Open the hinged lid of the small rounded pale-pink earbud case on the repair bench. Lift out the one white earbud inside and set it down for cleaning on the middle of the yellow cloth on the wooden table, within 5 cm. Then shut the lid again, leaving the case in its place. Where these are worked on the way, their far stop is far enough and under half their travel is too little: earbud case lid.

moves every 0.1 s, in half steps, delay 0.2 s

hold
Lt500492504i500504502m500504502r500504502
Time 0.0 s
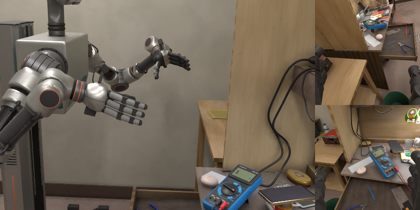C516 R485575502593529522523502403126t500425645i523574647m500574647r477574647e375619477 L517576650536536414409535477126t500576645i523426647m500426647r477426647e449609742

Lt500462511i500514506m500514506r500514506
Lt500429507i500537510m500537510r500537510
Lt500404490i500558507m500558507r500558507
Lt500413476i500546504m500546504r500546504
hold
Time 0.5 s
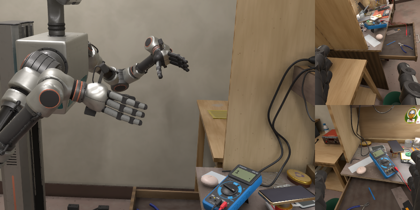C516 R485575502593529522523502403126t500425645i523574647m500574647r477574647e375619477 L517576650536536414409535477070t500535656i523447654m500447654r477447654e449609742

Lt500474486
Lt500491494i500509498m500517498r500509498
Lt500496496i500511491m500525489r500511491
Lt500508500i500509474m500523473r500509474
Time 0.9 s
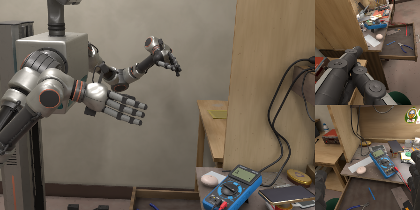C516 R485575502593529522523502403126t500425645i523574647m500574647r477574647e375619477 L517575650536536414409535477000t500480644i523484656m500470658r477484656e449609742

Lt500513499i500503459m500519457r500503459
Lt500518500i500492463m500513460r500492463
Lm500514468
Lt500508500i500493492m500503485r500493492
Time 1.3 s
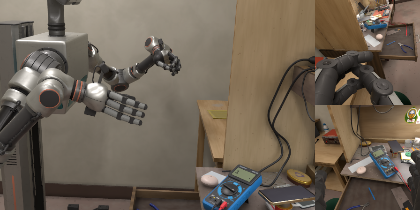C516 R485575502593529522523502403126t500425645i523574647m500574647r477574647e375619477 L517575650536536414409535477000t500488642i523498623m500476637r477498623e449609742

Lt500505500i500497497m500499496r500497497
Lt500501499m500500496
R500496500 L500496500m500501496
R500484500e500484500 L500484500t500501501m500501497e500484500
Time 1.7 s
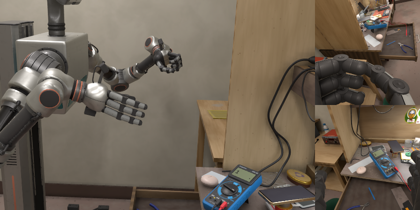C516 R485575502593529522523502403126t500425645i523574647m500574647r477574647e375619477 L517576650536536414409535477000t500499644i523489609m500487612r477489609e449609742

R500468500e498468501 L500468500e500466500
R500456500e501456497 L500454500m500501499e502456499
R500450500e506452493 L500450500t500499501e504454500
R500452500e504454494 L500452500m500501499e503454501
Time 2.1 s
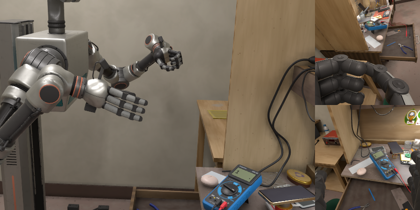C516 R485570502593529522523501403126t500425645i523574647m500574647r477574647e376613476 L517570650536536414409535477000t500501645i523489608m500488609r477489608e450603742

R500458500e500460500 L500460500t500499500e500460500
R500460500e499460503 L500462500e500462500
R500458500e500460500 L500458500e500458500
R500460500e498460501 L500460500e500458500
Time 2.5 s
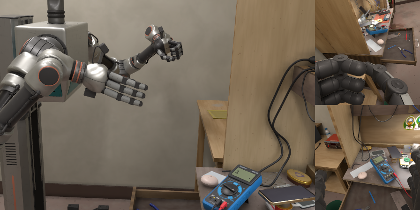C516 R485559502593529522523502403126t500425645i523574647m500574647r477574647e376603475 L517560650536536414409535477000t500500645i523489608m500488608r477489608e450593742

R500464500e497462504 L500464500e497462499
R500472500e492468511 L500472500e493466499
R500486500e494482510 L500484500e493480499
hold
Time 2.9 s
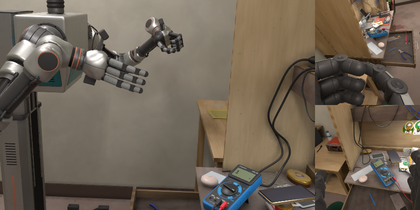C516 R485551502593529522523501403126t500425645i523574647m500574647r477574647e376595476 L517552650536536414409535477000t500500645i523489608m500488608r477489608e449585742

L500500500
hold
hold
hold
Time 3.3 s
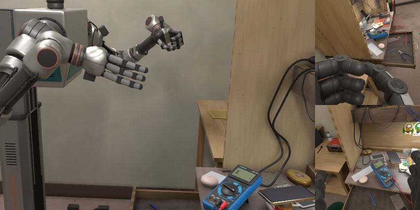C516 R485550502593529522523502403126t500425645i523574647m500574647r477574647e375594477 L517551650536536414409535477000t500500645i523489608m500488608r477489608e449584742

L500498500498500501500
L501498497495498504500
L503500492491496509500
L502500486486494513500
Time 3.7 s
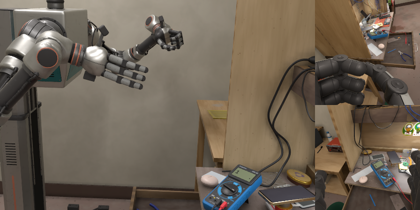C516 R485550502593529522523502403126t500425645i523574647m500574647r477574647e375594477 L517550650536535414409534476000t500500645i523489608m500488608r477489608e449584742

L503498483483494519500e499508494
L506496480476492525500e499508494
L507494477470490530500e498514490
L507496472464488537500e496520486
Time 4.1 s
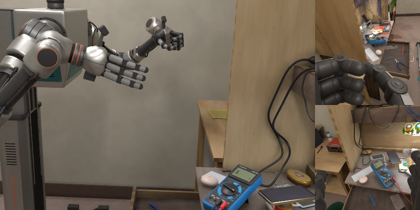C516 R485550502593529522523502403126t500425645i523574647m500574647r477574647e375594477 L518550646536528411407517468000t500500645i523489608m500488608r477489608e449586740

L509494472460488541500e495522485
L509492472456488547500e494526483
L510494471452488552500e492528479
L513492472445490557500e492530477
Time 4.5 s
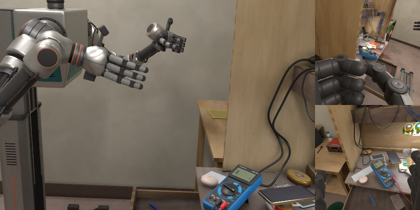C516 R485550502593529522523502403126t500425645i523574647m500574647r477574647e375594477 L520548640537513408411476460000t500500645i523489608m500488608r477489608e448591737

L514494473441492563500e491532476
L516496477438492569500e487534473
L519496480433494574500e486534471
L521500483430498576500e484534470
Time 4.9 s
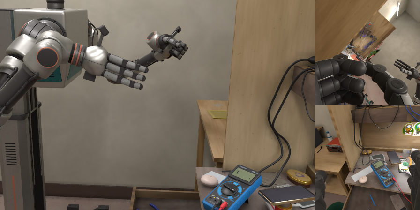C516 R485550502593529522523501403126t500425645i523574647m500574647r477574647e376594477 L523546634543492410438425477000t500500645i523489608m500488608r477489608e446598732

L523506487426498577500e481536469
L523510492422500579500e480536467
L522516496417504582500e479536466
L524524500412506581500e477534465
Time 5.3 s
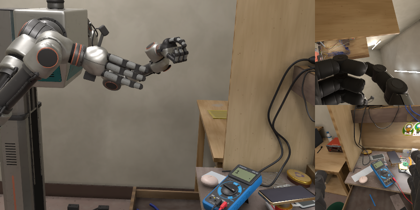C516 R485550502593529522523502403126t500425645i523574647m500574647r477574647e375594477 L528547632554472421492404528000t500500645i523489608m500488608r477489608e443605725

L526532503410506580500
L523542507409506579500e473532462
L520550508405504576500e472528465
L519556511400504574500e471528463
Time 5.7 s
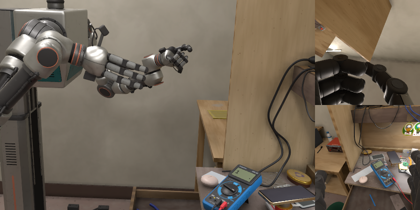C516 R485550502593529522523502403126t500425645i523574647m500574647r477574647e376594477 L534553633572463441542454578000t500500645i523489608m500489608r477489608e437613716

L514566511400504570500e471526463
L507574510400500565500e469524464
L500578509400496561500e469524462
L494582507401494558500e469522462
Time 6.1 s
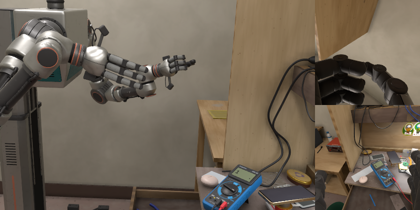C516 R485550502593529522523502403126t500425645i523574647m500574647r477574647e375594477 L538568636589470465545543578000t500500645i523489608m500489608r477489608e430619708

L487586506403490553500e469520462
L480586505406484549500e469518462
L475586503411480545500e471516463
L469582499416478538500e471514463
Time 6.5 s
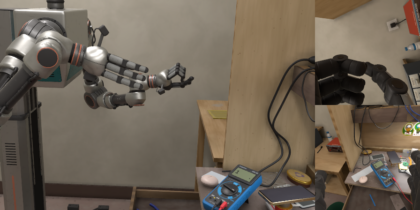C516 R485550502593529522523502403126t500425645i523574647m500574647r477574647e375594477 L535587638599491487512596525000t500500645i523489608m500489608r477489608e423623700

L463580497421476535500e470512465
L461576497427472533500e473510466
L458570496434470529500e476510467
L455564495440470524500e475508470
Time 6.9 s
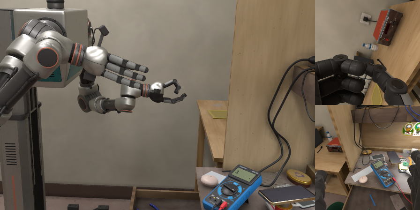C516 R485550502593529522523502403126t500425645i523574647m500574647r477574647e375594477 L527605638599516503486593465000t500500645i523489608m500489608r477489608e417626693

L455556495446472521500e476506472
L457548494452472521500e479506475
L460544495459474517500e483504477
L464536495467476514500e486502480
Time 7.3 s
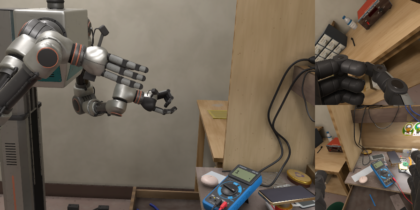C516 R485550502593529522523502403126t500425645i523574647m500574647r477574647e375594477 L517618637593536513485567428000t500500645i523489608m500489608r477489608e411627687

L468530493472478511500e487502482
L473524495478482510500e490502485
L479518497484486508500e492502488
L486512498489490505500e494502492
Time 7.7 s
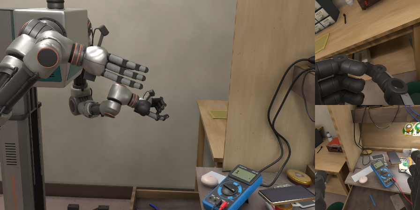C516 R485550502593529522523502403126t500425645i523574647m500574647r477574647e375594477 L510625636586547519493548413000t500500645i523489608m500489608r477489608e408628683

L493506499495496503500e497500495
L497502499498498501500e499500498
hold
hold
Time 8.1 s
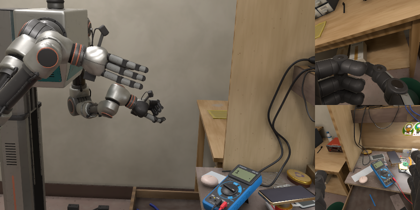C516 R485550502593529522523502403126t500425645i523574647m500574647r477574647e375594477 L508627636584550520496543410000t500500645i523489608m500489608r477489608e407628682

hold
B500495500
B500485500
B500474500
B500464500
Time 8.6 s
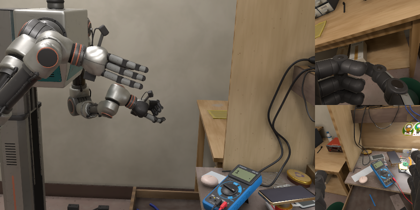C516 R485550501593529522523501403126t500425645i523574647m500574647r477574647e375594474 L508627635584550520496543410000t500500645i523489608m500489608r477489608e407628680

B500455500
B500448500
B500442500
B500438500
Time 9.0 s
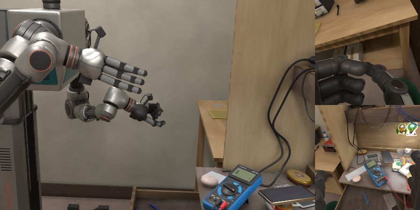C516 R485550484593529522523501403126t500425645i523574647m500574647r477574647e375594455 L507627617584550520496543410000t500500645i523489608m500489608r477489608e407628661

B500434501
B500433501
B500434500
B500437500
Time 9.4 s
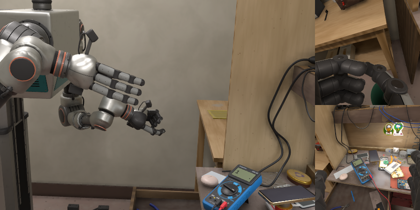C516 R484550456593529522523501403126t500425645i523574647m500574647r477574647e374594427 L506627589584550521496543410000t500500645i523489608m500489608r477489608e406628632

B500440500
B500445500
B500453500
B500461500
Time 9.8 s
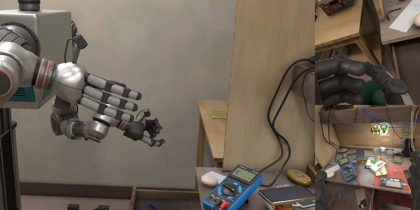C516 R483550428593529523523502403126t500425645i523574647m500574647r477574647e374594400 L506627562584550521496543410000t500500645i523489608m500489608r477489608e405628606

B500470500
B500480500
B500491500
hold
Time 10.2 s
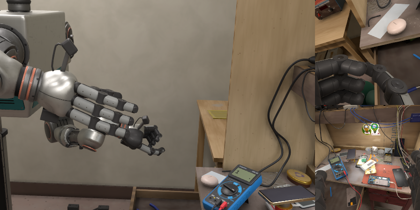C516 R483550412593529523523502403126t500425645i523574647m500574647r477574647e373594386 L505627545584550521496544410000t500500645i523489608m500489608r477489608e405628592

hold
R510508513506498504500t500504500i500496500m500496500r500496500 L502502499 B500500500
R523520520516496506500t500509500i500491500m500491500r500491500 L504504494
R536532529524494509500t500511500i500489500m500489500r500489500 L505504491
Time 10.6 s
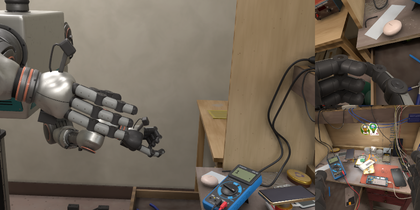C516 R483550412593529523523502403126t500425645i523574647m500574647r477574647e374594385 L505627545584550521496543410000t500500645i523489608m500489608r477489608e405628591

R545540543528492513500t500510499i500489499m500489499r500489499 L506506493
R552540557529492515500t500508499i500489499m500489499r500489499 L506508493
R553540570530490517500t500507500i500489500m500489500r500489500 L506508493
R553538579528488518500t500506500i500489500m500489500r500489500 L506506490
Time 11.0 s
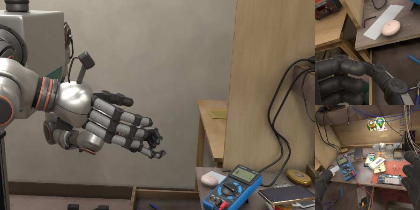C516 R492558420589531533527522406106t500437645i523560647m500560647r477560647e381593382 L506628543584550521496544410000t500500645i523489608m500489608r477489608e406628590

R549534585526486518500t500507500i500494500m500494500r500494500 L508508489
R546530591523484520500t500508500i500495500m500495500r500495500 L508510489499500498500
R542528597518484520500t500509499 L507510488
R536526600514484520500t500503500i500496500m500496500r500496500 L507512488
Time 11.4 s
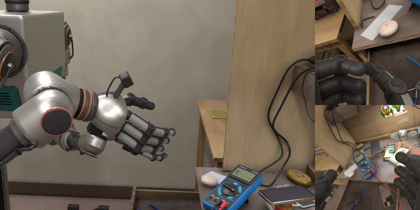C516 R503566438581535548531545416088t500444645i523549646m500549646r477549646e397590376 L508630541584550521497544410000t500500645i523489608m500489608r477489608e407628588

R531522603511484519500t500499500i500499500m500499500r500499500e609504510 L509512487
R526520605508484521500t500503500e615522532 L509512487
R520520608503484521500t500507500i500497500m500497500r500497500e616528549 L509512487
R514520609500484520500t500503500i500501500m500501500r500501500e611528560 L509512487502502499500
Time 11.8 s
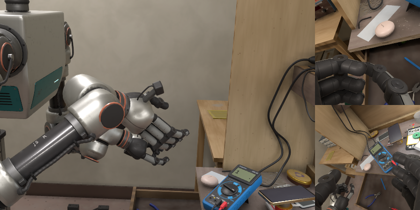C516 R510572460569540560532558425081t500447645i523546646m500546646r477546646e420591378 L510633538585549521497543410000t500500645i523489608m500489608r477489608e408628586

R509522608496486520500t500501500i500501500m500501500r500501500e607524567 L509510487
R502526607491486518500e601518574 L509510487
R499530605486488518500e595512579 L507510488497500499500
R493536601482490518500e590506583 L507510488
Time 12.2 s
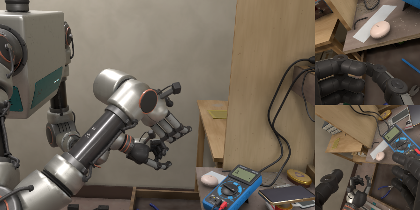C516 R513577484555551566531562427078t500451645i523547647m500547647r477547647e443596393 L512635535585548521497544410000t500500645i523489608m500489608r477489608e410628584

R488542596476492516500e582502585 L507510488
R488550586470496512500 L508510489
R491556569466500507500 L506508490
R495560545464504504500 L506508490
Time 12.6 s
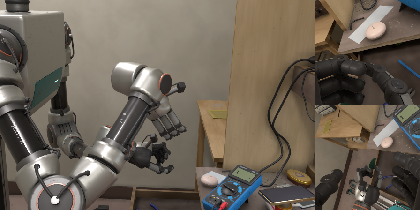C516 R511586505544566560529553420078t500451645i523547647m500547647r477547647e461597411 L514637532585548521497543410000t500500645i523489608m500489608r477489608e412628582

R500558522464508499500 L506508488
R509552500466510494500 L506508488
R517546485467512491500e525478510 L505508491502500499500
R523544478467512491500e533460500 L506506493
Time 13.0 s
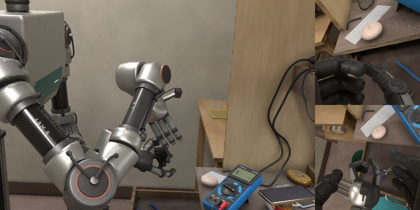C516 R510599513545580539525530408078t500451645i523547647m500547647r477547647e469595421 L515639530585548521497543410000t500500645i523489608m500489608r477489608e413628580

R526544481469512490500e541448498 L506506493
R537544498475510499500e547446515 L506506493
R549540519480506509500e550446536 L506506493499502498500
R563538543485502520500e548454559 L506506493
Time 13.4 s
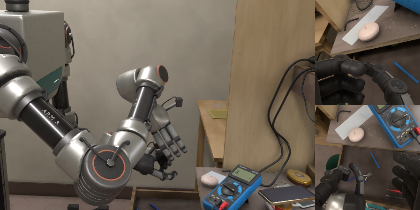C516 R516610509553583515517506402078t500451645i523547647m500547647r477547647e478585422 L516641528585548521498544410000t500500645i523489608m500489608r477489608e414628579

R570538560493500528500e538472579 L505506496
R565536562496500529500 L503504496
R558530557497500526500 L502502495
R550524549500500522500 L502502495
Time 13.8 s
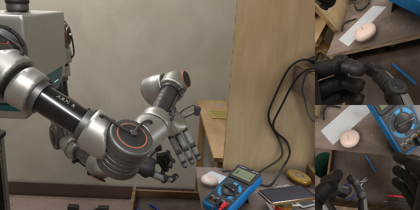C516 R530619518539592505515499401078t500451645i523547647m500547647r477547647e486578438 L517642527586547520497544410000t500500645i523489608m500489608r477489608e415628578

R542522542500500518500 L503504496
R533518533500500513500 L503504496
R523512525500498509500 L503504496
R510506513500498504500
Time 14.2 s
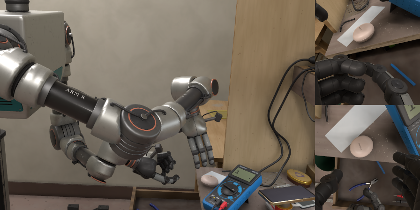C516 R540624528524597503514499401078t500451645i523547647m500547647r477547647e489574454 L518643526586547520497544410000t500500645i523489608m500489608r477489608e415628577

hold
R500500500
hold
R503502501501500502500
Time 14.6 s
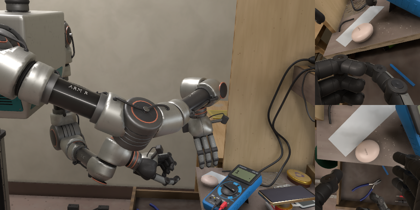C516 R542625531520598502515499401078t500451645i523547647m500547647r477547647e489574457 L518643526586547520497544410000t500500645i523489608m500489608r477489608e415628577

R509512500503500507500t500504500i500498500m500498500r500498500 L510502502499500503500
R516524501505500515500t500501500i500499500m500499500r500499500 L520506504
R523536502504500522500t500503500i500498500m500498500r500498500 L527510505500500504500e522498500
R528542502505500524500t500499500i500500501m500500501r500500501 L529512506499500507500e526496499
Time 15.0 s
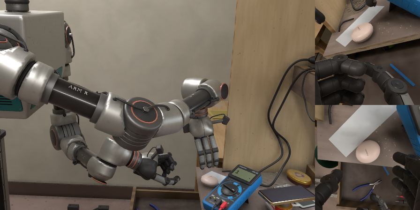C516 R543627531517599504515501401076t500452645i523546646m500546646r477546646e489573459 L520643526585548520497544410000t500500645i523489608m500489608r477489608e417628577

R521546501504500518500i500500501m500500501r500500501 L530510508499500507500
R512546501503500512500t500499500i500501500m500501500r500501500 L528508507498500505500
R506542499 L522508505
R504538498i500500499m500500499r500500499 L520508504499500503500
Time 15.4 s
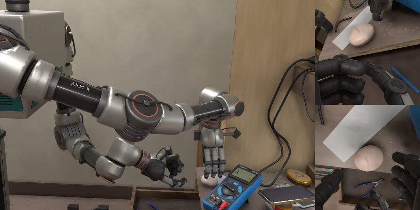C516 R548637531500600507515507401076t500452645i523546647m500546647r477546647e488571470 L526646527583552520495543410000t500500645i523489608m500489608r477489608e422627576

R500530500 L517504503500500504500
R500522500 L514504502
R500512500 L507502501499500503500
L500500500498500501500
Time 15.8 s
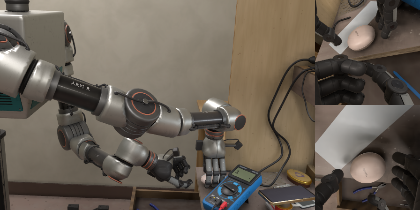C516 R548644531499600507514507401076t500452645i523546646m500546646r477546646e487572473 L530647528582554520494542410000t500500645i523489608m500489608r477489608e424626575

hold
L500500500
hold
R500502500
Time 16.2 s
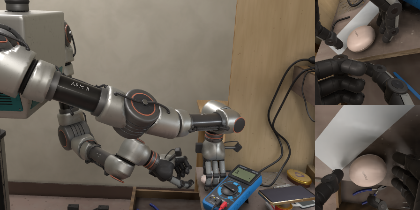C516 R548645531500600507514507401076t500452645i523546646m500546646r477546646e487572473 L530647528582555520494542409000t500500645i523489608m500489608r477489608e424626575

R498504501
R498504501
R500504500
R500504500
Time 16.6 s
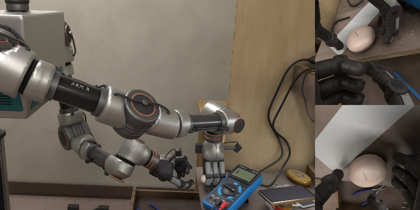C516 R548646531499600507514507401076t500452645i523546646m500546646r477546646e487573473 L531647528582555520494542409000t500500645i523489608m500489608r477489608e424626575

R500504500
R500506500
R500508500
Rm500500501r500500501
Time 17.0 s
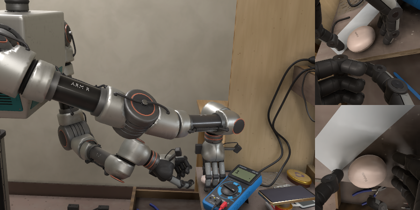C516 R548646531500600507515507401076t500452645i523546646m500546646r477546646e487572473 L531647528582554520494542409000t500500645i523489608m500489608r477489608e424626575

R500500500i500500501
hold
hold
hold
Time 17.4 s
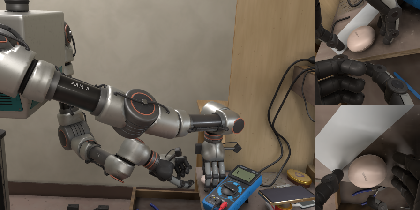C516 R548646531499600507514507401076t500452645i523546647m500546647r477546647e487572473 L531647528582555520494542409000t500500645i523489608m500489608r477489608e424626575

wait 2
R502504499501500502500t500504500i500496500m500496500r500495500
hold
R500504500t500504500i500496500m500496500
Rt500504500i500495500m500495500r500495500
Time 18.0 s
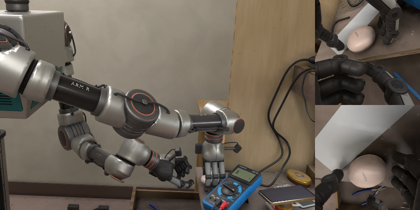C516 R548646531499600507514507401074t500453645i523545647m500545647r477544647e487572474 L531647528582554520494542409000t500500645i523489608m500489608r477489608e424626575

Rt500504500m500495500r500495500
Rt500504500i500495500m500495500r500495500
Rt500505500i500495500m500495500r500495500
Rt500505500i500495500m500495500r500495500
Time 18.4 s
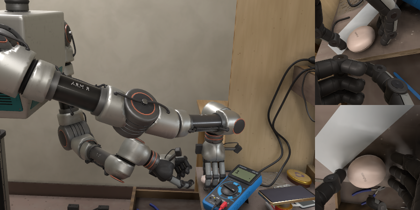C516 R548646531499600507514507401066t500458645i523542647m500541647r477539647e487572473 L531647528582554520494542409000t500500645i523489608m500489608r477489608e424626575

Rt500505500i500495500m500495500r500495500
Rt500505500i500495500m500495500r500495500
Rt500505500i500495500m500495500r500494500
Rt500499500i500495500m500499500r500494500
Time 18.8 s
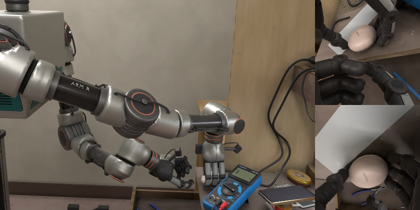C516 R548646531499600507514507401057t500462645i523538647m500537647r477533647e487572473 L531647528582554520494542409000t500500645i523489608m500489608r477489608e424626575

Rt500499500i500495500r500494500
Ri500495500r500494500
Ri500495500r500494500
Ri500495500r500494500
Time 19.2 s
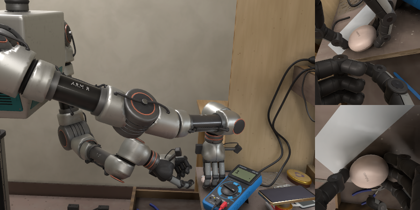C516 R548646531499600507515507401057t500462645i523533647m500537647r477527647e487572473 L531647528582554520494542409000t500500645i523489608m500489608r477489608e424626575

Ri500499500r500494500
Ri500501500r500497500
Rt500509498i500496499m500496499r500497498
Rt500519496i500490498m500491499r500492497
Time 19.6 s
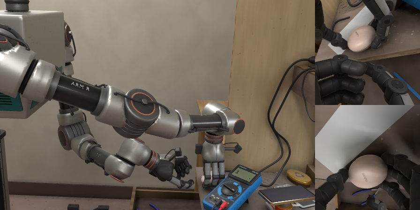C516 R548646531499600507515507401058t500461645i523530647m500537647r477521647e487572473 L531647528582554520494542409000t500500645i523489608m500489608r477489608e424626575

Rt500527492i500486496m500486498r500487495
Rt500525493i500486497 L510500502500502500500
Rt500525493i500484496m500486498r500487496 L521500503
L523500502500502500500
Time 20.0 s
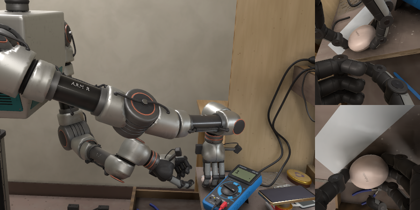C516 R548647531499600507514507401051t500465644i523529646m500535646r477519646e487572473 L531647528582555519494542409000t500500645i523489608m500489608r477489608e425626575

L521502503
L518502505
L515502504
L512500501
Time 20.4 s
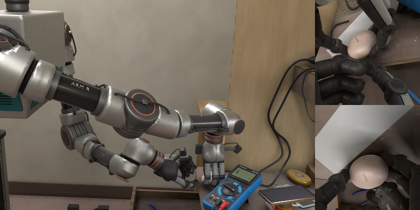C516 R548647531499600507514507401051t500465644i523528646m500534646r477519646e487572473 L536647529582554518493542409000t500500645i523489608m500489608r477489608e428626575

L507498501
L503494501
L501492502
L502492499
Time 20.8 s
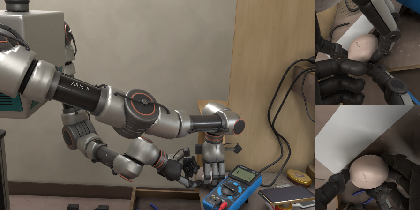C516 R548647531499600507514508401051t500465644i523528646m500534646r477518646e487572473 L538647529582555518492542409000t500500645i523489608m500489608r477489608e429625575

L502492499
L502490499
Rr500490497 L503490501
L503492501501500497500t500498500
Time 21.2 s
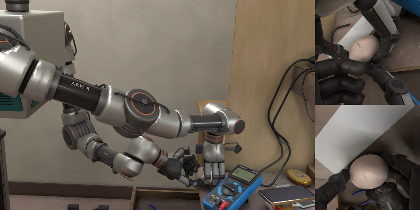C516 R548646531499600507514507401050t500465644i523528646m500534646r477517646e487572474 L537646529582555518492542409000t500501645i523489608m500489608r477489608e429625575

L503492501502500495500
L503492501501500493500t500497499
L503492501502500490500
Rr500492498 L504492500t500496498
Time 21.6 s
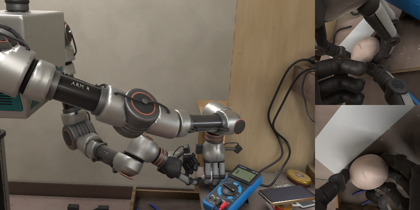C516 R548646531499600507514507401050t500465644i523528646m500533646r477517645e487572474 L537645530583553519493543410000t500502646i523489608m500489608r477489608e429626575

Lt500495498
Lt500495498
Lt500495497
hold
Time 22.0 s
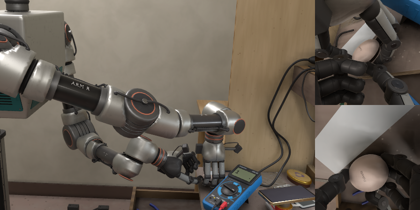C516 R548646531499600507514508401051t500465644i523528646m500534646r477517646e487572474 L538643530584550519495543410000t500501646i523489608m500489608r477489608e429625575

Rt500523494i500486497m500488498
Rt500519495i500488497m500490498r500494498 L504496503501500493500
Rt500516497i500490498m500492499r500495499 L507492506504500485500e506500517
Rt500515497i500491498m500493499r500496499 L510492506504500480500e509498520
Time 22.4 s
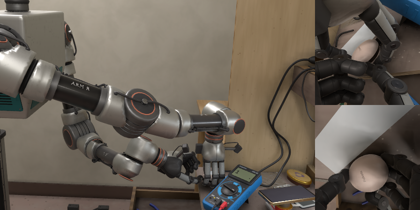C516 R548646531499600507514508401051t500465644i523528646m500534646r477517646e487572474 L538643529585549519495544410000t500500645i523489608m500489608r477489608e429626576

Rt500514498r500497499 L512492507504498480500
Rt500513498m500494499 L512494507504498480500
Ri500492498 L514496507506500480500
Rt500513498r500496499 L514498507506500480500
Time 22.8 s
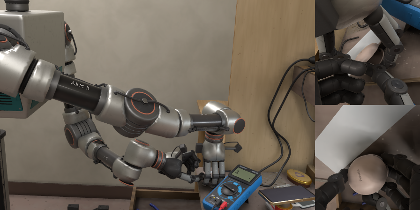C516 R548646531499600508514508401053t500463645i523529646m500534646r477519647e487572474 L540641531590537521502546411000t500499644i523489608m500489608r477489608e430625579

Rt500513498i500493499m500495500r500496499 L515500508504498480500
L515500508502498486500t500498499
Rt500513498r500496499 L516500510501500493500
L516500510501500497500t500499500
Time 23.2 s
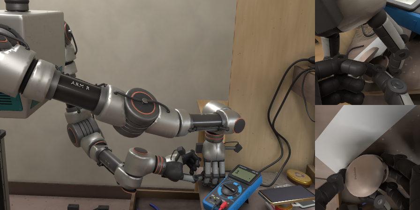C516 R548646531499600508514508401055t500462645i523529646m500535646r477520647e487572474 L543641532595523523509549413000t500499644i523489608m500489608r477489608e433625581

L516500510
L516502510500498500500
L516502510
L514504511500498500500
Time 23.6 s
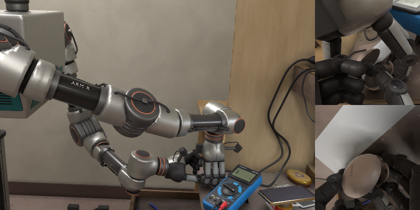C516 R548646531499600507514508401056t500462645i523529647m500536647r477521647e487572474 L545641533595521523510549413000t500500645i523489608m500489608r477489608e435624581

L514506511
L516506510t500498500
Ri500493498 L516506510500496500500
L511506510
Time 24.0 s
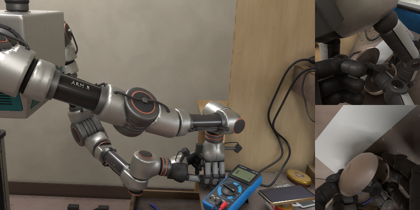C516 R548646532499600507515507401057t500461645i523529647m500536647r477521647e487571475 L547641534595521523511549413000t500500645i523489608m500489608r477489608e436624581

hold
L509504509
hold
R500500500500500500500
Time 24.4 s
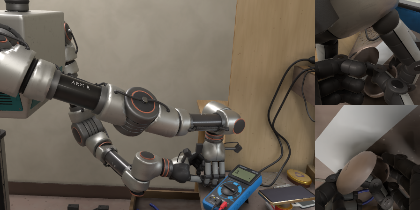C516 R548646532499600507515507401058t500461645i523530647m500536647r477522647e487571475 L548642534595521524512548413000t500500645i523489608m500489608r477489608e436624581

hold
hold
hold
Rt500513499 L503502505
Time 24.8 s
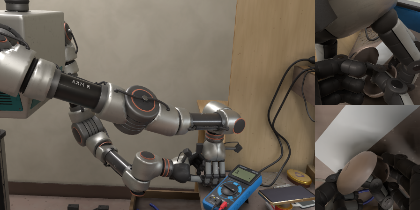C516 R549646532498600507515507401058t500461645i523530647m500536647r477522647e487571476 L548642534595521524512548413000t500500645i523489608m500489608r477489608e436624581

Rt500506500i500497500m500497500r500497500 L488500499
Rt500499500i500501500m500501500r500500501 L469496490
Rr500502500 L447492485499498503500
Rt500497500i500502500m500503500r500504500 L436486486494498505500t500499499
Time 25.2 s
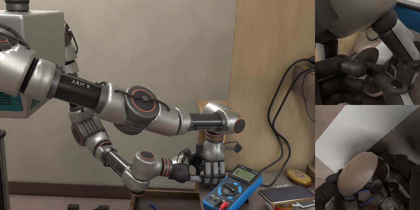C516 R548646532498600507515507401057t500461645i523530647m500536647r477521647e487571475 L546641534595521525512549413000t500500646i523489608m500489608r477489608e434624580

Rt500497500i500503500m500503500r500504500 L442482508485496511500t500501500
Rt500496500i500504500m500504500r500504500 L455480530479492517500
Rt500491500i500513500m500509500r500513500 L463480544476490520500e459508515
Rt500488500i500516499m500512499r500521499 L466480549475490521500
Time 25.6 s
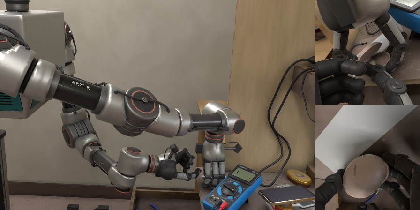C516 R548646532499600507515507401062t500459645i523532647m500538647r477524647e487571475 L534638534593529525511542410000t500499645i523489608m500489608r477489608e423627581

Rt500491500m500508500r500521499 L466478549475490521500
Rt500496500i500510499m500503500 L466478549475490521500
Rt500501500i500504500 L468478549474490519500
Rt500501500i500501500 L469480546475490518500e478500506
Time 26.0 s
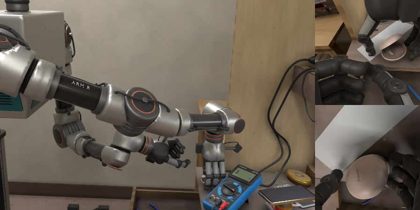C516 R548646532499600507515507401082t500449645i523547647m500549647r477544647e487571475 L526634544585548523512526404000t500500645i523489608m500489608r477489608e414628583

Ri500499500r500501500 L471482542478492519500
L474484539481492516500
L478486533485492514500
L483488526487494510500
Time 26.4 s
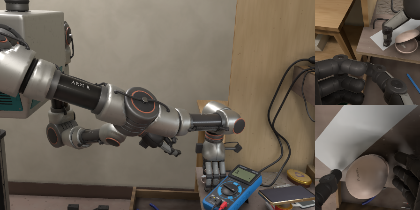C516 R548646532499600507515507401081t500450645i523549646m500548647r477548646e487571475 L519630554576563517515509402000t500500645i523489608m500489608r477489608e410628584

L487492519491496509500
L492494515493496508500
L495496509495498504500
hold
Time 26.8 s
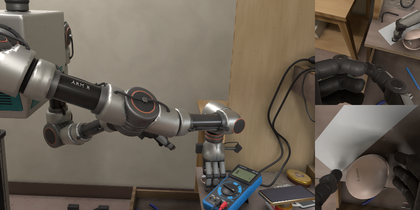C516 R548646532499600507515507401080t500450645i523548646m500548647r477548646e487571475 L515628559570570514518501402000t500500645i523489608m500489608r477489608e409628583

hold
hold
Lt500504501i500498505m500500504r500498505
Lt500522506i500483524m500491521r500483524
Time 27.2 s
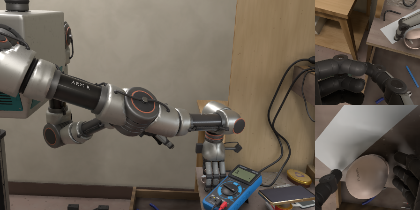C516 R548646532499600507515507401080t500450645i523548646m500548647r477548646e487571475 L515627560569571513519500402000t500500645i523489608m500489608r477489608e409628583

Lt500544508i500450536m500467537r500450536
Lt500558503i500420519m500450533r500420519
Lt500554497i500432503m500448517r500432502
Lt500538494i500458488m500466503r500458488
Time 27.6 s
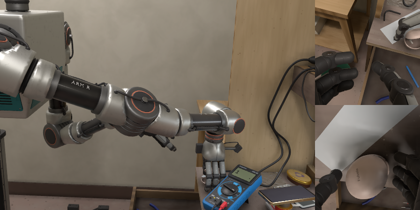C516 R548646532499600507515507401080t500450645i523548646m500548647r477548646e487571475 L515627560569571513519500402055t500534653i523445645m500461644r477445645e409628583

Lt500525493i500484490m500483499r500483491
Li500490492r500493495
Li500493495r500494496
R496494497 Lt500498498m500506500r500496497
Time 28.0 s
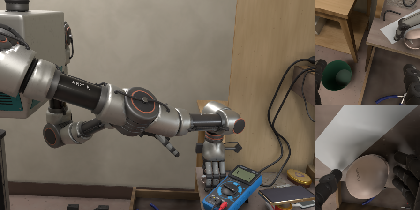C516 R548646532499600507515507401080t500450645i523548646m500548647r477548646e487571475 L515627560569571513519500402126t500572647i523402632m500426647r477401633e409628583

R485480492 Lt500491499m500512500
R479460488 Lt500490499m500511499r500499499
R475442485501500497500 Lt500491499m500510499
R479424483503496492500 Lt500492499m500510499
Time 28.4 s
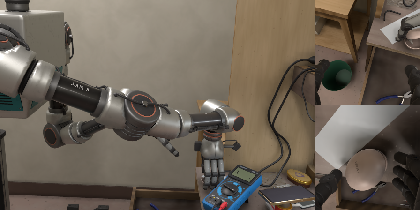C516 R546642530499600507515507401080t500450645i523548646m500548647r477548646e487574468 L515628560569571513519500402112t500566646i523398630m500436647r477397629e409628583

R483412477505492482500 Lt500493500m500512500
R487418464505492478500 Lt500494500m500512500
R489436443505490478500e495506405 Lt500494499m500513500
R489458421506490480500 Lt500493499m500512500
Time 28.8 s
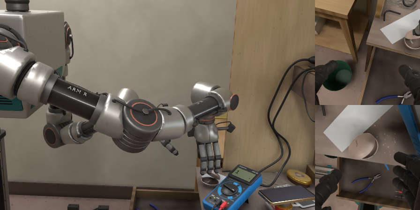C516 R542624525511599510520508402080t500450645i523548646m500548647r477548646e489574450 L515628560569571513519500402091t500558645i523398630m500449647r477400631e409628583

R492476404506492480500 Lt500492499m500512500
R491484398505492478500 Lt500491500m500512500
R488486400505492478500 Lt500491500m500512500
R488488424504492485500 Lt500490500m500512500e508498516
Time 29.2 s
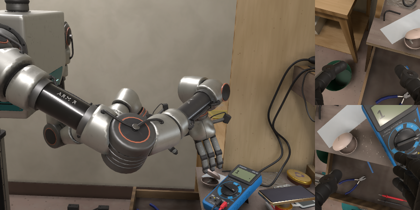C516 R540618505527595515528507404080t500450645i523548646m500548647r477548646e484576425 L515628560569571513519500402069t500550645i523398630m500463647r477400631e409628583

R494496465502496495500 Lt500491500m500512500e517498536
Lt500490500m500512500e524496546
R496498491500498496500 L507502497499498503500t500488500m500511500
R477490460502494486500 L515502480498496505500t500488500m500505500
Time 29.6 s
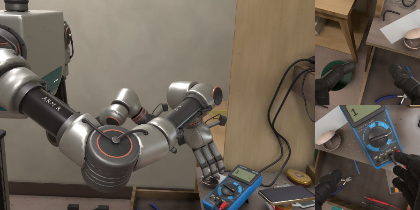C516 R538616495534592518532507405080t500450645i523548646m500548647r477548646e479576413 L515627560569571514519500402045t500540645i523398630m500477647r477400631e412628590

R458486434505492478500e442506415 L524502458497494508500t500488500m500504500
R449484434506492475500 L535506439496490511500t500488500
R448486447507492477500 L543508431497488512500t500488500
R454488460504492480500 L545508432496488515500t500498500m500504499
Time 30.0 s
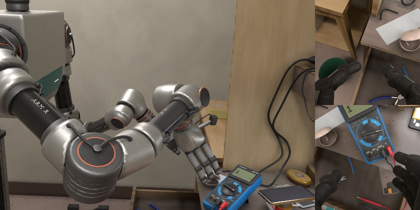C516 R531613484546586523537505407080t500450645i523548646m500548647r477548646e468577398 L520628552564575515524499403026t500527645i523398630m500484647r477400631e420627580

R459490464503492483500 L545506432494488516500t500493498i500501501m500513495r500500499e568478434
R465490468504494485500 L541506432495490513500t500496500i500499499m500499500r500498498e578474463
R471492472503496488500 L537506438497490512500t500496499i500500499m500502499e575472480
R479494479502496490500 L534506451496492511500t500492497i500502502m500507497r500499499e566472486
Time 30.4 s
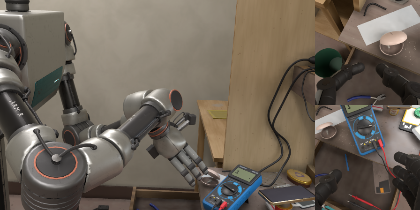C516 R522610476556578528543502410080t500450645i523548646m500548647r477548646e456575384 L529630537554582518533500405011t500520644i523399630m500491644r477402633e436622566

R485498487502496495500 L528504460495494509500t500498500i500499499m500496501r500496496e552476489
R494498492 L520504468496496506500t500498500m500501500r500497497e537480489
R499500498502500499500 L514502478497496504500t500501502i500496496m500492503e524486491
L506500490e512494497
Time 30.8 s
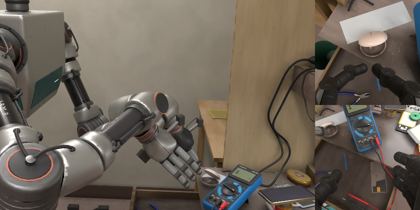C516 R518609473559575530545500411080t500450645i523548646m500548647r477548646e450573379 L535632527547586520538500407009t500516644i523400632m500489645r477402633e447617563

Lt500501501
Li500497498
hold
Rt500503501i500499501m500499500r500499501 Li500497497
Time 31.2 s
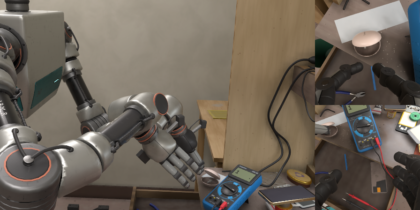C516 R519609473560574531545501411080t500450645i523548646m500548647r477548646e450573379 L536632526547586519539500408014t500517645i523400632m500485646r477402634e449616562

Rt500521505i500492504m500498503r500492504
Rt500544505i500480508m500482507r500480508 Li500499499
Rt500565497i500470508m500468509r500470508
Rt500575480i500468505m500466506r500469505
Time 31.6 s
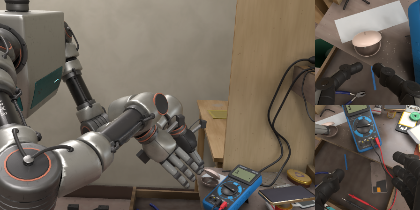C516 R519610473560574531545501411063t500465649i523542651m500545650r477542650e450573379 L536632526547586519539500408014t500517645i523397629m500485646r477402634e449616562

Rm500474502
Rt500533483i500487500
Rt500519488i500494499m500480497r500494499
Rt500507495i500491493m500475492r500493494
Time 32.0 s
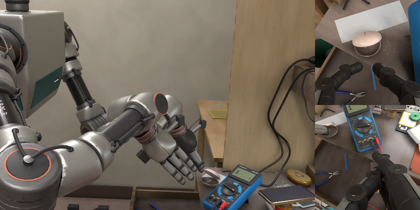C516 R519610473560574531545501411000t500520644i523513656m500531658r477513656e450573379 L536632526547586519539500408014t500517645i523397629m500485646r477402634e449616562

Rt500495499i500493480m500474478r500493480
Rt500484500i500497462m500478461r500497463
Rt500481500i500506463m500486457r500506461
Rt500483502i500510476m500486463r500509476
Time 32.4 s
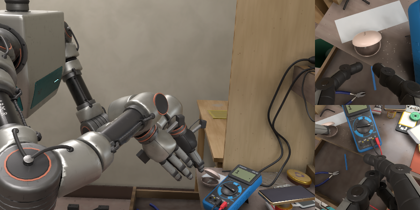C516 R519610473560574531545501411000t500518642i523500636m500527648r477501636e450573379 L536632526547586519539500408014t500517645i523397629m500485646r477402634e449616562

Rt500490501i500508491m500491478
Rt500492501i500505497m500500495r500505497
Rt500495501i500503497m500500496r500502496
Ri500502497m500499496 Lt500498500i500502502m500500501r500498498
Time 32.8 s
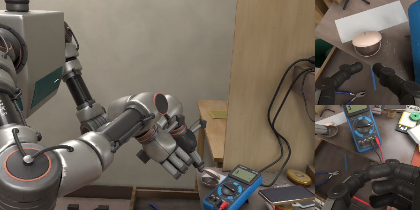C516 R519610473560574531545501411000t500502643i523510612m500514613r477510612e450573379 L536632526547586519539500408014t500517645i523397629m500485646r477402634e449616562

Rt500499501m500499497 Lt500488501i500514511m500504502r500514510
Ri500500499m500499499 Lt500468498i500552526m500504506r500543521
Lt500451488i500572526m500500508r500562522
Rt500501501m500499499 Lt500455485i500578515m500504506r500571513
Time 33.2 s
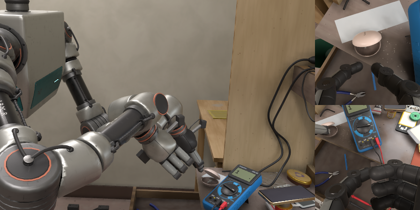C516 R519610473560574531545501411000t500499644i523511609m500513609r477511608e450573379 L536632526547586519539500408003t500508646i523412641m500486649r477417644e449616562

Lt500468486r500552503
Rm500499499 Lt500478487m500515499r500530499
Rt500501500 Lt500485489m500521497r500512498
Lt500494495i500507494m500524492r500508494
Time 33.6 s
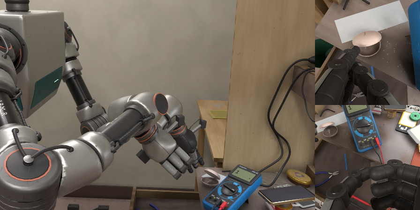C516 R519610473560574531545501411000t500499645i523511609m500512608r477511608e450573379 L536632526547586519539500408000t500480644i523486656m500470658r477485657e449616562

Lt500505499i500506479m500525478r500508479
Lt500515499i500502462m500521460r500505462
Lt500518500i500493462m500512459r500495462
Lt500516501i500490473m500512466
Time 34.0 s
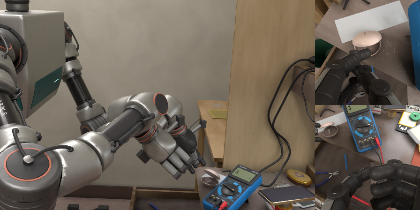C516 R519610473560574531545501411000t500500645i523511609m500512608r477511608e450573379 L536632526547586519539500408000t500483642i523499636m500474647r477499636e449616562

Lt500508500i500492488m500508477
Lt500507501i500496495m500500492r500495497
Lt500505501m500500496r500497497
Rt500498501i500500502m500500502r500501502 Lt500504502m500501497r500498497
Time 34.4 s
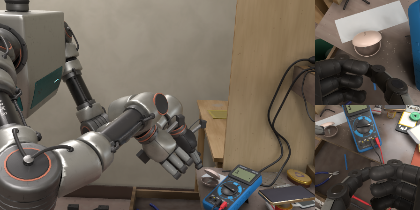C516 R519610473560574531545501411000t500500645i523511609m500512608r477511608e450573379 L536632526547586519539500408000t500498642i523490609m500486612r477491611e449616562

Rt500483506i500507517m500506517r500507517 Lt500501501
Rt500457508i500528535m500527535r500528535 Lt500500501m500501499
Rt500440503i500552535m500552535r500552535 Lm500501499
Rt500442496i500555520m500555520r500555520 Lt500499501
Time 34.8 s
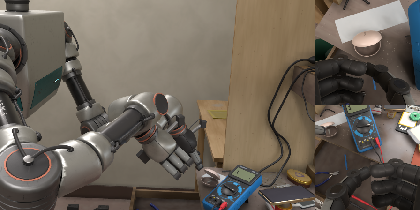C516 R519610473560574531545501411015t500486650i523518627m500519626r477518626e450573379 L536632526547586519539500408000t500502644i523489608m500487609r477489609e449616562

Rt500459493r500538505
Rt500475493m500516499 Lt500499501m500501500
Ri500505499m500505499 Lt500499500
Lm500501500
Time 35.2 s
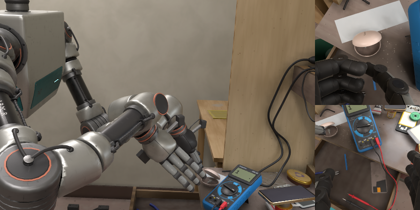C516 R519610473560574531545501411125t500430648i523572647m500572647r477573647e450573379 L536632526547586519539500408000t500501645i523489608m500488609r477489608e449616562

Rt500502499i500496500m500495500r500495500 L500502500502502499500
Rt500508499i500490500m500490500r500490500 L497506499507506497500
R503500505498500501500t500510499i500489500m500488500r500489500 L493508499514510491500e483510506
R509504520496500506500t500509499i500490499m500489499r500490499 L491510500518514487500e476514509
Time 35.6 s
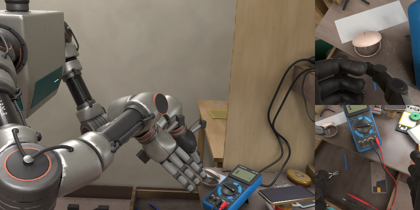C516 R519610473560574531545501411121t500429646i523569647m500568647r477568647e450573379 L536632526548585520537502407000t500500645i523489608m500489608r477489608e449616563

R519510540494502512500t500508499i500490499m500489499r500490499 L489512501522518485500e474514515
R528514560493504514500t500507500i500489500m500489500r500489500 L489516501522518485500
R534518572491504518500t500507500i500489500m500494500r500489500 L489516501521518483500
R537518578490502520500t500507499i500495500m500494500r500495500 L489516501523518483500
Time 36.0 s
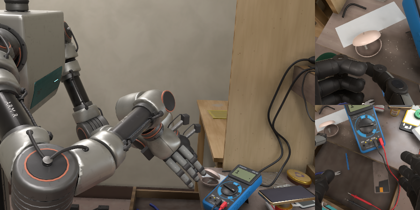C516 R522612481554579527543501410097t500440645i523555647m500554646r477555646e460577389 L534634526559576526526513404000t500500645i523489608m500489608r477489608e444619566

R538518579491502522500t500508499i500495500m500495500r500495500 L489514501524518484500
R538520579491504522500t500508499 L489514501524518484500
R538520579490504520500t500502500i500496500m500496500r500495500 L489514501521518483500
R540520579490504520500t500498500i500499500m500499500r500499500 L490514502520518486500
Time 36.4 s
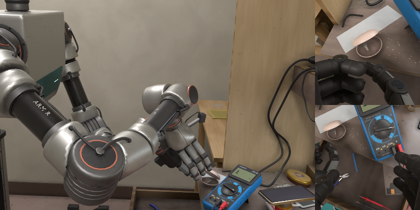C516 R530616498541589520541502409082t500448645i523548647m500548646r477548647e476579411 L532637526572563530515528405000t500500645i523489608m500489608r477489608e441621573

R545516585492504520500t500502500 L485510492520518486500e499502529
R552516595488510521500t500506500i500497500m500497500r500497500 L472504473527518478500
R499502494496504502500t500512499i500493500m500494500r500494500 L499500503503496501500
Rt500515499i500491500m500492500r500492500
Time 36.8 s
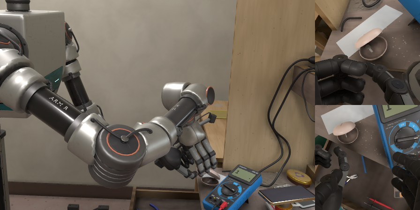C516 R533620507532592520548503412077t500452645i523546647m500546646r477546647e480579420 L533640530575562522506528404000t500500645i523489608m500489608r477489608e440622582

Rt500514499
R502502504
Rt500505499i500499500
Rt500492500i500502500m500502500r500502500 L499498498
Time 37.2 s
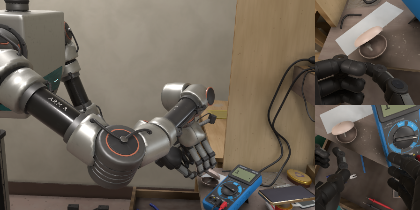C516 R534620507532593518546502411055t500466644i523538647m500539646r477539647e481578421 L534641531573564525509527404000t500500645i523489608m500489608r477489608e440622580

Rt500485501i500508500m500508500r500508500
Rt500485501i500509500
Rt500487500
Rt500491500m500503500r500503500
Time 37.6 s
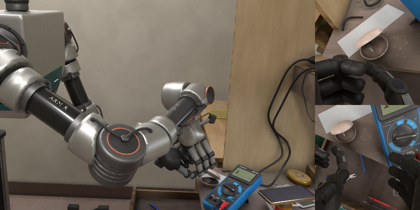C516 R534620506532593517545501411069t500457645i523544647m500544646r477544647e481578421 L534640531574563526509528405000t500500645i523489608m500489608r477489608e441622580

Rt500493499i500501500
R506498495t500495499
R518498482
R534496477500502504500
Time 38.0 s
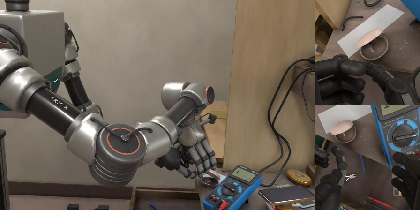C516 R534620506532593517545501411080t500449645i523547647m500547647r477547647e481578421 L534640531574563526509528404000t500500645i523489608m500489608r477489608e440622580

R546498489496506511500t500501500
R557502508490510516500t500503501
R559506532488512521500t500504501
R552508548486512522500 L500500500503500496500
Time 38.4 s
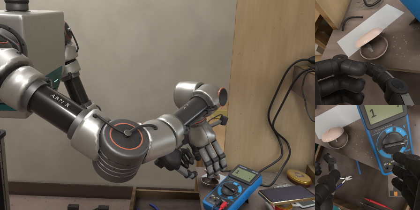C516 R543620504525596513541502409081t500448644i523547647m500547647r477547647e485574427 L534640531574562526509529405000t500500645i523489608m500489608r477489608e441622580

R533510560489508519500t500502500 L496502495507504492500
R514514566492504515500 L489502490513506490500
R500516571494502512500 L485502487516508488500
R496522571496500511500 L488502488517508485500
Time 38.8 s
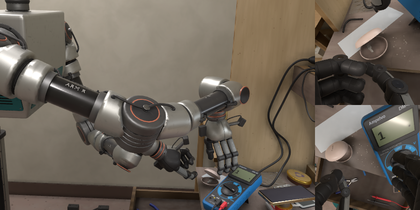C516 R551622516510599504535500406078t500451645i523547647m500547647r477547647e492568450 L533640530577557528509533406000t500500645i523489608m500489608r477489608e440622581

R493532561499500512500 L489502490515508486500
R493544545501500511500 L489502492515506489500
R494554525502500510500 L491502491511504490500
R494558510503500507500 L495500494507504492500
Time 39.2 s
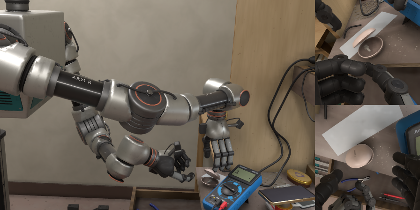C516 R550629529501600503535502406078t500451645i523547647m500547647r477547647e491565468 L530641527584546530508544411000t500500645i523489608m500489608r477489608e439622582

R497554504502500504500 L498500496
R500544500
R498532501 L500500500
R500522500502500499500
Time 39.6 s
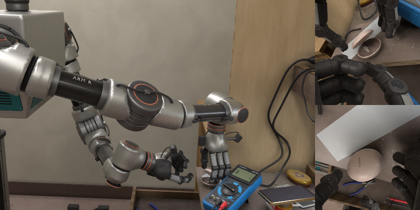C516 R549641530497600504535505406078t500451645i523547647m500547647r477547647e488567475 L529641527586542530508547412000t500500645i523489608m500489608r477489608e439622582

hold
hold
hold
R500506500t500501500i500499500m500498500r500499500 L508500503
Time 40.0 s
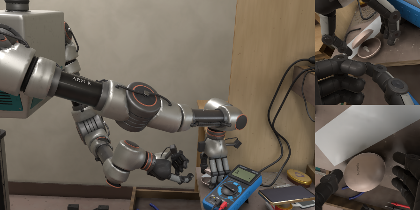C516 R549643530497600505535506406078t500451645i523547647m500547647r477547647e488568475 L529641527586542530508547412000t500500645i523489608m500489608r477489608e439622582

R501512502499500498500t500504500i500495500m500495500r500495500 L516502506
R499512503 L519502507501500497500
R499510503t500504500i500495500m500495500r500495500 L519502507
R500506500t500503500i500495500m500495500r500495500 L518502505501500497500
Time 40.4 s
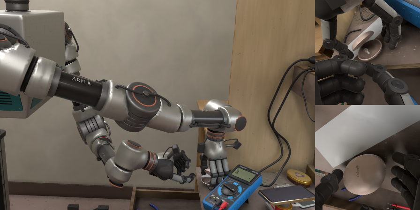C516 R549645531498600504535505406072t500454645i523544647m500543646r477544647e487569476 L532641528586541530508547412000t500500645i523489608m500489608r477489608e440622582

R500504500t500504500i500495500m500495500r500495500 L518500505e514494507
Rt500505500i500495500m500495500r500495500 L519500507499500498500
Rt500505500i500495500m500495500r500495500 L519502507499500498500
Rt500505500i500495500m500495500r500495500 L517502507501500497500
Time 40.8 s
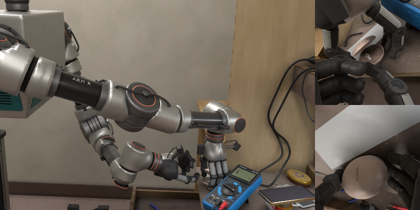C516 R549646531498600504535505406063t500457645i523538647m500538647r477538647e487569477 L536641529587540530509547412000t500500645i523489608m500489608r477489608e443621583

Rt500505500i500495500m500495500r500495500 L516500506
Rt500499500i500495500m500501500r500495500 L515500504499500498500
Rt500499500i500495500m500501500r500495500 L512500503499500498500
Ri500495500r500495500
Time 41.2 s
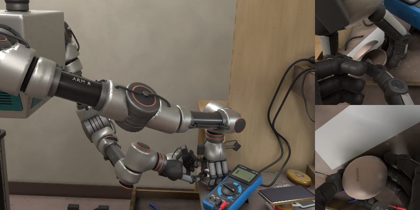C516 R549646531498600504535505406058t500460645i523533647m500536647r477533647e487569477 L540641530587538530510547412000t500500645i523489608m500489608r477489608e445620583

Ri500495500r500495500 L501500502
Ri500495500r500494500
Ri500494500r500494500
Ri500500499r500494500
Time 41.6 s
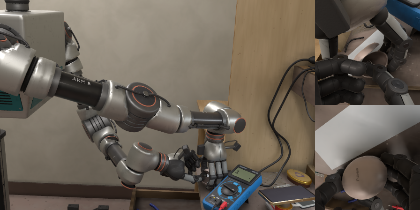C516 R549646531498600504535505406060t500459645i523528647m500537647r477527647e487569477 L541641530588538530510547412000t500500645i523489608m500489608r477489608e445620583

Rr500494500
Rr500494500
Rt500501500i500499500m500499500r500499500
Rt500506500i500497500m500497500r500498499
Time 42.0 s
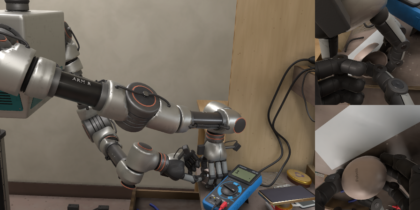C516 R549646531498600504535505406061t500458645i523528646m500537647r477521647e487569477 L541641530588538530510547412000t500500645i523489608m500489608r477489608e445620583

Rt500511498i500494499m500495499r500496498
Rt500512498m500495499r500495498 L500500500499500498500
Rt500509498 L504496503501500493500
Rt500509499i500493499m500495500r500494499 L507494506505498487500
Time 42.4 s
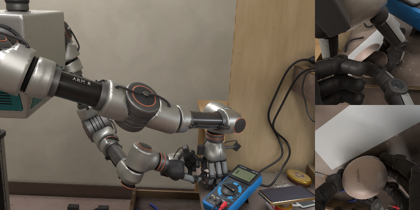C516 R549646531498600504535505406057t500461645i523527646m500535646r477521647e487569477 L541641530588538530510546412000t500500645i523489608m500489608r477489608e445620584

L508494507504496485500
Rt500508499i500494499r500495499 L507494506504496485500
L508494507505496482500
Rm500496499 L509494509505498482500
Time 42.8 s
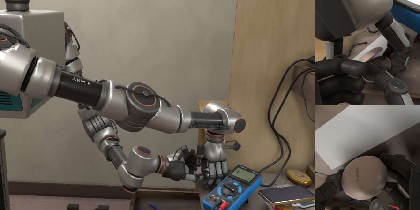C516 R549646531498600504535505406056t500461645i523527647m500535647r477520647e487569477 L542640532590527533517548414000t500500645i523489608m500489608r477489608e446620583

L511496510506498484500t500499500
L511496510504496485500
L511498510504496485500
L509500509504498485500
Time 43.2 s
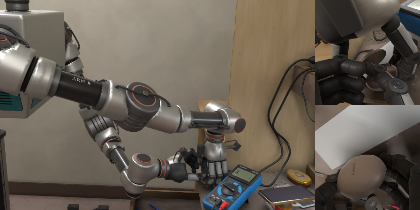C516 R549646531498600504535505406056t500460645i523527647m500535646r477520647e487569477 L544638534592514536525548416000t500500645i523489608m500489608r477489608e447619583

L505500506
L504500503501500497500
L500500500
Rm500497500r500496499
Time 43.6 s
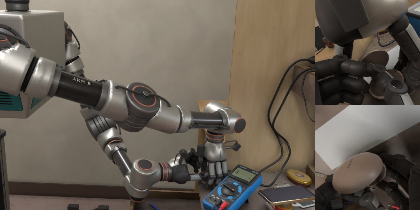C516 R549646531498600504535505406056t500460645i523526647m500534646r477520647e487569477 L546638535593507537529548417000t500500645i523489608m500489608r477489608e449618583

L500500500
L504500503502498495500
L508500507504498489500
L508500507503498492500
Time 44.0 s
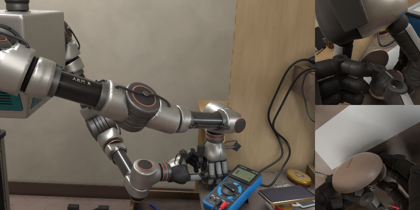C516 R549646531498600504535505406057t500460645i523527647m500535647r477520647e487569477 L546638535593505537531548418000t500500645i523489608m500489608r477489608e449618583

L508500507500498496500
L507502506499498498500
L504502505499498498500
hold
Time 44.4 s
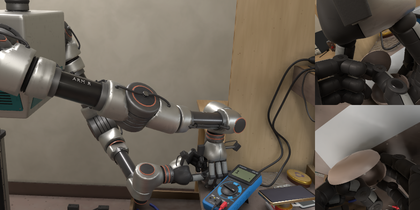C516 R549646531498600504535505406057t500460645i523527647m500535647r477520647e487569477 L548638537592501539534547419000t500500645i523489608m500489608r477489608e450618582

L503502501500500500500
hold
Li500500501
Rt500506500i500496499m500497500r500497499 L499500503
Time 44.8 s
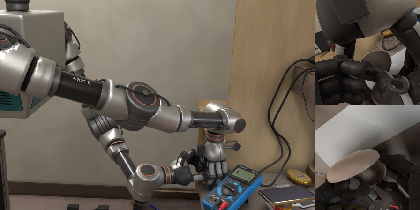C516 R549647531497600504534505406057t500460645i523527647m500535647r477520647e487568478 L548638537592500540535547419000t500500645i523489608m500489608r477489608e450618581

Rt500502500i500498500m500499500r500499500 L486498493
Rt500499500i500501500m500501500r500501500 L467494482
Rt500499500 L450490473497500504500
Rt500498500i500502500m500502500r500502500 L440486476494500505500
Rt500498500i500503500m500503500r500503500 L445486497487498510500
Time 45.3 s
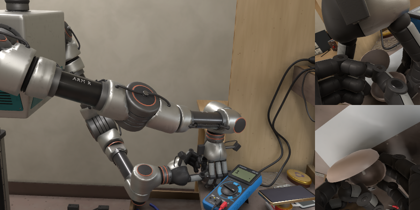C516 R549646531498600504535505406059t500459645i523527647m500535647r477521647e487569477 L543637534592501539534547419000t500500645i523489609m500489608r477489608e447619581

Rt500495500i500507500m500506500r500507500 L460486523479496517500
Rt500490500i500516500m500511500r500517500 L468486535474496519500
Rt500488500i500518500m500511500r500522500 L470486539475496521500
Rt500492500m500507500r500520500 L471486541475496521500
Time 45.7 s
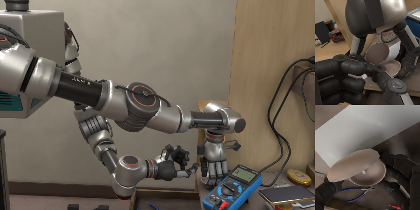C516 R549646531498600504535505406065t500456645i523532647m500539647r477526647e487569477 L532634535591515540531540414000t500500645i523489609m500489608r477489608e438623586

Rt500498500 L471486541473496522500
Rt500502500 L471486541473496522500e471506527
Ri500501500 L471488542473494522500e474504525
L472488540475494521500
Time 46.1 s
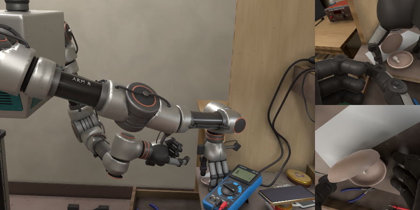C516 R549646531498600504535505406082t500448645i523548647m500548647r477547647e487569477 L525632544585538536527526407000t500500645i523489609m500489608r477489608e430624593

L471488538475496521500
L474488534478496519500e466506503
L480488532482496518500e464508489
L482490526483498515500e471506490
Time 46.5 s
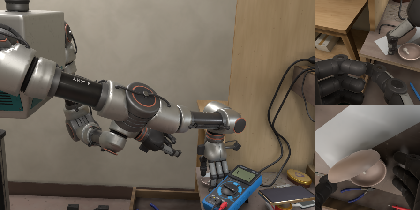C516 R549646531498600504535505406080t500450645i523548647m500548647r477548647e487569477 L519630553577558529527511404000t500500645i523489609m500489608r477489608e424625597

L484494523485498511500
L489496519489498510500
L493496512493498508500
L495498504495498504500
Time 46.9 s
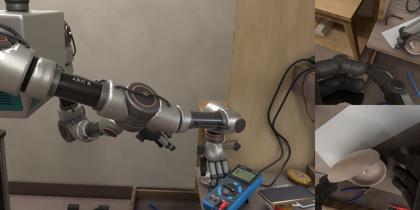C516 R549646531498600504535505406080t500450645i523548647m500548647r477548647e487569477 L515628558570568522528502404000t500500645i523489609m500489608r477489608e419626596

hold
L500500500
hold
Lt500501500
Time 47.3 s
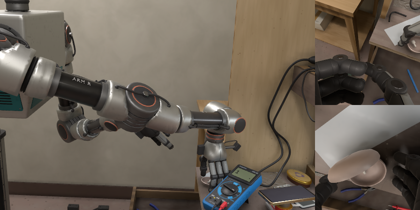C516 R549646531498600504535505406080t500450645i523548647m500548647r477548647e487569477 L514628559568571520529500404000t500500645i523489609m500489608r477489608e419626595

Lt500509503i500495511m500497509r500495511
Lt500533508i500470531m500483529r500470532
Lt500553506i500438534m500456538r500437534
Lt500562499i500426515m500447528r500426515
Lt500547495i500441495m500454510r500442495
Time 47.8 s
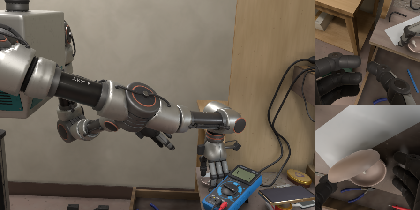C516 R549646531498600504535505406080t500450645i523548647m500548647r477548647e487569477 L514628559568571520529500404034t500524652i523463639m500472637r477463640e419626595

Lt500533492i500467487r500469488
Li500485491r500486491
Li500492494r500490493
R500498500 Lt500502498i500494495m500501500
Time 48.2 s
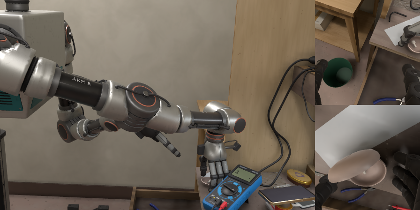C516 R549646531498600504535505406080t500450645i523548647m500548647r477548647e487569477 L514628559568571520529500404126t500572647i523403634m500427647r477404635e419626595

R494486496 Lt500494499m500508500
R485470492 Lt500489499m500511499
R479450488502500499500e506520437 Lt500489499m500510499
R477434484503498496500 Lt500491499m500510499
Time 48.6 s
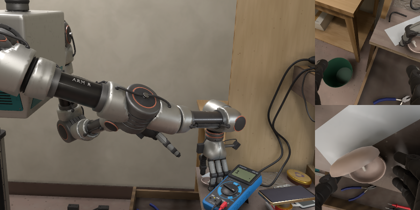C516 R547643530498600504535505406080t500450645i523548647m500548647r477548647e488570472 L514628560568571520529500404116t500568646i523398629m500434647r477398630e419626595

R482420480506496488500 Lt500493500m500512500
R486412476507494481500 Lt500494500m500513500
R490424456508494480500 Lt500494500m500513500
R491444435510494480500 Lt500493500m500512500
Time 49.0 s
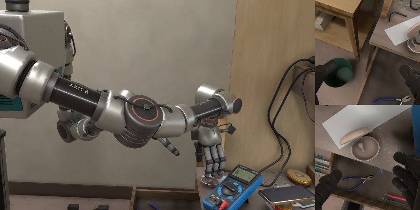C516 R543626526507599508538505408080t500450645i523548647m500548647r477548647e490572454 L514628559568571520529500404093t500559645i523398629m500448646r477398630e419626595

R493466415510494480500e479516386 L500500500t500492499m500512500
R491478402508494480500e468518382 Lt500492499m500512500
R490484399508494480500e459514380 Lt500491500m500512500
R486486400508494480500e451510384 L501500497t500491500m500512500
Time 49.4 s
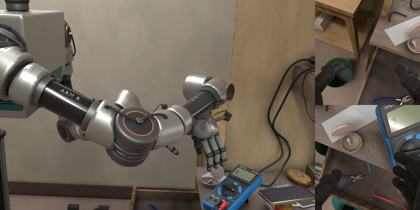C516 R541617509523596516543504410080t500450645i523548647m500548647r477548647e486575429 L514628560568571520529500404071t500551645i523398629m500462646r477398630e418626596

R475486410510494480500 L510502484499498503500t500490500m500512500
R461486423511494477500 L522502467499496507500t500490500m500512500
R451484435509494478500 L534504451496494511500t500489500m500512500e537502418
R447484445509494478500 L543506437495492513500t500488500m500505500e542496398
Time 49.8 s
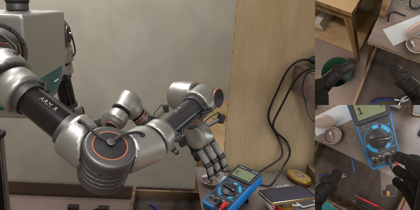C516 R536614489538589524548503412080t500450645i523548647m500548647r477548647e473577404 L516628556565573521530500405047t500541645i523398629m500476647r477398630e422626591

R448486456508494480500 L544508430493490514500t500488500m500505500e555486412
R453488462507496483500 L545506432493490514500t500488500e565478432
R461492470507496486500 L547506436495492513500t500488500e563474437
R467492473507496486500 L543506437495492513500m500501500e562472448
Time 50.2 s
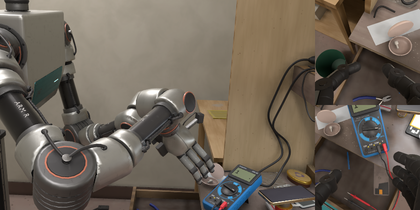C516 R525610479550581531551501414080t500450645i523548647m500548647r477548647e459576388 L526630542556580522537500407028t500529645i523398629m500483647r477398630e434624572

R474494477506496488500 L536506445494492512500t500495498i500501501m500509497r500501501e559472470
R481496483504498494500 L530504455495494509500t500499500i500499500m500501500r500500499e552474484
R489498492503498496500 L524504466496496506500t500499500m500501500e539478484
L519502475498498505500t500493498i500503503m500507497r500502502
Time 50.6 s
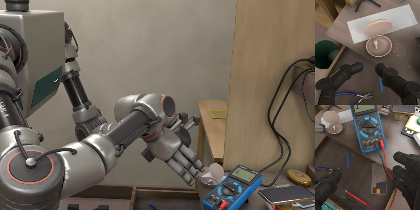C516 R519609474556575535553500415080t500450645i523548647m500548647r477548647e450574379 L534631530547585522542500409015t500521644i523397629m500488645r477398630e447617564

R500500500500500500500 L511500486t500499501i500501501m500497501r500499499
L502500495498500501500t500500501m500499500
Lt500499501i500498498m500494502r500499499
hold
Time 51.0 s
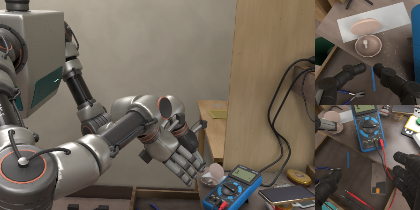C516 R519609474556574536554500416080t500450645i523548647m500548647r477548647e449574379 L537632526545587522543500410013t500519645i523398630m500488646r477399630e450615561

Rt500501500 Lt500498500
Rt500512504i500495502m500496502r500495502 Li500498498
Rt500535506i500484507m500484507r500486506
Rt500558501i500471509m500471509r500472508
Rt500573487i500465506m500465506r500467506
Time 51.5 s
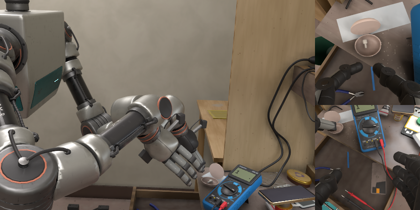C516 R519609474556574536554500416074t500454647i523546648m500546648r477546648e449574379 L536632526545587522543500410015t500517645i523399631m500485646r477397629e450615561

Rt500563480i500474502m500474502r500472503
Rm500485500r500483500
Rt500526484
Rt500516489i500496498m500483496r500495497
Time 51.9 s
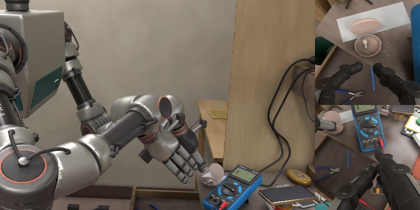C516 R519609474556574536554500416000t500515645i523514656m500526657r477516656e449574379 L536632526545587522543500410015t500517645i523399631m500485646r477397629e450615561

Rt500504495i500494487m500476486r500494487
Rt500489499i500494469m500476467r500496469
Rt500483500i500503461m500484457r500504459
Rt500482501i500508469m500486460r500506468
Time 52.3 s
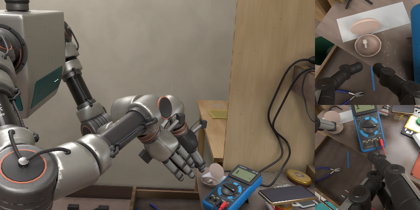C516 R519609474556574536554500416000t500519644i523504648m500527654r477504648e449574379 L536632526545587522543500410015t500517645i523399631m500485646r477397629e450615561

Rt500484503m500486469r500508485
Rt500490501i500505495r500506497
Rt500494501i500503497m500500495r500504497
Rt500497500i500502497 L501502502t500498500i500498498m500502500
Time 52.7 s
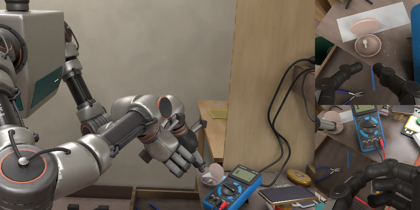C516 R519609474556574536554500416000t500502644i523509612m500513612r477508611e449574379 L536632526545587522543500410015t500517645i523399631m500485646r477397629e450615561

Ri500501497m500499498r500501497 L509504505496496506500t500495500m500504500
Rt500500501 L518508509492492515500t500498499m500503499
L525510515486490522500t500491497i500501500m500513495r500504503e538478495
Rm500499499 L529512519484488527500t500499500i500498498m500501500r500500501e546472498
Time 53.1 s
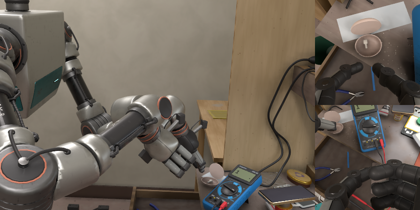C516 R518609474556574536554500416000t500499644i523511609m500513609r477511608e449574379 L538632527542589521545500411010t500515645i523400631m500487646r477397629e452614559

L532512520484486527500t500494498i500499499m500508497r500502502
Rt500501500m500499499 L531512519482486528500t500502502i500495496m500496503r500498499
Rm500499500 L528512518483488526500t500499500i500496497m500502500r500499500
L526514517486490522500t500502501i500496496m500496502r500499499
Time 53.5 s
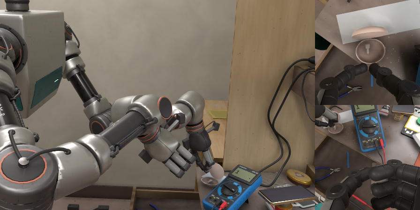C516 R519609474556574536554500416000t500499645i523511608m500512608r477511608e449574379 L544635531521597513553499415000t500511643i523402633m500494644r477399630e461607558

L520520515487492519500
L514526511489496514500r500499499
L508528507494500510500r500497497
L505524506496500506500
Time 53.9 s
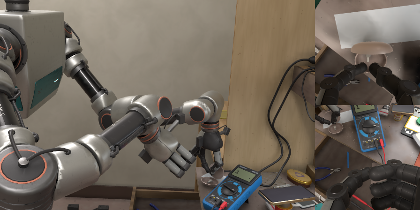C516 R519609474556574536554500416000t500500645i523511608m500511608r477511608e449574379 L548640534504600503559500420003t500512644i523398630m500491646r477400631e468601557

L504520505
L503516501
L501510497
L500504496
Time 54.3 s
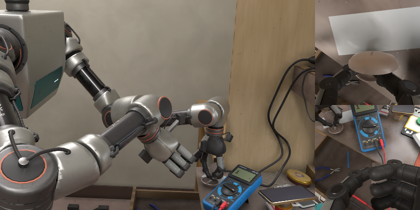C516 R519609474556574536554500416000t500500645i523511608m500511608r477511608e449574379 L549645535500600500559500420004t500512644i523398629m500490646r477400631e469600558

L499502494t500500501m500499501
L499502494r500498498
L499502494t500497499i500502502m500504499r500499499
L499500494i500504504m500506497r500502502
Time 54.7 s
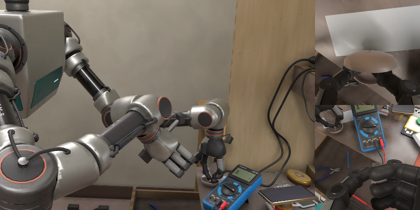C516 R519609474556574536554500416000t500500645i523511608m500511608r477511608e449574379 L549645534500600500559500420005t500513645i523398629m500490646r477400631e469600557

Li500506505m500505498r500503502
Li500506505m500503499
L500502500
Lt500499500i500503502m500500501r500502502
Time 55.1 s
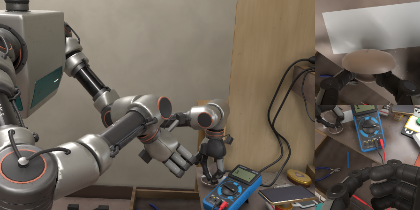C516 R518609474556574536554500416000t500500645i523511608m500511608r477511608e449574379 L549645533500600500559500420000t500511644i523402633m500493645r477403634e469600557

Lm500499501
L500500500t500501500i500499499m500498501r500501500
Lt500504500i500495496m500494501r500496497
L499500498t500506500i500492494m500492501
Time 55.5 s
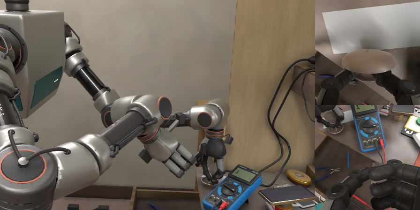C516 R518609474556574536554500416000t500500645i523511608m500511608r477511608e449574379 L549645533500600500559500420000t500511644i523406636m500493645r477404635e469600557

Lm500492501r500494495
L497500499m500495501
L497502499i500499499r500496496
L500504500
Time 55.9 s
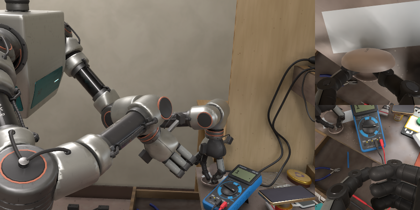C516 R519609474556574536554500416000t500500645i523511608m500511608r477511608e449574379 L549645533500600500559500420013t500516644i523398630m500486646r477402633e469600557

L500506500
Lr500498498
L500502500i500498498r500495496
Lt500501501
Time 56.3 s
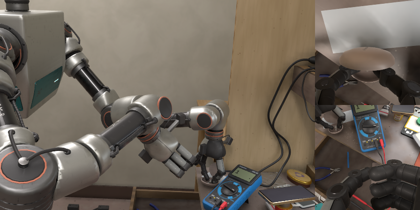C516 R519609474556574536554500416000t500500645i523511608m500511608r477511608e449574379 L549646532500600500559500420014t500517644i523399631m500485647r477402634e469601556

hold
Lt500499501m500502500
L500506500t500496500m500505500
L500508500t500495500
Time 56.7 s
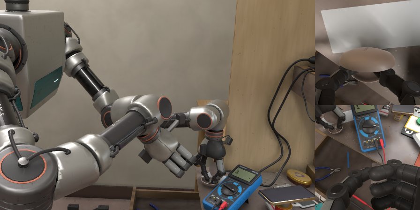C516 R519609474556574536554500416000t500500645i523511608m500511608r477511608e449574379 L549646532500600500559500420014t500517645i523399631m500485646r477399631e469600556

L500510500t500495500i500498498m500505500
Lt500499500m500501500
L499512503t500498499i500499499m500504498r500501500
Li500501500r500502501
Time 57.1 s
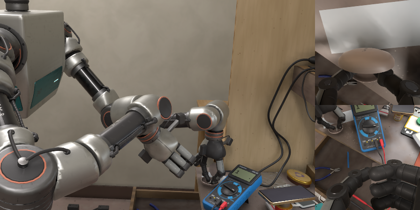C516 R518609474556574536554500416000t500500645i523511608m500511608r477511608e449574379 L549646532501600500559500420008t500514645i523400631m500488647r477398630e469600556

L499514503t500497499i500501501m500505498r500502502
Lm500504499
hold
hold
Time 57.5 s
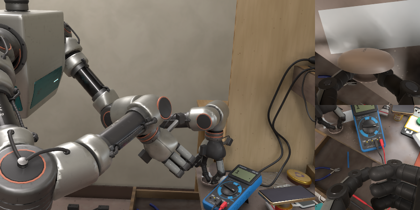C516 R518609474556574536554500416000t500500645i523511608m500511608r477511608e449574379 L549646532501600500559499420007t500514644i523403634m500489646r477403634e469600556

Li500501500r500501500
L497514504
hold
Li500503502r500503502
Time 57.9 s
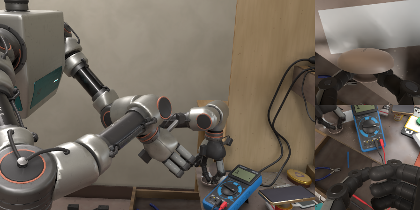C516 R518609474556574536554500416000t500500645i523511608m500511608r477511608e449574379 L549646532501600500559499420007t500514644i523403634m500489646r477403634e469601556

hold
hold
L499510503
L499506503
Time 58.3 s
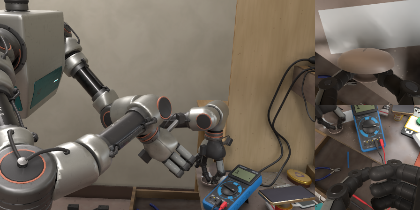C516 R518609474556574536554500416000t500500645i523511608m500511608r477511608e449574379 L549646532501600500559499420007t500514644i523405635m500489646r477405635e468601556

L499500503
L496492502
L494478496505500496500
L489466492508502489500
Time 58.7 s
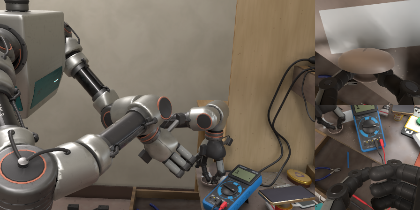C516 R519609474556574536554500416000t500500645i523511608m500511608r477511608e449574379 L549646532500600500559500420007t500514645i523406636m500489646r477406636e468601556

L481466489513506485500
L479470488515510480500
L475480490514512478500
L473486491515514475500
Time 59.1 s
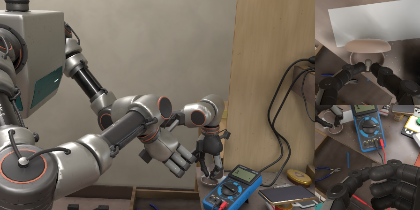C516 R519609474556574536554500416000t500500645i523511608m500511608r477511608e449574379 L546639531510599507557500418007t500514645i523406636m500489647r477406636e463605555

L473490491515514475500
L472490489513514476500e463530524
L475490490512514479500
L479492492511512481500
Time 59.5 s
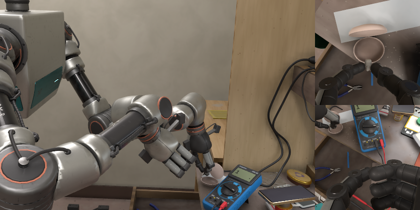C516 R519609474556574536554500416000t500500645i523511608m500511608r477511608e449574379 L541635529529594516548500412007t500514645i523406636m500489647r477406636e454612559

L485494496510510484500
L488496497506508488500
L493498499504504494500
hold
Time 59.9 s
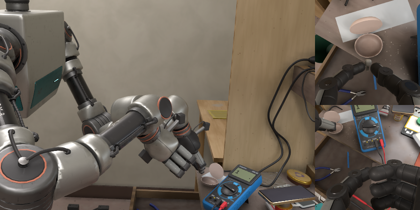C516 R519609474556574536554500416000t500500645i523511608m500511608r477511608e449574379 L537633527543588520540501408007t500514645i523406636m500489647r477406636e449616563

hold
hold
hold
hold
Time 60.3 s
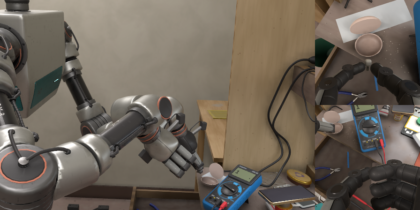C516 R519609474556574536554500416000t500500645i523511608m500511608r477511608e449574379 L536633527545587520539501408007t500514645i523406636m500489647r477406636e449616563

hold
hold
hold
hold
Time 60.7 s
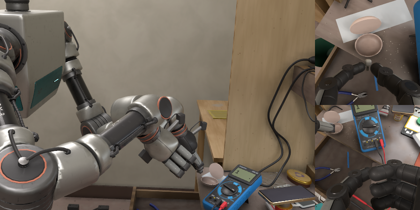C516 R519609474556574536554500416000t500500645i523511608m500511608r477511608e449574379 L536633527545587520539501408007t500514645i523406636m500489647r477406636e449616563

hold
hold
Le510498513
Le517498521
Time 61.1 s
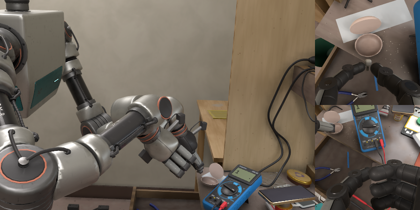C516 R519609474556574536554500416000t500500645i523511608m500511608r477511608e449574379 L536633527545587520539501408007t500514645i523406636m500489647r477406636e449616563

hold
hold
hold
B500501500
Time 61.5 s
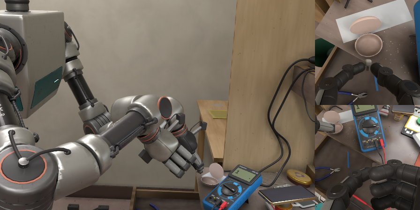C516 R519609474556575536554500416000t500500645i523511608m500511608r477511608e449574379 L536633527545587520539501408007t500514645i523406636m500489647r477406636e451616566

B500505500
B500513500
B500523500
B500533500
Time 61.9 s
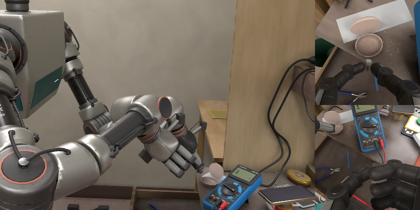C516 R519609475556574536554500416000t500500645i523511608m500511608r477511608e449574381 L536633528545587521539501408007t500514645i523406636m500489647r477406636e451616568

B500541500
B500547499
B500553499
B500559499
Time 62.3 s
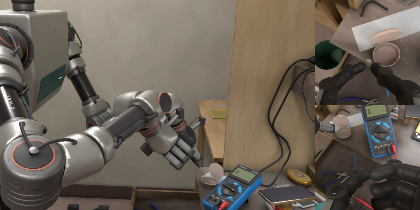C516 R519609490556574536554500416000t500500645i523511608m500511608r477511608e449574398 L537633544545587520539501408007t500514645i523406636m500489647r477406636e452616585

B500563500
B500566500
B500568499
B500569499
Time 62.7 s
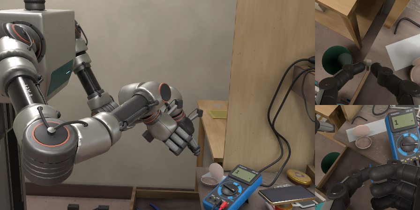C516 R520609516556574536554500416000t500500645i523511608m500511608r477511608e450574425 L537633570545587520539501408007t500514645i523406636m500489647r477406636e452616612

B500568499
B500566500
B499563500
B499559499
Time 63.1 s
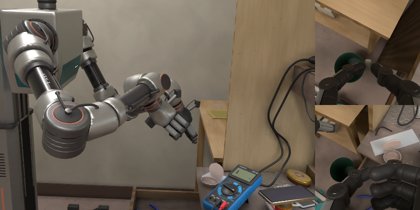C516 R520609546556574536553500415000t500500645i523511608m500511608r477511608e450574455 L538633600545587520539501408007t500514645i523406636m500489647r477406636e453616642

B500553499
L501500497 B500547500
B500540500
B500532500
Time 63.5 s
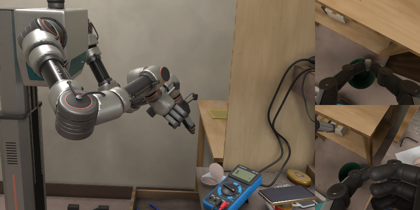C516 R521609572557575535553500415000t500500645i523511608m500511608r477511608e450574479 L539633625545587520539501408007t500514645i523406636m500489647r477406636e454616666

B500523500
B500514500
B500506500
hold
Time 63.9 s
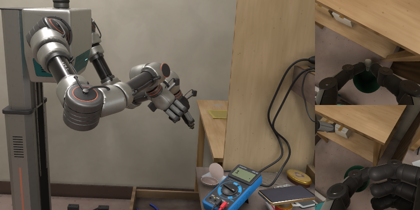C516 R521609585557575535553500415000t500500645i523511608m500511608r477511608e451574490 L539633638545587520539501408007t500514645i523406636m500489647r477406636e454616677

hold
hold
hold
hold
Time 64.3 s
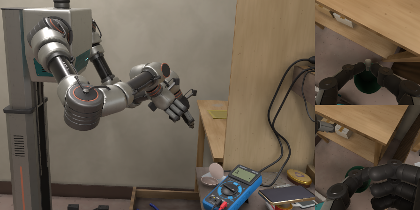C516 R521609585557574536553500415000t500500645i523511608m500511608r477511608e451574490 L539633638545587520539501408007t500514645i523406636m500489647r477406636e454616677

L512500507e497500493
L527500516501500497500e497498488
L542502527502500495500
L555502536503500492500
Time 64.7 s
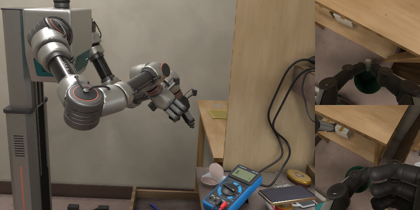C516 R521609585557574535553500415000t500500645i523511608m500511608r477511608e451574491 L541633640545587520539501408007t500514645i523406636m500489647r477406636e454615676

L565502544502500490500
L573502547504500489500
L576500548504500489500
L577500550504500489500e540480532
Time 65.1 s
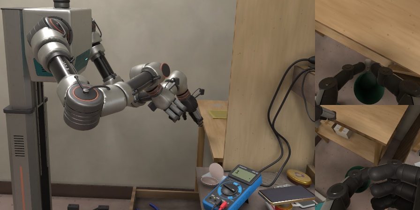C516 R521609585557574535553500415000t500500645i523511608m500511608r477511608e451574491 L554634648550584522539501408007t500514645i523406636m500489647r477406636e460613680

L574502553502500490500
L571502557502502490500
L562502561503502492500
L552502568502502495500
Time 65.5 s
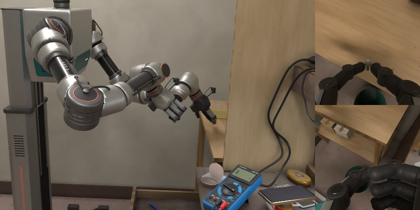C516 R521609585556574536553500415000t500500645i523511608m500511608r477511608e451574491 L571634659556580524539500408007t500514645i523406636m500489647r477406636e468608686

L540504574500502496500e513490547
L531504583500502496500e506494555
L521506587499504498500e500498555
L519508591500504500500e499498554
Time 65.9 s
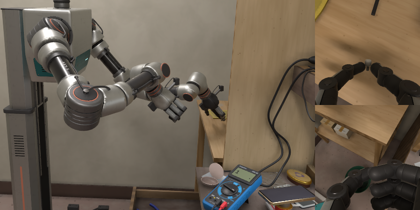C516 R521609585557574536553500415000t500500645i523511608m500511608r477511608e451574491 L581635675559577524538500407007t500514645i523406636m500489647r477406636e471606695

L517508592500504500500e499496554
L517506592500504500500e498494552
L517506592500504500500e500490551
L516506590501504502500
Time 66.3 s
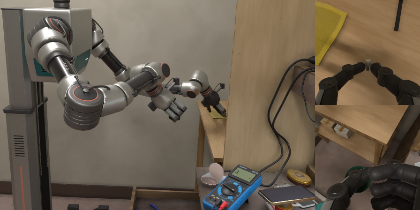C516 R521609585556574536553500415000t500500645i523511608m500511608r477511608e451574491 L586636695560577522535500406007t500514645i523406636m500489647r477406636e471605707

L516506590501504502500
L515506588498504501500
L514508582
L515510573499502503500
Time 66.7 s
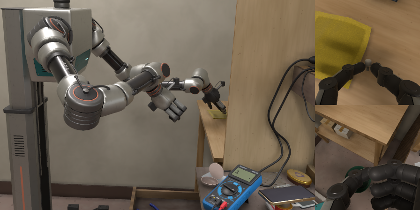C516 R521609585557574536553500415000t500500645i523511608m500511608r477511608e451574491 L589638715560578520532500405007t500514645i523406636m500489647r477406636e471602717

L512512563e513478527
L511514555500500504500e511480523
L509514547500500504500e512482512
L507512539499500503500
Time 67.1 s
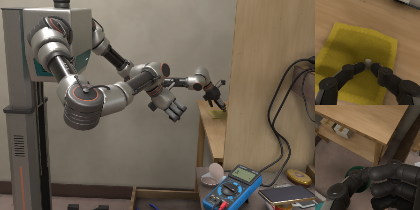C516 R521609585557574536553500415000t500500645i523511608m500511608r477511608e451574491 L592640730558579519531500405007t500514645i523406636m500489647r477406636e474597722

L505508529499500503500
L503508521499500503500
hold
L502500504
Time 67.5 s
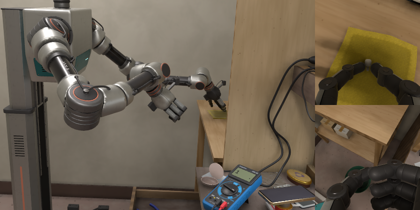C516 R521609585557574536553500415000t500500645i523511608m500511608r477511608e451574491 L593643738556581518531500405007t500514645i523406636m500489647r477406636e476594723

hold
hold
hold
hold
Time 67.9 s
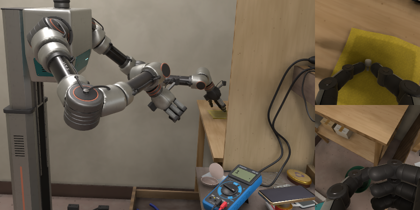C516 R521609585556574536553500415000t500500645i523511608m500511608r477511608e451574491 L594643739556581518531500405007t500514645i523406636m500489647r477406636e476594723

L499500498
hold
hold
hold
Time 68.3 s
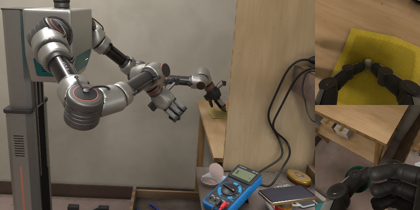C516 R521609585556574536553500415000t500500645i523511608m500511608r477511608e451574491 L594643739556581518531500405007t500514645i523406636m500489647r477406636e476594723

L498502490
L495504480
L496504478
L496504482
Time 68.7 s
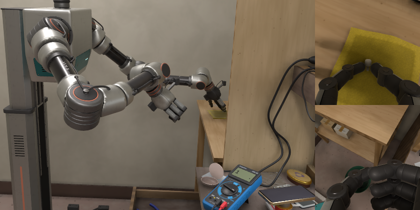C516 R521609585556574536553500415000t500500645i523511608m500511608r477511608e451574491 L593644737556581518531500405007t500514645i523406636m500489647r477406636e476595722

L498502490
hold
hold
hold
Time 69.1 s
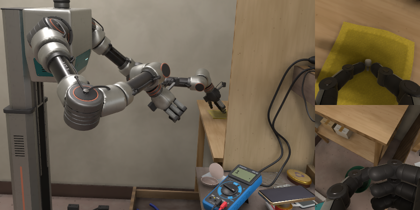C516 R521609585556574536553500415000t500500645i523511608m500511608r477511608e451574491 L593644734556581518531500405007t500514645i523406636m500489647r477406636e475596721

hold
L500502500
L500506500
L500510500
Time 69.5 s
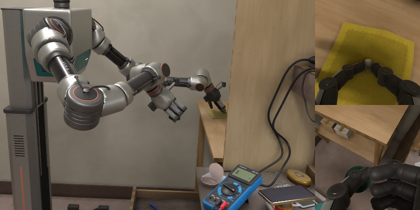C516 R521609585557574536553500415000t500500645i523511608m500511608r477511608e451574491 L593644734556581518531500405007t500514645i523406636m500489647r477406636e475596721

L500510500
L500508500
L500510500
L500510500
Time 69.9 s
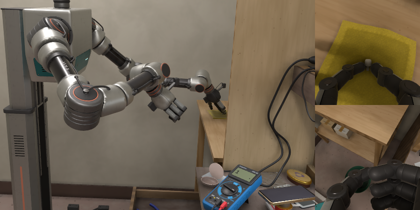C516 R521609585556574536553500415000t500500645i523511608m500511608r477511608e451574491 L593646734556581518531500405007t500514645i523406636m500489647r477406636e475596721

L500500500
hold
hold
hold
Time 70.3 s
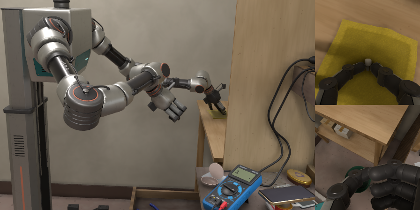C516 R521609585557574536553500415000t500500645i523511608m500511608r477511608e451574491 L593646734556581518531500405007t500514645i523406636m500489647r477406636e475596721

hold
hold
L499500498
L499498498
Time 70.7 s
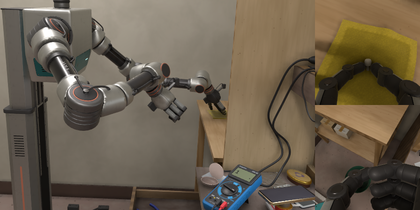C516 R521609585557574536553500415000t500500645i523511608m500511608r477511608e451574491 L593646734556581518531500405007t500514645i523406636m500489647r477406636e475596721

hold
hold
hold
hold
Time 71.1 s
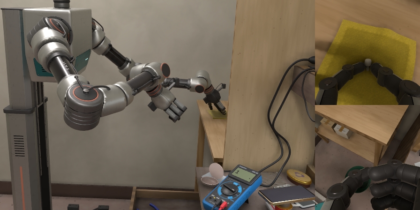C516 R521609585557574536553500415000t500500645i523511608m500511608r477511608e451574491 L593646734556581518531500405007t500514645i523406636m500489647r477406636e475596721

hold
L501498502
hold
hold
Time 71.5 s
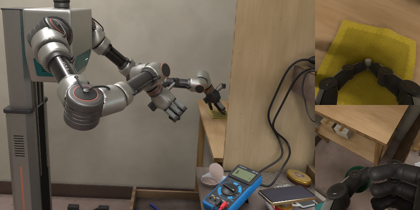C516 R521609585557574536553500415000t500500645i523511608m500511608r477511608e451574491 L593646734556581518531500405007t500514645i523406636m500489647r477406636e475596721

hold
Lt500499499i500499500m500503499r500499500
Lt500503500i500496497m500497500r500496497
Lt500508500i500493495m500491500r500493495
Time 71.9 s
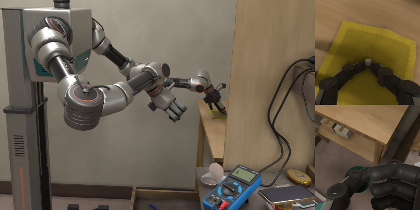C516 R521609585556574536553500415000t500500645i523511608m500511608r477511608e451574491 L593646734556581518531500405007t500514645i523406636m500489647r477406636e475596721

Lt500509500i500493494m500489500r500493494
hold
hold
hold
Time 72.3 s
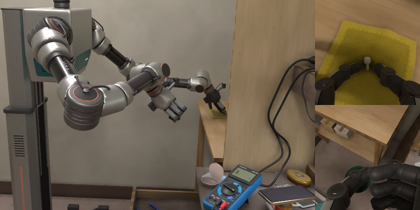C516 R521609585556574536553500415000t500500645i523511608m500511608r477511608e451574491 L593646734556581518531500405022t500521645i523399631m500481647r477399631e475596721

hold
hold
hold
hold
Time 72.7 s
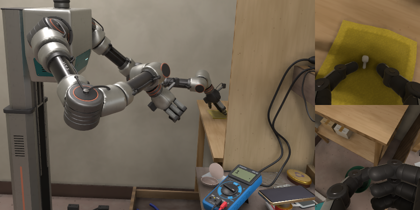C516 R521609585556574536553500415000t500500645i523511608m500511608r477511608e451574491 L593646734556581518531500405028t500523645i523397629m500478647r477397629e475596721

R506506480 L496480500t500503500m500497500
R511512457500498500500 L490460498t500509500m500492500
R516518435502494499500 L476448491501500497500t500514500m500487500
R521522419501494497500 L457444485502500495500t500518500m500483500
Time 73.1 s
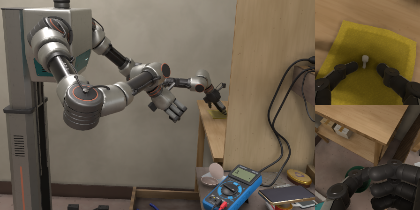C516 R522610582556575536554500416000t500500645i523511608m500511608r477511608e448572488 L592643734556581518531500405030t500525645i523397629m500476647r477397629e474597722

R523526409501494497500 L437446479503500492500t500515500m500486500
R524528407502494499500 L424450476504500489500e429540536
R525528404502494499500 L419454474503500488500e425538533
R527528403501494497500 L419456474503500488500e428532525
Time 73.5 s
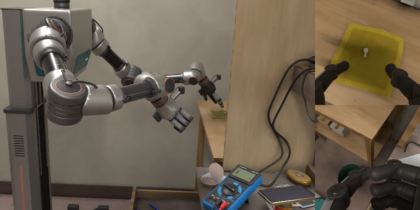C516 R527615564555574539558500418000t500500645i523511608m500511608r477511608e437565480 L581631730560578519531500405064t500541645i523397629m500460647r477397629e462604729

R528528405501494497500 L421456473504500489500e434528520
R525528408501494497500 L424458476504500489500e442522517
R522524416501494497500 L432462479504500489500
R518522427 L440466482503500492500
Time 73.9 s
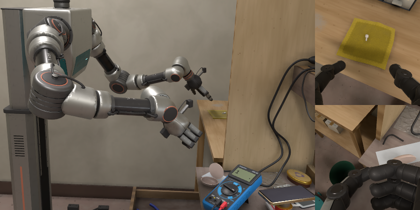C516 R532621543554573542561500421000t500500645i523511608m500511608r477511608e431562477 L564621725567571522531500405069t500544645i523397629m500457647r477397629e447611734

R516518439499496498500 L450472484502500495500
R514516451 L460478486502500495500
R511512462500498500500 L468482489502500495500
R507510472500498500500 L476486491e484502508
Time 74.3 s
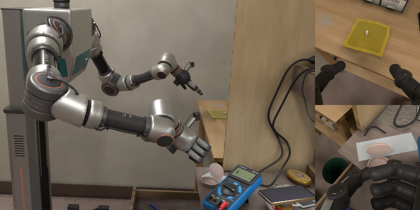C516 R536625528553572544564500423000t500500645i523511608m500511608r477511608e429564477 L551613721571566523531500405069t500544645i523397629m500457647r477397629e439614734

R504504485
L497500499500500500500
hold
hold
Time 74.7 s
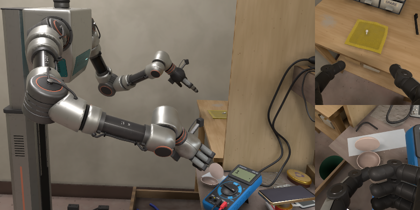C516 R538627523553572545565500424000t500500645i523511608m500511608r477511608e429565478 L547611720573565523531500405069t500544645i523397629m500457647r477397629e437614735

R515500513499500503500
R533498528495498504500
R546498540493498508500
R550500545492498511500
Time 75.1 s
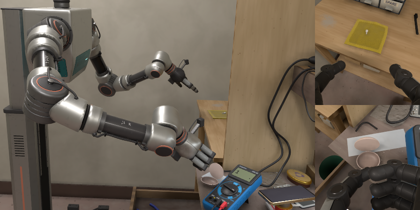C516 R540627525552573545565500424000t500500645i523511608m500511608r477511608e433567479 L547611719573564523531500405069t500544645i523397629m500457647r477397629e437614735

R553500546491498509500
R550500545491498509500
R542510538493498508500
R532520529
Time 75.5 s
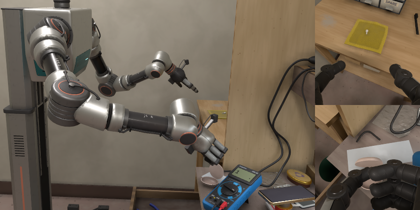C516 R551627535546579541567500425000t500500645i523511608m500511608r477511608e448570487 L547611720573565524531500405069t500544645i523397629m500457647r477397629e437614735

R516526515
R504524503
R495516494
R492508493
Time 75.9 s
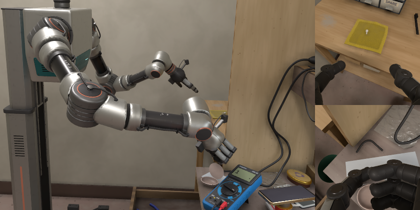C516 R556631539543581540567500426000t500500645i523511608m500511608r477511608e453573491 L547611720573565523531500405069t500544645i523397629m500457647r477397629e437614735

R492506493
R492506493t500500501
R490506494
R489506492
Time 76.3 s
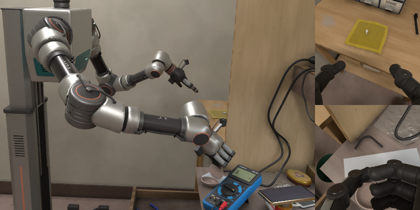C516 R555633538544581539567500426000t500500644i523511608m500511608r477511608e451573491 L547611720573565523531500405069t500544645i523397629m500457647r477397629e437614735

R489506492
R490506489
R490506489
R491506491
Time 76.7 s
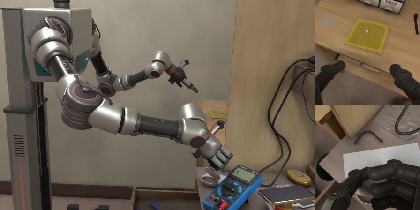C516 R553635536544581539567500426000t500500645i523511608m500511608r477511608e449573489 L547611719573565523531500405069t500544645i523397629m500457647r477397629e437614735

hold
hold
hold
R493504494
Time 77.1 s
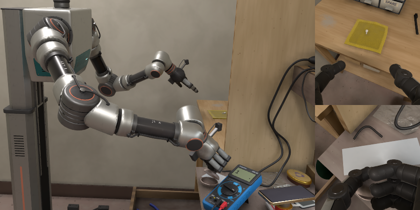C516 R551635535544581539567500426000t500500645i523511608m500511608r477511608e448573489 L547611719573565523531500405069t500544645i523397629m500457647r477397629e437614735

R485508487
R482510484
R482510484
R485510487
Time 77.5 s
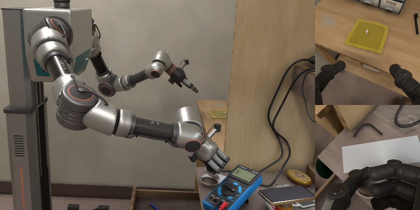C516 R549637533544581539567500426000t500500645i523511608m500511608r477511608e445573487 L547611720573565523531500405069t500544645i523397629m500457647r477397629e437614735

R488510488
R490510487
R490510489
R493510494
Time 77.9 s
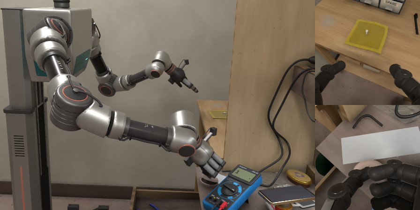C516 R546639530544581539567500426000t500500645i523511608m500511608r477511608e443573486 L547611720573565523531500405069t500544645i523397629m500457647r477397629e437614735

R496508497
R499506498
R500508500
hold
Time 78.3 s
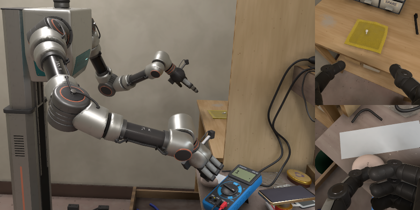C516 R545640529544581540567500426000t500500645i523511608m500511608r477511608e442573486 L547611720573565523531500405069t500544645i523397629m500457647r477397629e437614735

hold
hold
R495486494
R486464485500500500500
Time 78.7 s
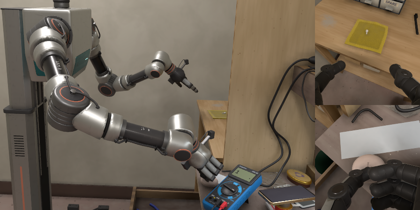C516 R545640529544581540567500426000t500500645i523511608m500511608r477511608e442573486 L547611720573565523531500405069t500544645i523397629m500457647r477397629e437614735

R469444473505500496500
R452438459509500491500 L498498501
R447440454510500489500
R452446454508500489500
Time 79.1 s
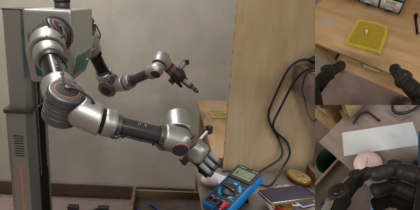C516 R540632525546579541567500426000t500500645i523511608m500511608r477511608e433566479 L548611720573565523531500405069t500544645i523397629m500457647r477397629e437614735

R460456462507500492500
R466464470508500494500
R473472475506500495500
R482478480505498496500
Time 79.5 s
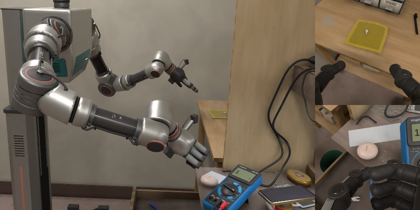C516 R530621516551573545567500425000t500500645i523511608m500511608r477511608e420556473 L547611720573565523531500405069t500544645i523397629m500457647r477397629e437614735

R490490489
hold
hold
hold
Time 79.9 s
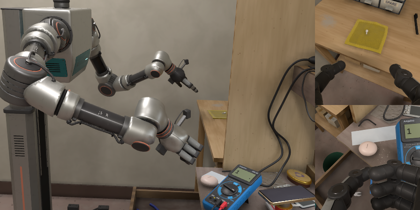C516 R526617512552571548567500426000t500500645i523511608m500511608r477511608e417553472 L547611720573565523531500405069t500544645i523397629m500457647r477397629e437614735

hold
hold
hold
hold
hold
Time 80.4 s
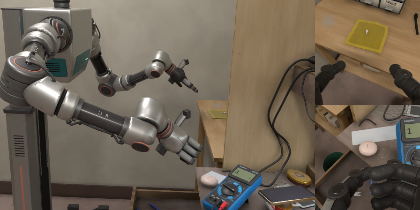C516 R526617512552571548567500426000t500500645i523511608m500511608r477511608e417553472 L547611720573565523531500405069t500544645i523397629m500457647r477397629e437614735

hold
hold
hold
hold
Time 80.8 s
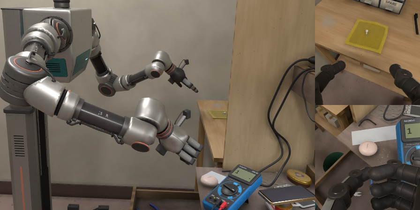C516 R526617512552571548567500426000t500500645i523511608m500511608r477511608e417553472 L547611720573565523531500405069t500544645i523397629m500457647r477397629e437614735

hold
hold
hold
hold
hold
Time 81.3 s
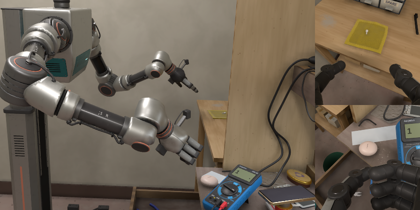C516 R526617512552571548567500426000t500500645i523511608m500511608r477511608e417553472 L547611720573565523531500405069t500544645i523397629m500457647r477397629e437614735

done
